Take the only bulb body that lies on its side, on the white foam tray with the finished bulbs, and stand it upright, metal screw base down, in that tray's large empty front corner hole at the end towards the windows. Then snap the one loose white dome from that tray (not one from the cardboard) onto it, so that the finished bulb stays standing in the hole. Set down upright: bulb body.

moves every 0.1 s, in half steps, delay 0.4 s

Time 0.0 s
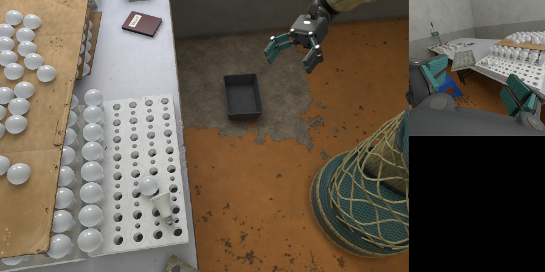C564 R554658382441521422433541562112e611557351

hold
R498502496501502497500
R492504493499504494500
R481508483499506489500
R470514474500510482500
R459520466501514475500
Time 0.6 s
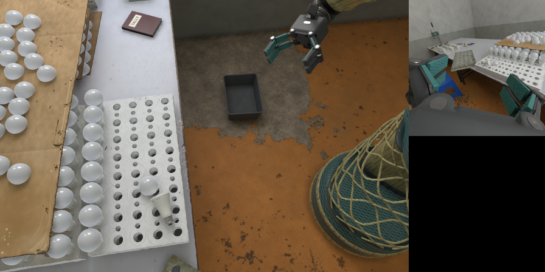C564 R554658382441521422433540562112e611557351

R454524460501516471500
R449526458502518468500
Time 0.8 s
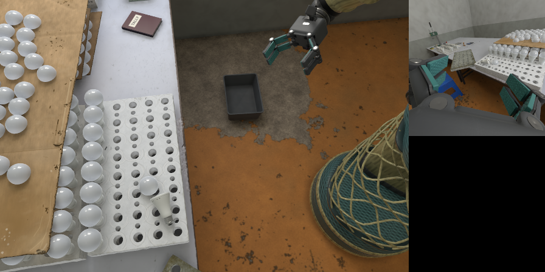C564 R553659382440522423435542563112e610557349

R449526458501520466500
R449526458500520467500
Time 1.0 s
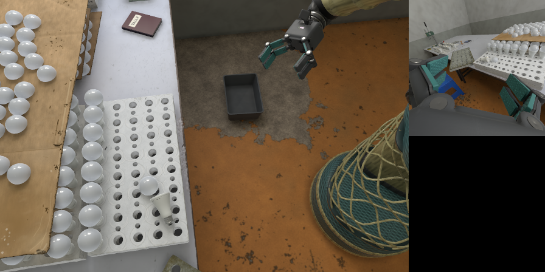C564 R548661378439528426442548566112e610559344

R449526458501520469500
R447524459502520468500
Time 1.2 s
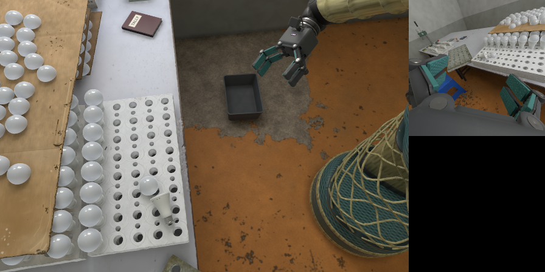C564 R543664374438535429452554569112e609561335

R448526456502520468500
R448526456502518468500
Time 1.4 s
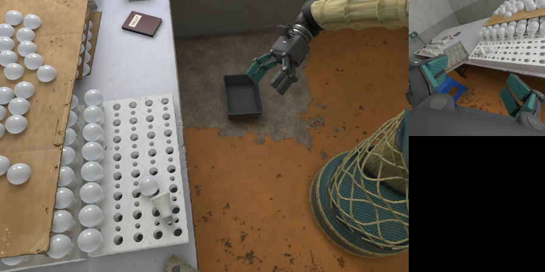C564 R537667369438543434464559572112e609565325

R447526459501518466500
R448524461500520467500e494542445
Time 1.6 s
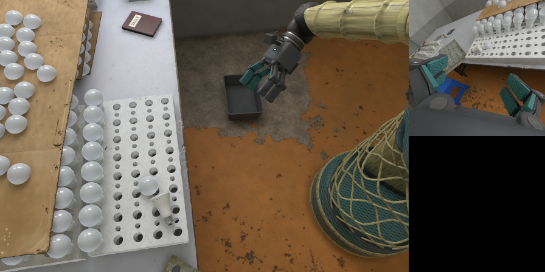C564 R531670365440550438477563574112e610569317

R449524458501520469500
R451524457502518468500
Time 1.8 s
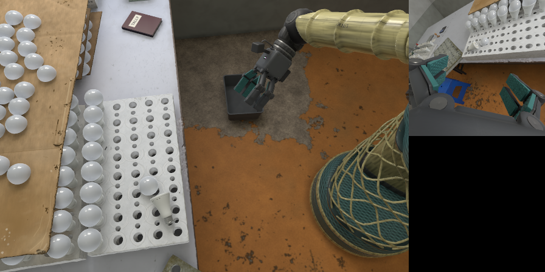C564 R526673360442558443490565576112e610573309

R449526458501518469496
R449526458501518469500
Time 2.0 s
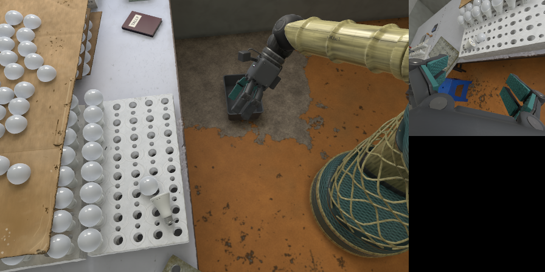C564 R520676355447565446504565576112e610577303

R449524458501518469492
R448524456501520469500
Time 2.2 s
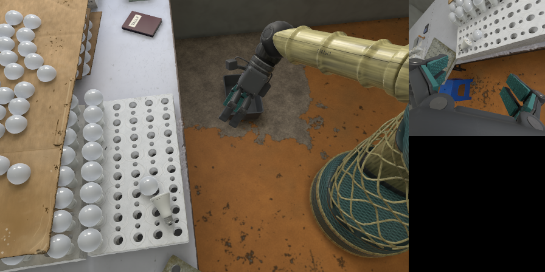C564 R514678351451571450517564575112e609581298

R449524458501520469495
R449526458501518469500
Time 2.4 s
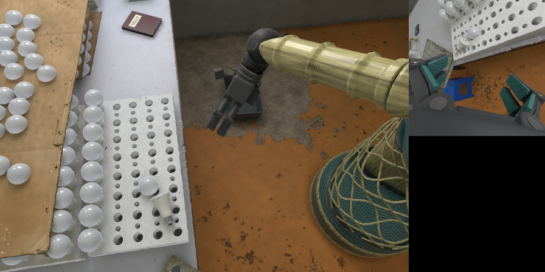C564 R509681346457577453529561573109e607585294

R449526458501518469496
R449524458501518469500
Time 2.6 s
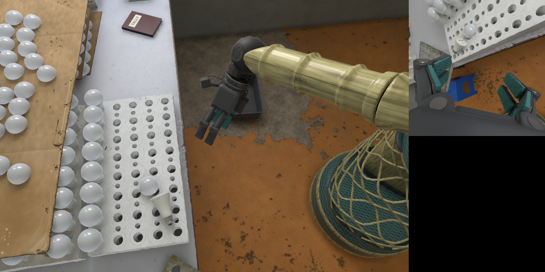C564 R503684341464582456542557571104e604589291

R449522458501518469495
R448524456498518468500
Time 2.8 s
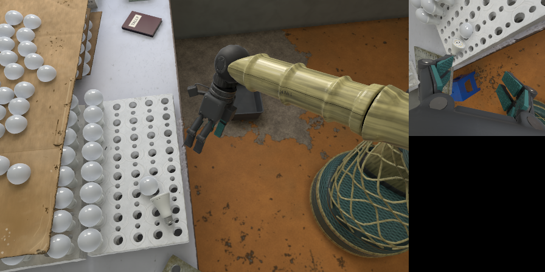C564 R497687336472586458554550568098e601594290

R448524456498520468496
R449524458499518470500
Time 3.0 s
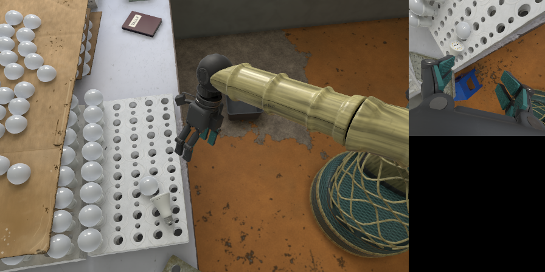C564 R492690332480590460564543564094e596598289

R451524457501518469500
R452522459500518471500
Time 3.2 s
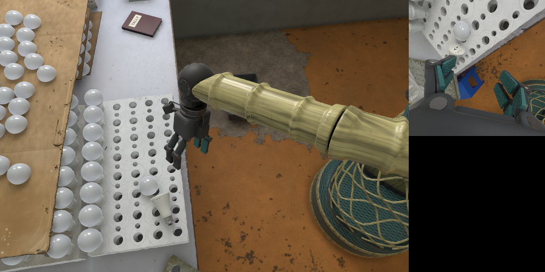C564 R487692328486591462571536561089e591603289

R455520462499516474500
R466516470499514479500
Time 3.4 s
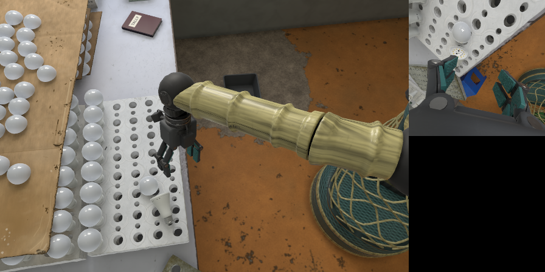C564 R480695322497592462581524554085e585608290

R476510478499510485500
R488504488498506492500
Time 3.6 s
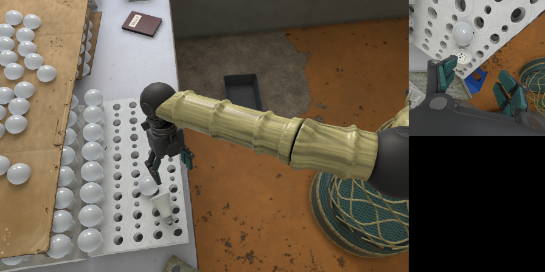C564 R475698318506592462586514548085e579613292

R495500494
hold
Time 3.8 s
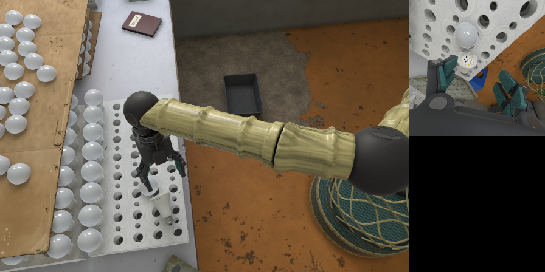C564 R470700314513592462590505543085e573618295

hold
hold
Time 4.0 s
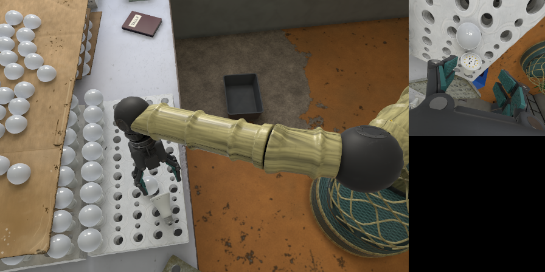C564 R468702312516591462591501541085e569622297

hold
hold
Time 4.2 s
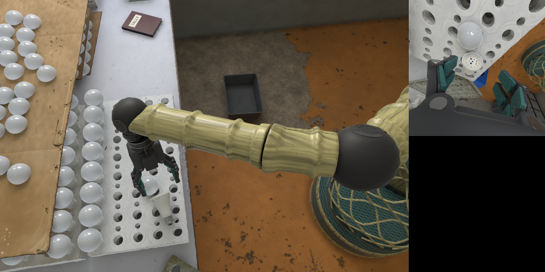C564 R467702311517591461592500540085e568622298

hold
R503498501499500498500
hold
R500498500500500500500
hold
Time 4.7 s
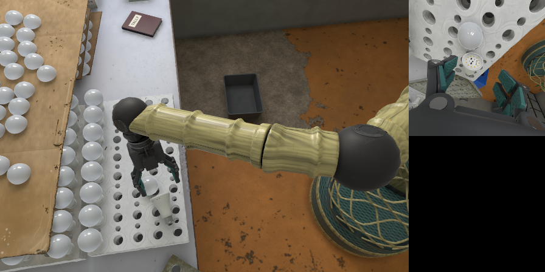C564 R467702311517590461592500540085e568622298

R503500496500500500497
R502508490
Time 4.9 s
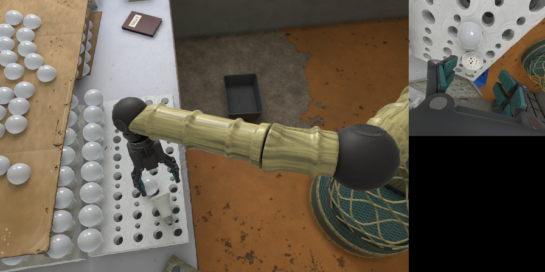C564 R467702311517590461592500540085e568622298

R500520482
R500536471
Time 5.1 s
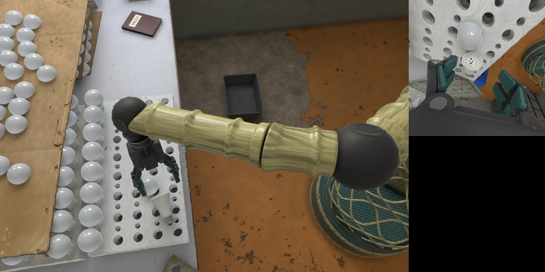C564 R467702311517590461592500540085e568622299

R501546466
R502548468
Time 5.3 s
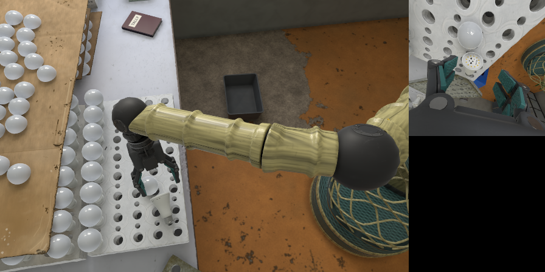C564 R467702311517590461592500540083e568622298

R506542475
R508530485498500501497
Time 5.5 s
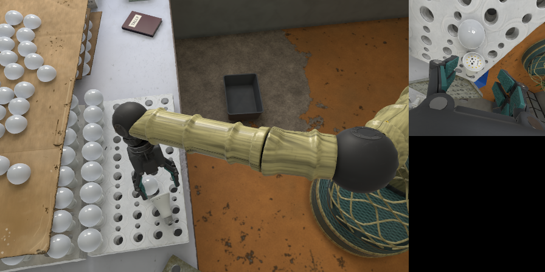C564 R467705309518590461592500540082e568624298

R505516491
R503504496
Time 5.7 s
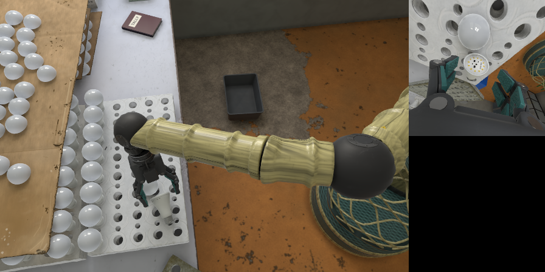C564 R467709306518590461592499540082e568627296

hold
R502498499500502500460
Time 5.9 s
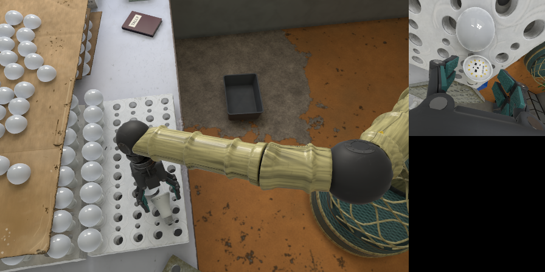C564 R468715302518590460592499540082e568629294

R502498499500502500460
R502498499500500500460
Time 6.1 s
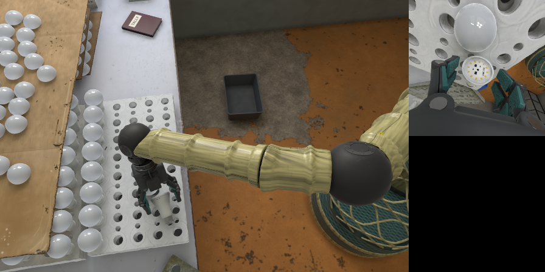C564 R468716302517590460592500540079e568630294

R500498500500498500490
R500498500500500500490
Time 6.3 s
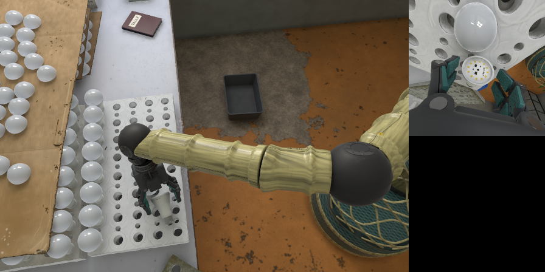C564 R468716302517590460592500540079e568630294

R503500501500500500490
hold
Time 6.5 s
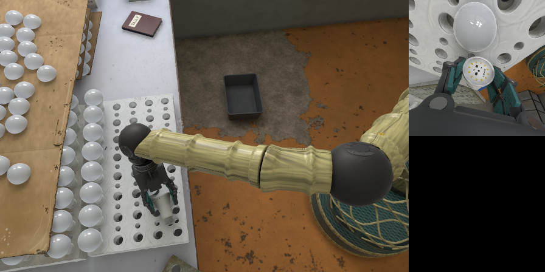C564 R468716302517590460592500539057e568630293

R502498499
hold
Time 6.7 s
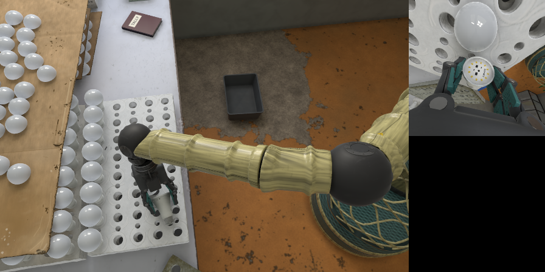C564 R468716302518590460592500540057e568630294

hold
hold
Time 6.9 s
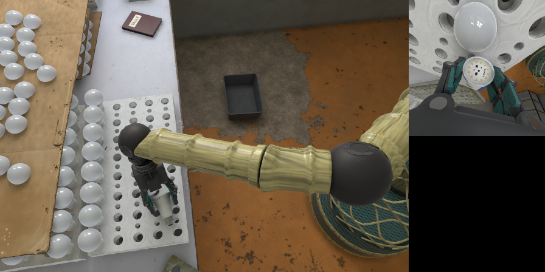C564 R468716302518590460592500540057e568630294

R500490500501500502500
R501478502504498503500
R501460506506496508500
R501446515511492513500
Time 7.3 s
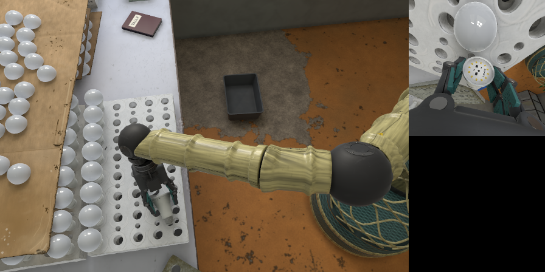C564 R468716302518590460592500540057e568630293

R501434530515488517500
R500432547518484520500
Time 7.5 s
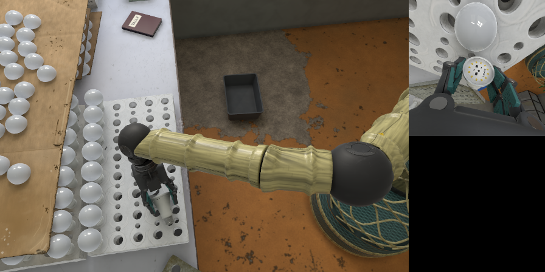C564 R468715302517590460592500540057e568630293

R500442564522484523500
R500458575523484525500
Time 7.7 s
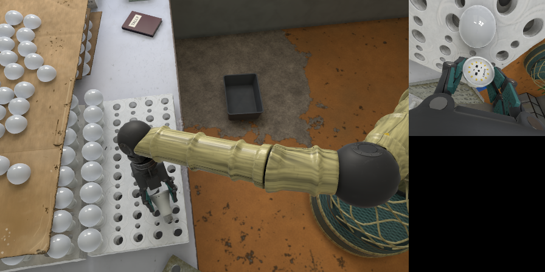C564 R468711303514592463591502542057e570628292

R501478581525482524500
R500492584525482524500
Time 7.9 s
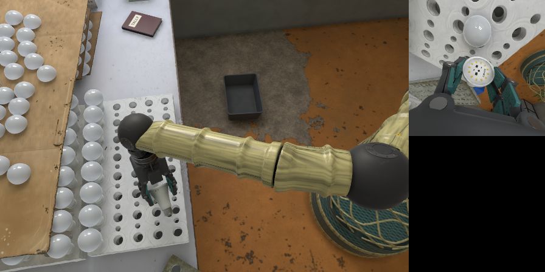C564 R468703307510595469588506546057e573625291

R499498587525482524500
R499500587524484526500
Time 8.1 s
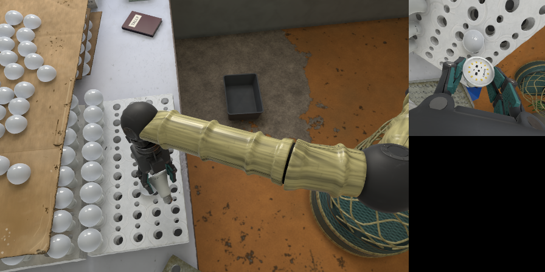C564 R468698314503597477585510552057e577622289

R501502586524484526500
R501502586525482525500
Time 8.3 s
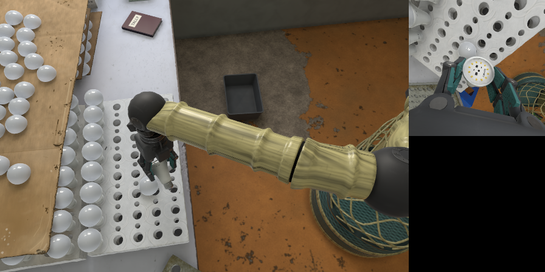C564 R468696323495599485580513559057e579621287

R499502587525482524500
R499500587523484525500
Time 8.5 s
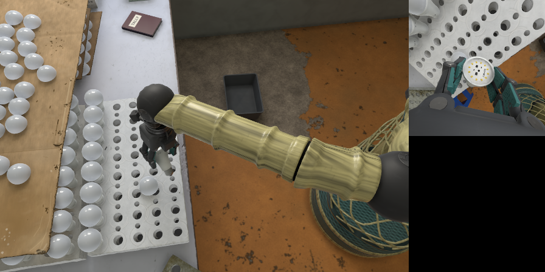C564 R467696332487599493575515565057e581621285

R499500587524484526500
R499500587524482526500e499502498
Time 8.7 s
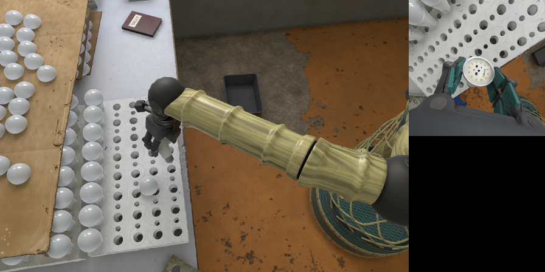C564 R467696342477597500569516571057e583621283

R499500585524482526500
R499502585523482525500
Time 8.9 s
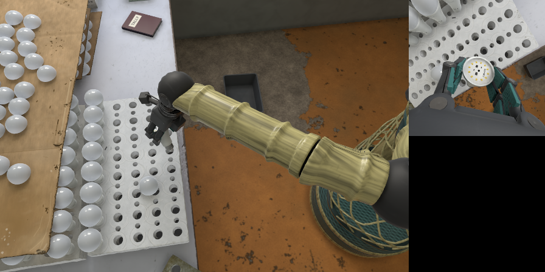C564 R467696351469595507562515577057e583622282

R500504584523484525500
R501508581521484525500e484500517
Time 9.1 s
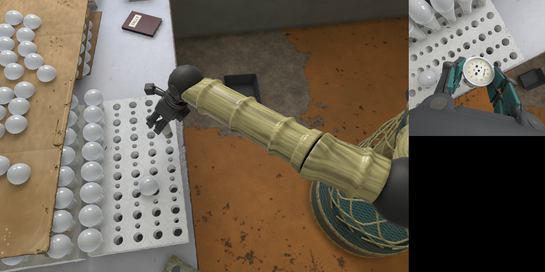C564 R467696360459590512556515582057e584621282

R501514572521484525500e477522509
R500520564523484525500
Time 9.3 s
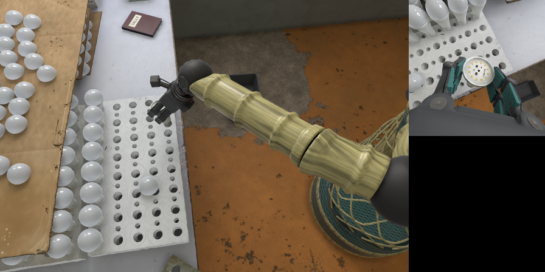C564 R466696369450585516549513586057e583621283

R500524551519488522500
R501522535515490517500
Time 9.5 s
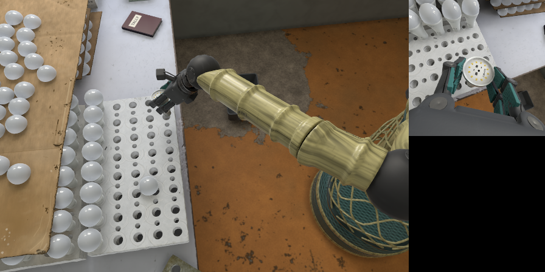C564 R466696376443580519544510589057e582619285

R501514521510494511500
R502506513505496506500
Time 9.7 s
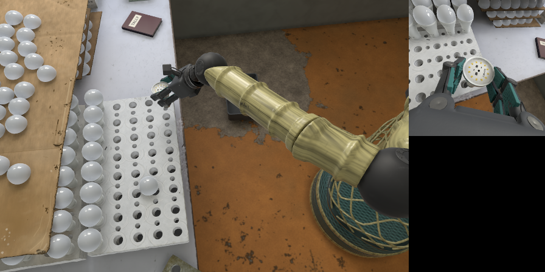C564 R466698386433571521536506593057e579621286

R503502505
hold
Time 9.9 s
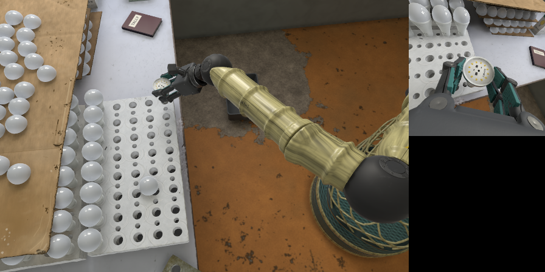C564 R466700390428566522532503595057e576628286

hold
hold
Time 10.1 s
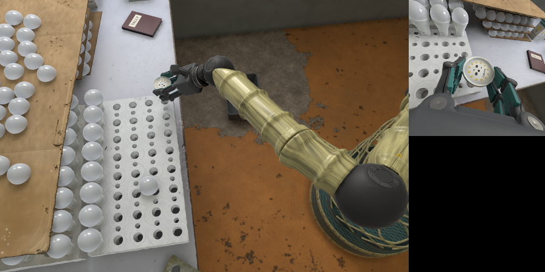C564 R466702393425562523529500596057e574634284

hold
R497500499502500499500
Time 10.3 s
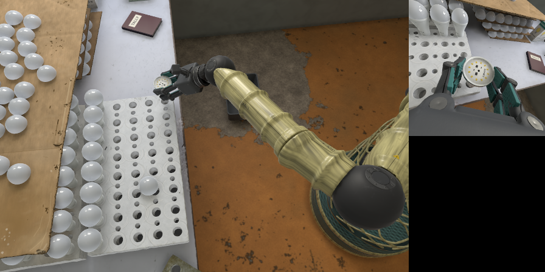C564 R466702393424561523529500596057e574635284

R495502498
R495508498501500497500
R496512500501500497500
R497516499502500499500
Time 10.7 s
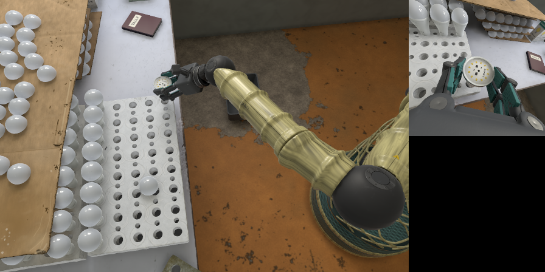C564 R466702393424561523529500596057e574635284

R499520498
R502522499
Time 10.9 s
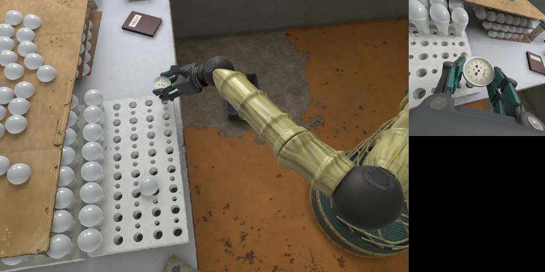C564 R465702393424561523529499596057e574636284

R503520501
R503520501
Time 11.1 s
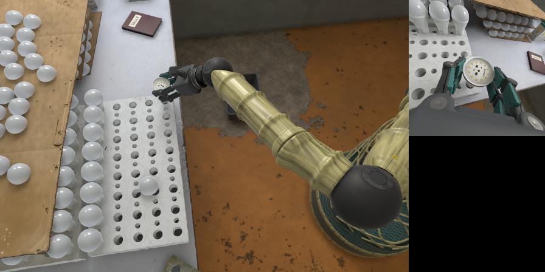C564 R465703393425562523529499596057e573636285

R500518500
R500514500
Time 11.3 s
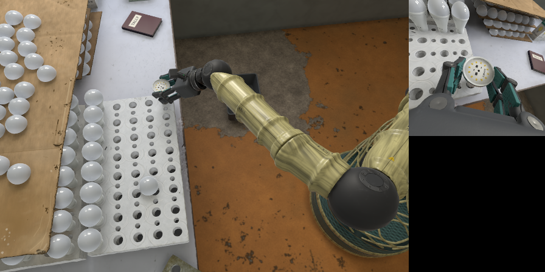C564 R464706393425562524529498596057e573639284

R500508500
R502504499
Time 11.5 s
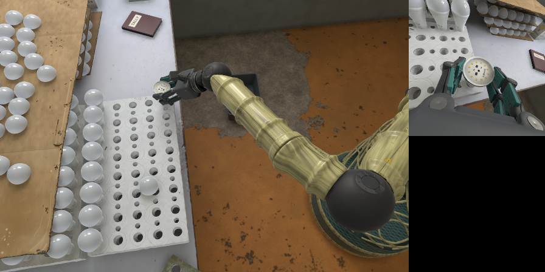C564 R465708393425562524529498596057e572641284

hold
hold
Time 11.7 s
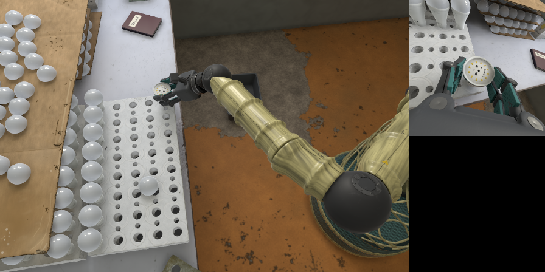C564 R465711393425562523528498596057e571642284

R500500500500500500525
hold
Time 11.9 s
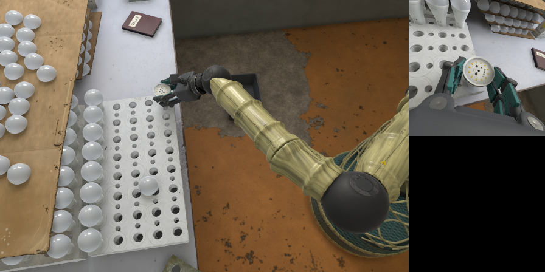C564 R464712393425562523528498596057e571643284

hold
hold
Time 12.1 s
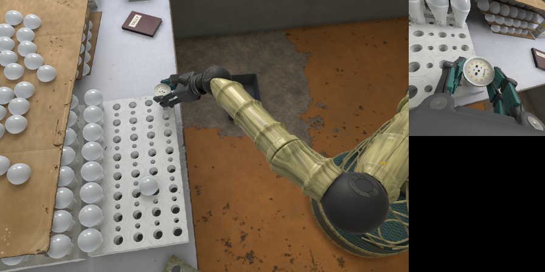C564 R465712393425562524529498596057e571644284

R502496499
R506490499
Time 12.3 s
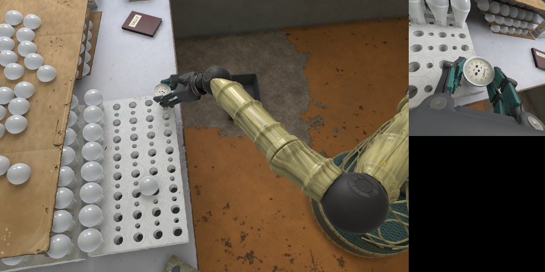C564 R465712393425561524529498596059e571644284

R512480497
R519466489
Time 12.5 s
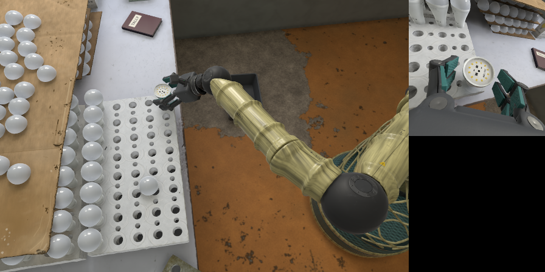C564 R464712393425562524529498596083e571644284

R521454479500498500500
R517452461499496498500
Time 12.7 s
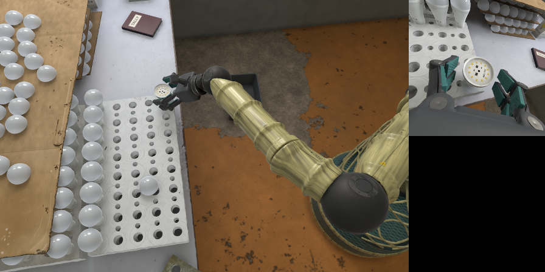C564 R464712393425562524529498596082e571644284

R512458441499492498500
R501472420499490498500
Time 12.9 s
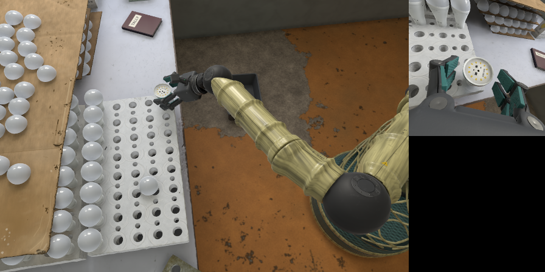C564 R466711393425562524528498596082e572642283

R492486404499486498500
R484494397499486498500
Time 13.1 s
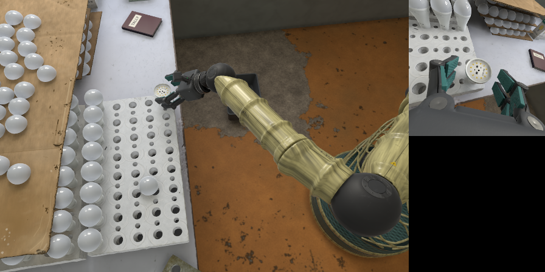C564 R468706390425562523528498596082e575638282

R483500395499484498500
R485506394499484498500
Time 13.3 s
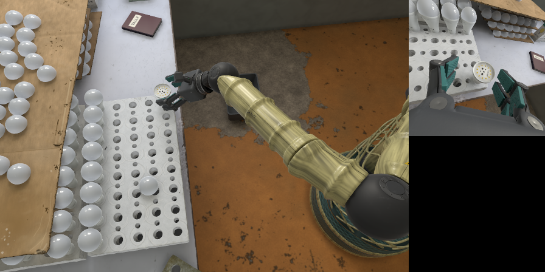C564 R469701384424562521525498597082e580634279

R485508394498484496500
R485508394498484496500
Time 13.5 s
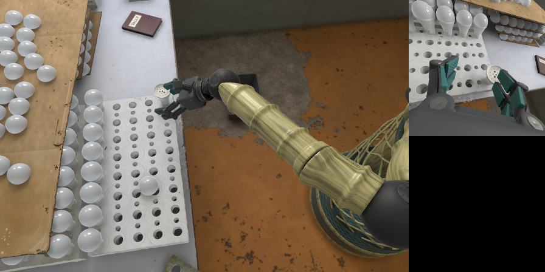C564 R468700374424563517521498598082e585632275

R485510394499484498500
R486510396499484498500
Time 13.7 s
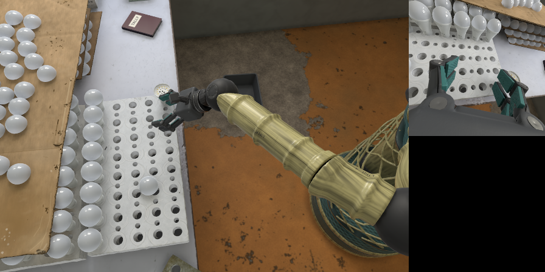C564 R467699366424563514517498599082e590632272

R485512399499484498500
R488512410499486498500
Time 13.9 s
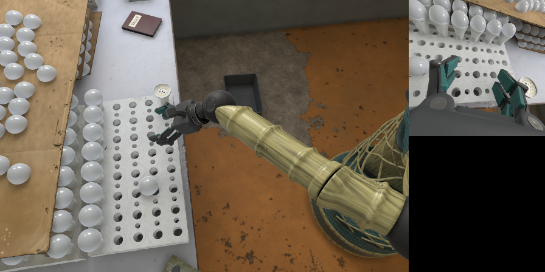C564 R465701351424564508509499600082e594632269

R491514425499488498500
R492512446497490499500
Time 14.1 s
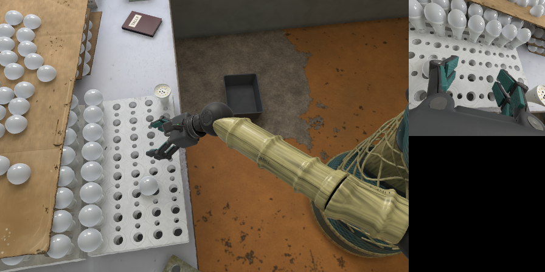C564 R463702340424565503504499600082e597632266

R494510465497492499500
R499506483
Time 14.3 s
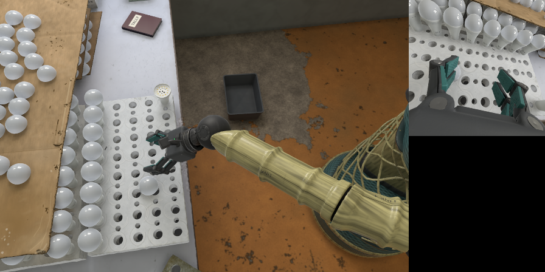C564 R461703329424565499498499600082e600633264

R500502491500496500500
R500500496
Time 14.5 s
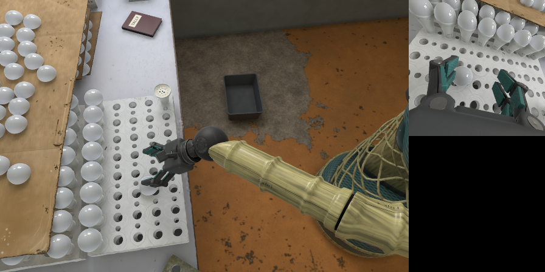C564 R460705320425566496493499600082e601634263

hold
hold
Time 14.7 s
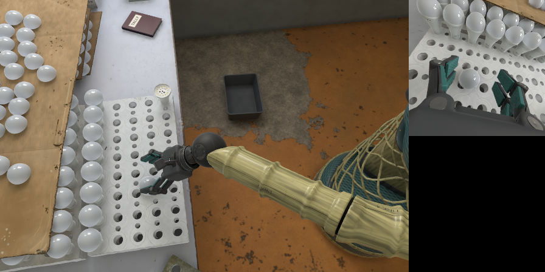C564 R460706317425566494491500600082e602635263

hold
R495510498500500500497
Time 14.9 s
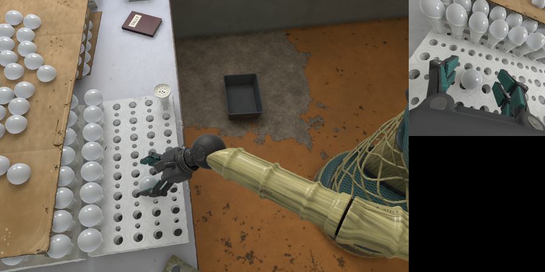C564 R459707315426566492490500599082e602635263

R486524498500500500494
R480538496
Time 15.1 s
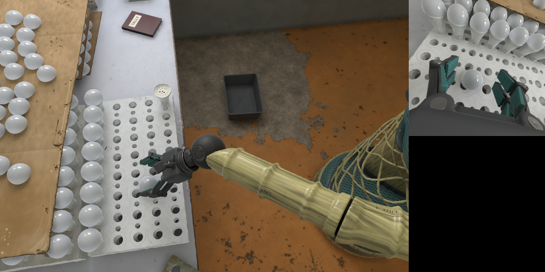C564 R459707315426566492489500599082e602635263

R483542497
R490530498
R497516499
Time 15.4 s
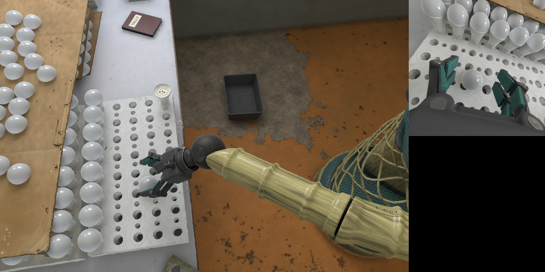C564 R459707315426566492489500599081e601636263

R500506500
R500502500500500500497
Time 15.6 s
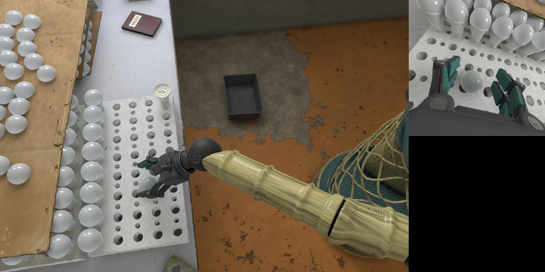C564 R457712314426567492489500599076e599638263

hold
R502498499500500500476
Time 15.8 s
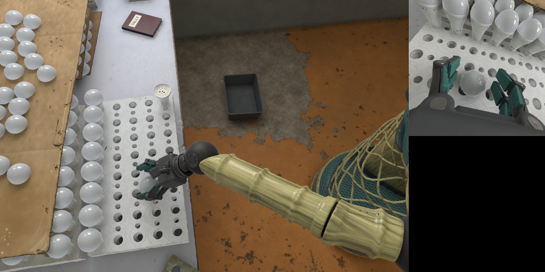C564 R455715314426567492489500599076e597641263

hold
hold
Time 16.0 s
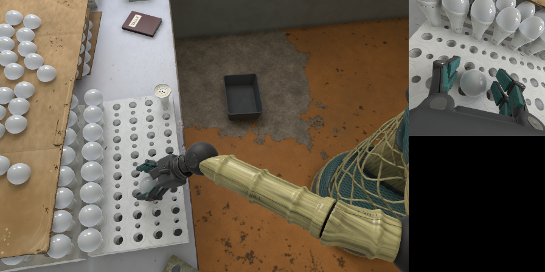C564 R455716314426566492489500599076e597642263

hold
hold
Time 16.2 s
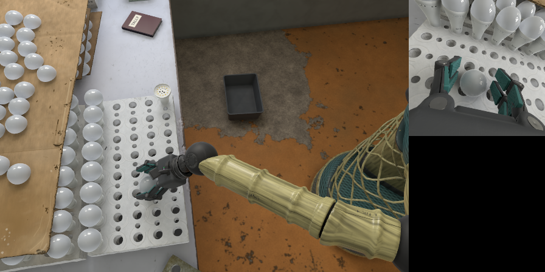C564 R455717314426567492489500599073e597642263

hold
R500490500
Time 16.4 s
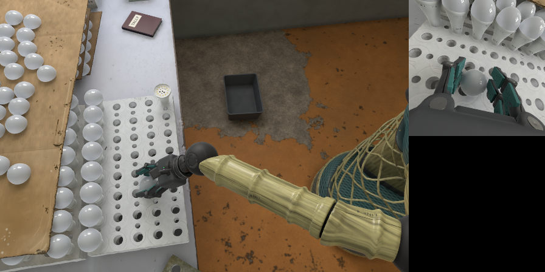C564 R455716314426567492489500599057e597642263

R502482504
R502470514e502488504
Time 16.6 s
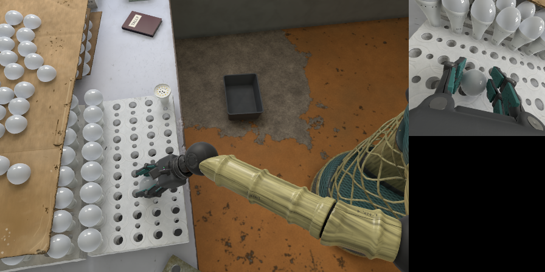C564 R455716314426567492489500599055e597642263

R505462529500498500500
R505460553
R507460574500496500500
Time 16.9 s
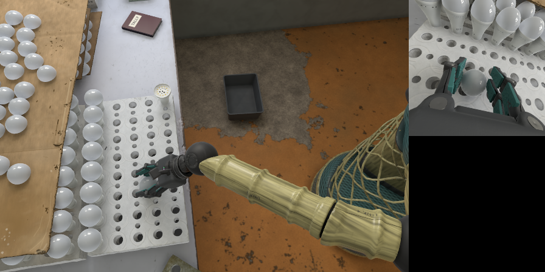C564 R455716314426566492489500599055e597641263

R509466593
R510472604499496498500
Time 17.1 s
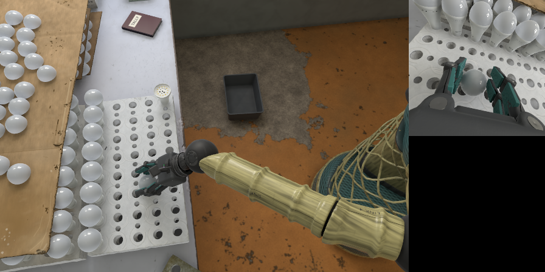C564 R455713315426566492489500599055e597640264

R509472607499494498500
R511472610
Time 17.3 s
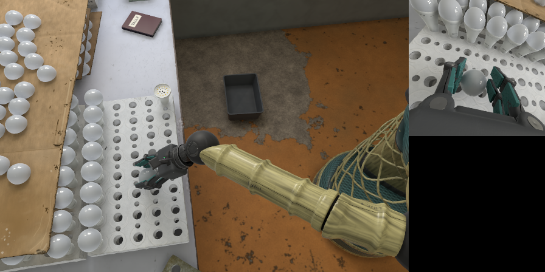C564 R456708321426566491488500599055e596637265

R510472608500496500500
R509474607500494500500
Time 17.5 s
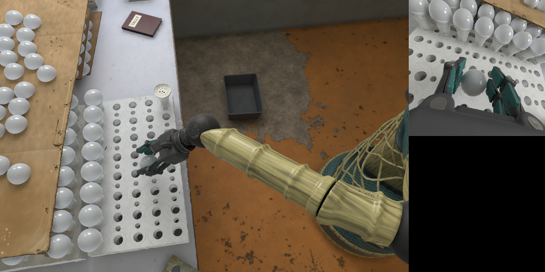C564 R457705331426567490487500599055e593634269

R509476607499494498500
R509480602499496498500
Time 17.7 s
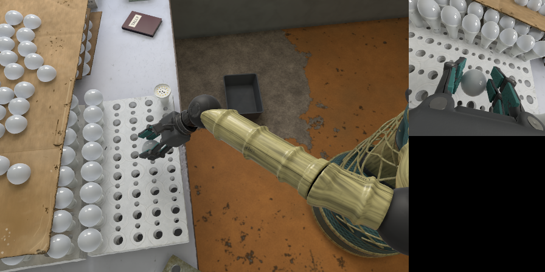C564 R458702342427567488484500599055e587631274

R511488597502496499500
R510498591502496499500
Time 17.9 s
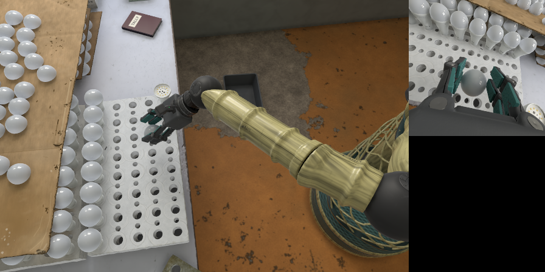C564 R459699354427567487483500599055e582628280

R507504579500496500500
R505508566
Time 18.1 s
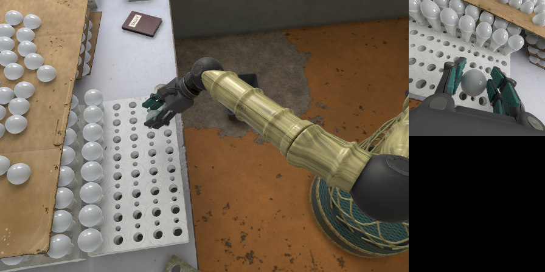C564 R459696366427567485481500598055e576625287

R505508544500498500500
R506506526
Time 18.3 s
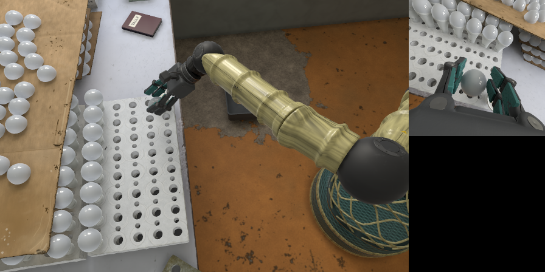C564 R461695376428568485479500598055e572623294

R502504514
R502502508
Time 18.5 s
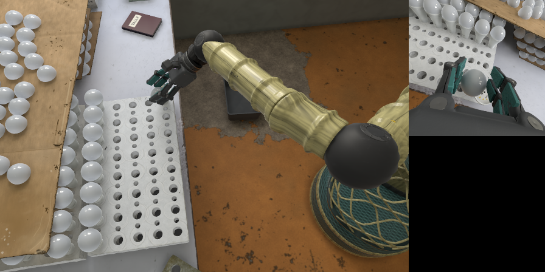C564 R461695386428568484478500597055e567622300

hold
hold
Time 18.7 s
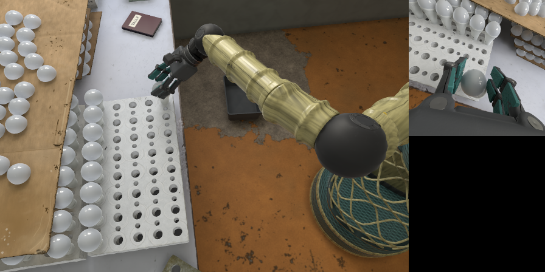C564 R461696391429568483477500597055e564622304

R502498499
hold
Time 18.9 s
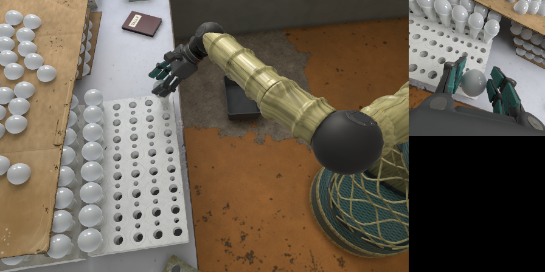C564 R462697392429568483477500597055e563622306

hold
R502500499
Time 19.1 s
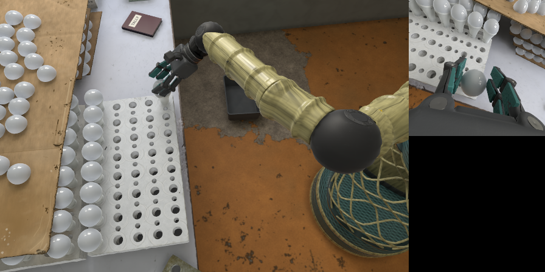C564 R462697393429568483477500597055e563623306

R500502500
R501506502
R501508502
R500510500
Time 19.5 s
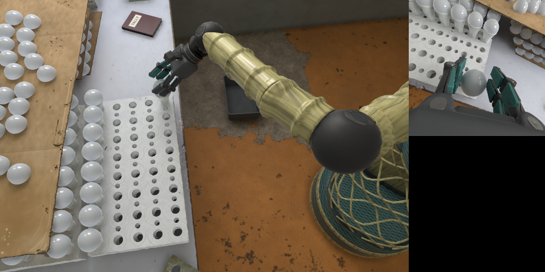C564 R462697393429568483477500597055e563623306

R501510497
R500510500
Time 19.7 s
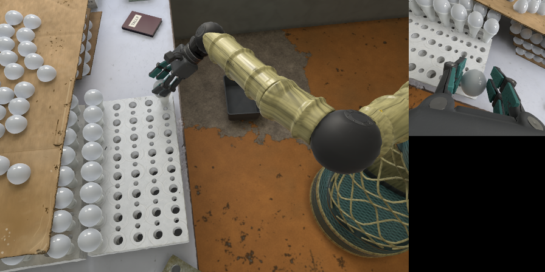C564 R462697393429568483477500597055e563623306

R500508500
R498508501
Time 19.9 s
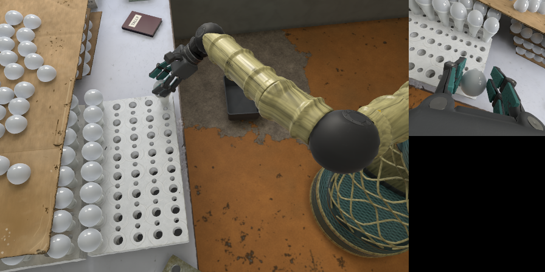C564 R462699393429568483477500597055e562623306

hold
R497506499
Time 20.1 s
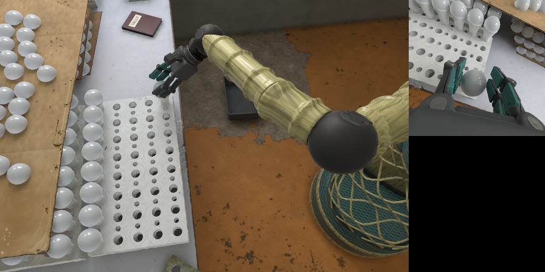C564 R462700393429568483477500597055e562624306

hold
hold
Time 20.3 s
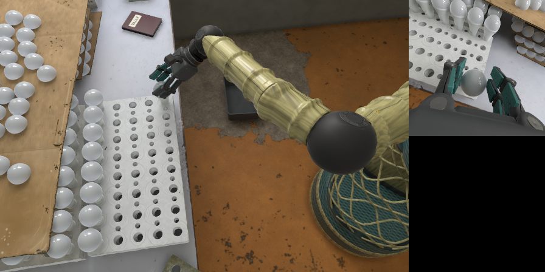C564 R462701393429568483477500597055e562625306

R500502500500500500511
R502496499
R502478499
R502458499498500501480
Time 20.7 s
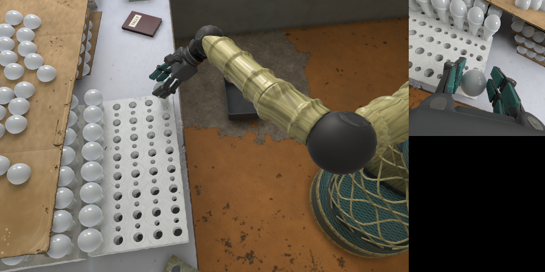C564 R461701393429568483477500597055e562625306

R502456499
R502466499
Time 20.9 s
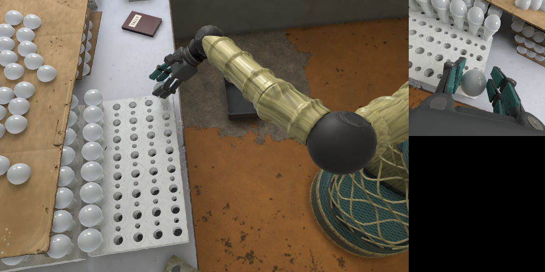C564 R462701393429568483477500597060e562625306

R499482498
hold
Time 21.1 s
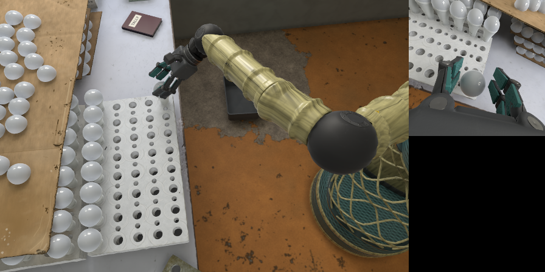C564 R461698393429568483477500597066e562624306

hold
R502500499500500500476
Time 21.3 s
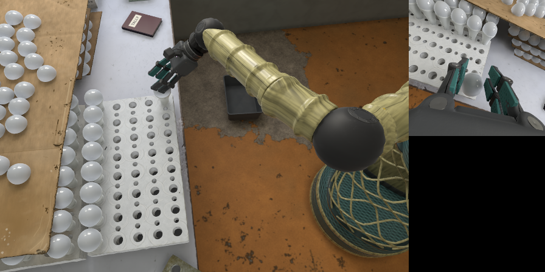C564 R462694393428568483477500597046e563621306

hold
R502498499
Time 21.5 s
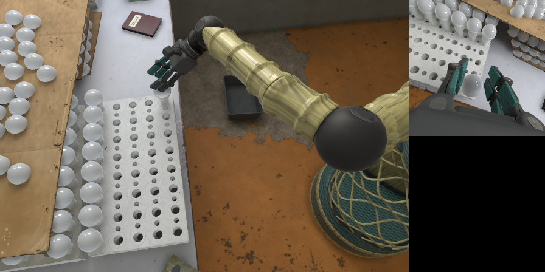C564 R461692393429568483477500597046e564620306

hold
hold
hold
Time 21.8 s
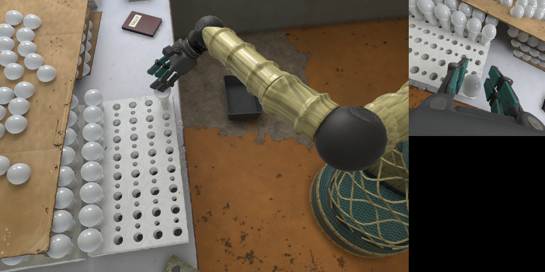C564 R461692393429568483477500597046e564620306

hold
hold
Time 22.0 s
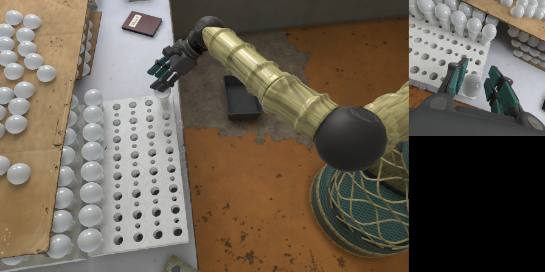C564 R462692393429568483477500597046e564620306

hold
R501500502
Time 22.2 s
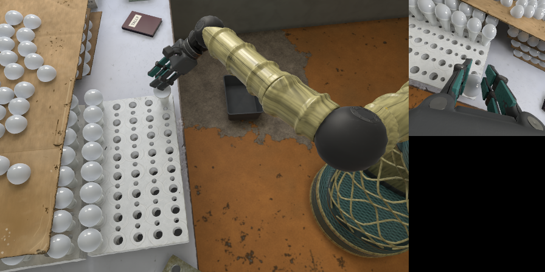C564 R462692393429568483477500597022e564620306

R500504500
R500508500
R500510500
R498512501
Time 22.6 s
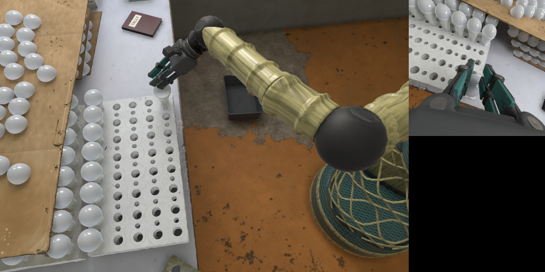C564 R462692393429568483477500597022e564620306

R498514501
R494520501
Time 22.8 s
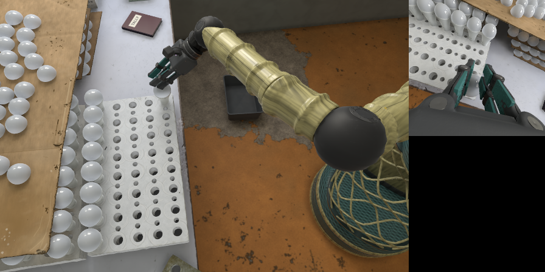C564 R461693393429568483477500597022e564621306

R492524502
R492528502
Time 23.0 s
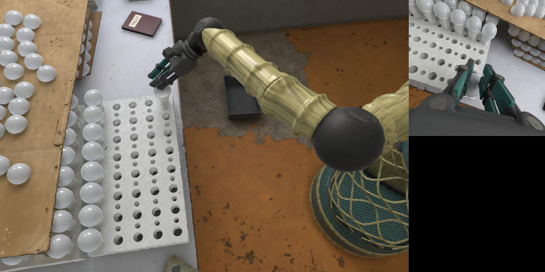C564 R461694393429568483477500597022e563621306

R492530502
hold
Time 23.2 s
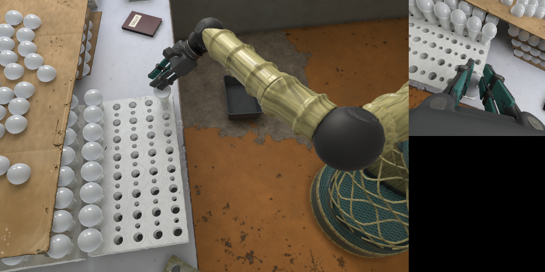C564 R461694393428567483477500597022e563621307

hold
R496518500
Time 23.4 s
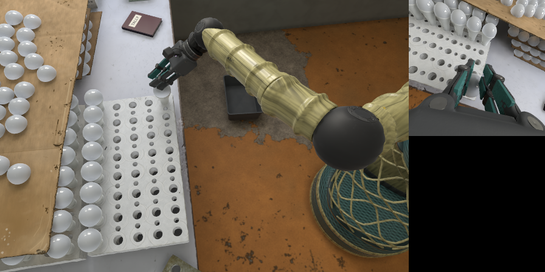C564 R461694393428567482477501597022e563622307

R499508498502500499507
R502500499
R504496498502500499540
R504496498502500499540
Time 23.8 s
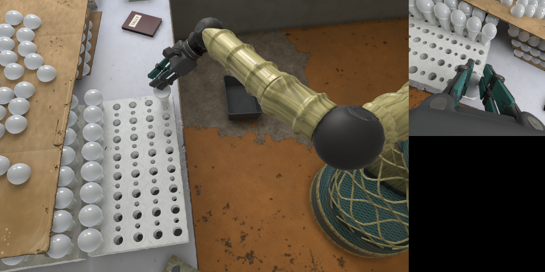C564 R461694393428567482477501597022e563622307

R502498499
R502506499
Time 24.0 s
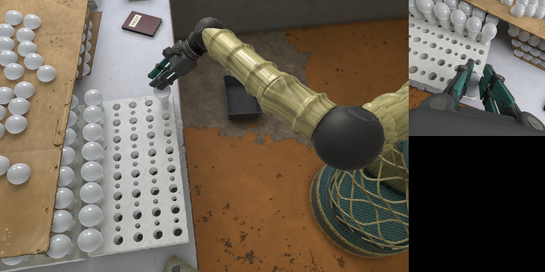C564 R461694393428567482477501597022e563621307

R500514500
R500522500
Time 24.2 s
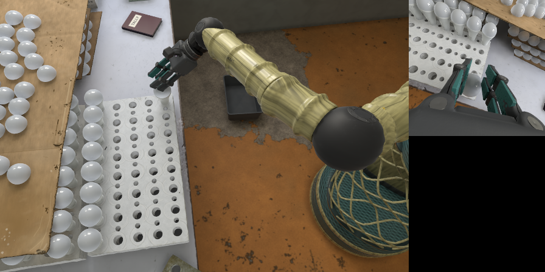C564 R461694393429568482477500597042e564621307

R500526500
R501522502
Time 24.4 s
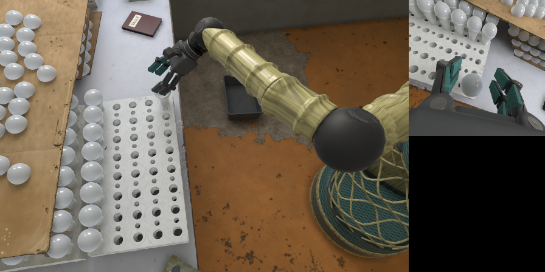C564 R462694393429568483477500597070e564621306

R503516501
R502508499
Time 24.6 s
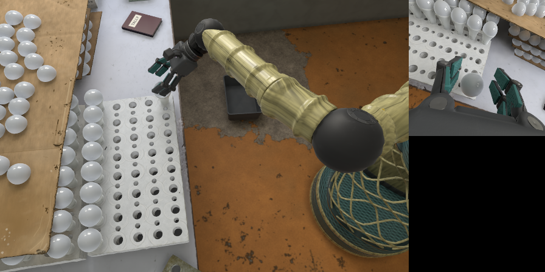C564 R461695393429568483477500597070e563622306

hold
hold
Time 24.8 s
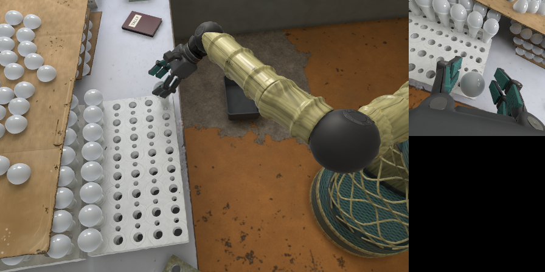C564 R461697393429568483477500597070e562623306

R502498499500500500480
hold
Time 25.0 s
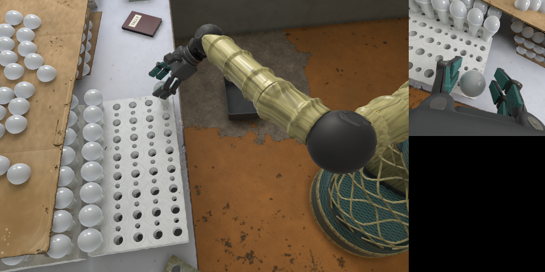C564 R461700394429568483477500597070e562624307

hold
hold
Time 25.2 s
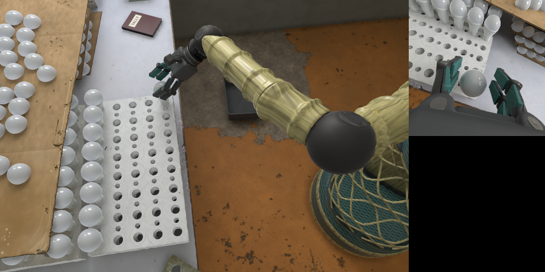C564 R461701393429568483477500597070e562625306

hold
R500496500
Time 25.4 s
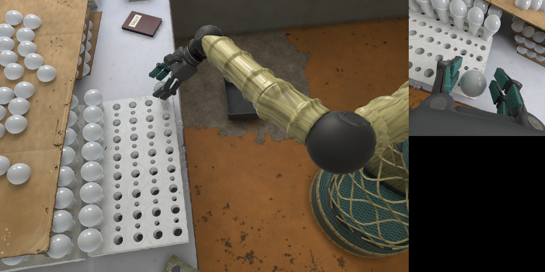C564 R461701393429568483477500597064e562625306

R500492500
R502492499
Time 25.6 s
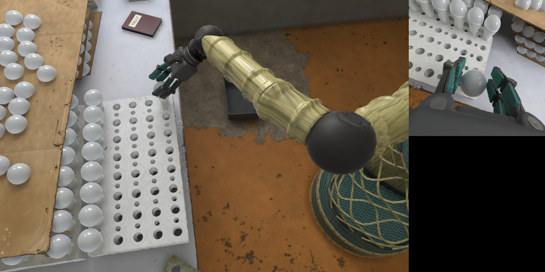C564 R461701393429568483477500597055e562625306

R502492499
hold
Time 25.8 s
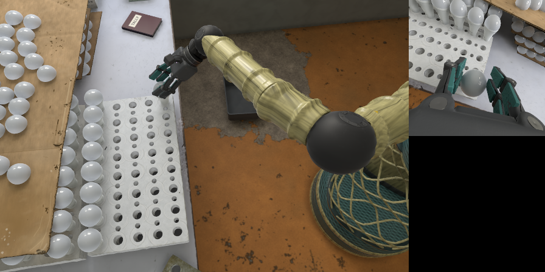C564 R461701393429568483477500597055e562625306

hold
hold
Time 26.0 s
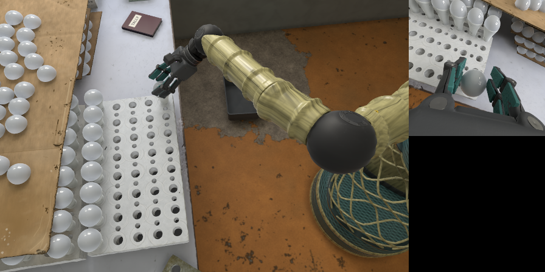C564 R461700393429568483477500597055e562624307

R502502499
R502506499
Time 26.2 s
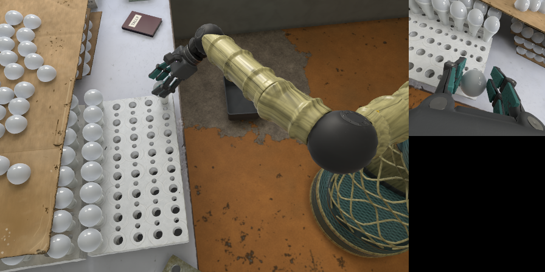C564 R461699393429568483477500597055e562624306

R500508500
R500506500
hold
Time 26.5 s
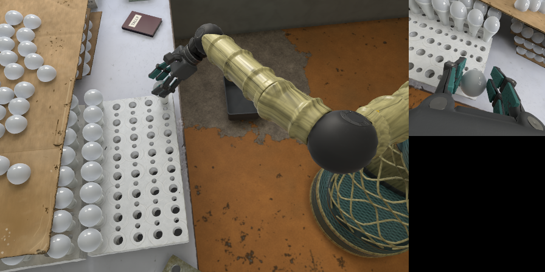C564 R461699393429568483477500597055e562624306

hold
R500502500500500500529
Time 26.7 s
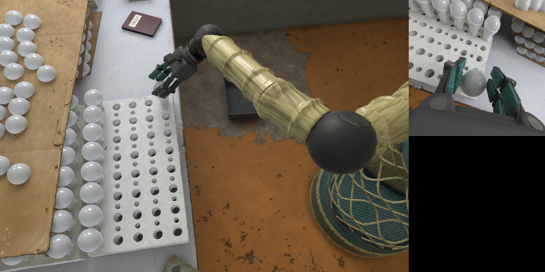C564 R461700393429568483476500597055e562624306

hold
hold
hold
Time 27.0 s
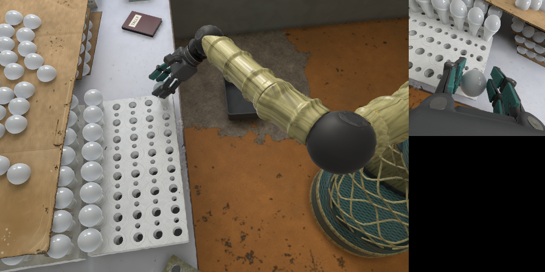C564 R461701393429568483476500597055e562625306

R505494502
R510488502
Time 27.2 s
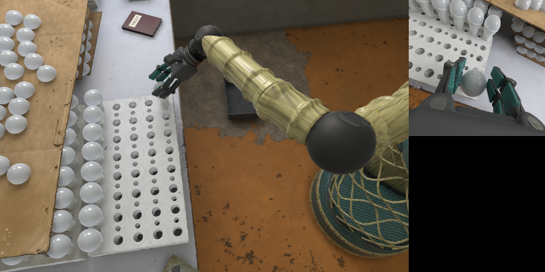C564 R461701393429568483476500597055e562625307

R521480503
R534470506
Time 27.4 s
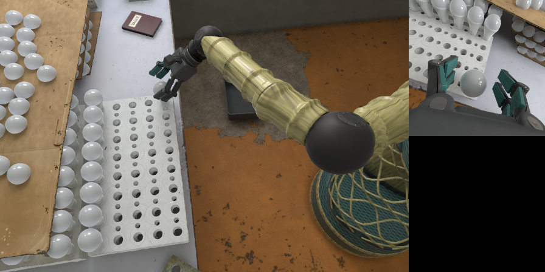C564 R461701393429568483476500597084e561625307

R549460510
R565456515
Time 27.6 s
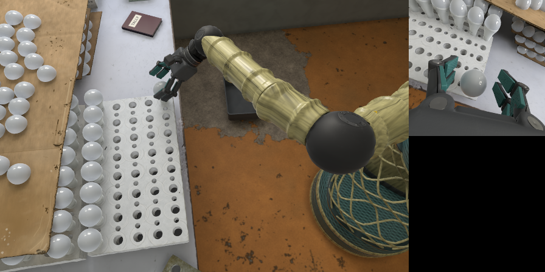C564 R461701394429568483476500597084e562625307

R570460516
R567466515
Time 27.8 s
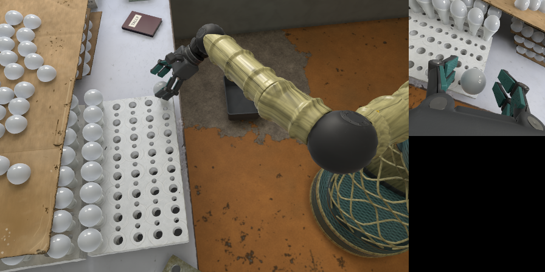C564 R462700394429568483477500597084e563623306

R554476512
R537484509
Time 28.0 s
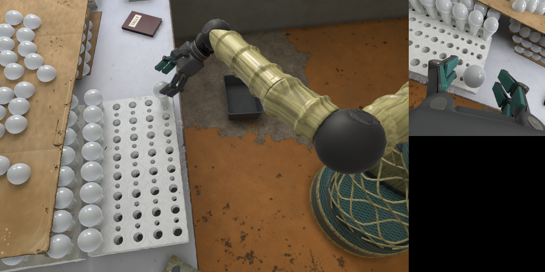C564 R468695395429568483477500597084e565620305

R520492504
hold
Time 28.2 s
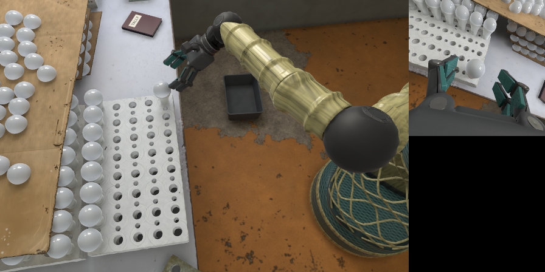C564 R476690397428568483477500597084e567617304

hold
hold
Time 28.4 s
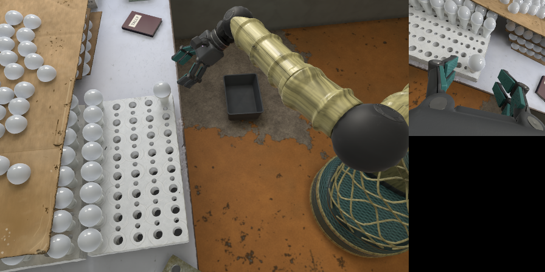C564 R482688398428568483477500597084e570614304

hold
hold
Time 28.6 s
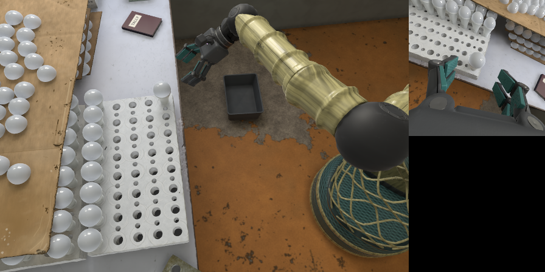C564 R484687399428568483477500597084e570613304

hold
hold
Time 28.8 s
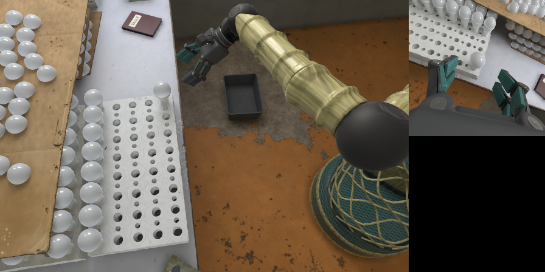C564 R484687399429568483477500597084e570613304

hold
hold
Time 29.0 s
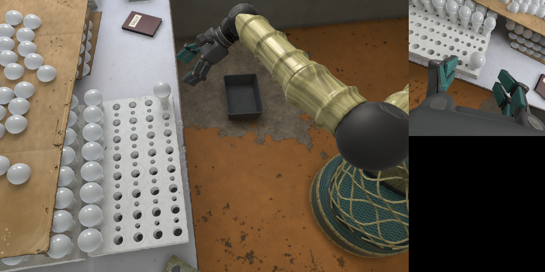C564 R484687399429568483477500597084e570613304

hold
hold
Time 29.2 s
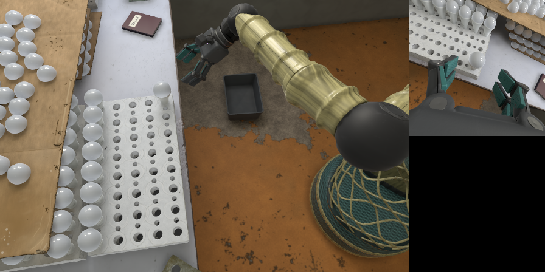C564 R484687399429568483477500597084e570613304

hold
hold
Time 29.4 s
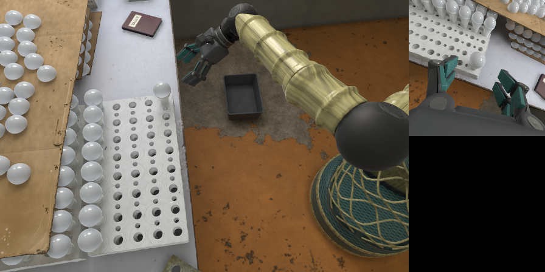C564 R484687399429568483477500597084e570613304

done
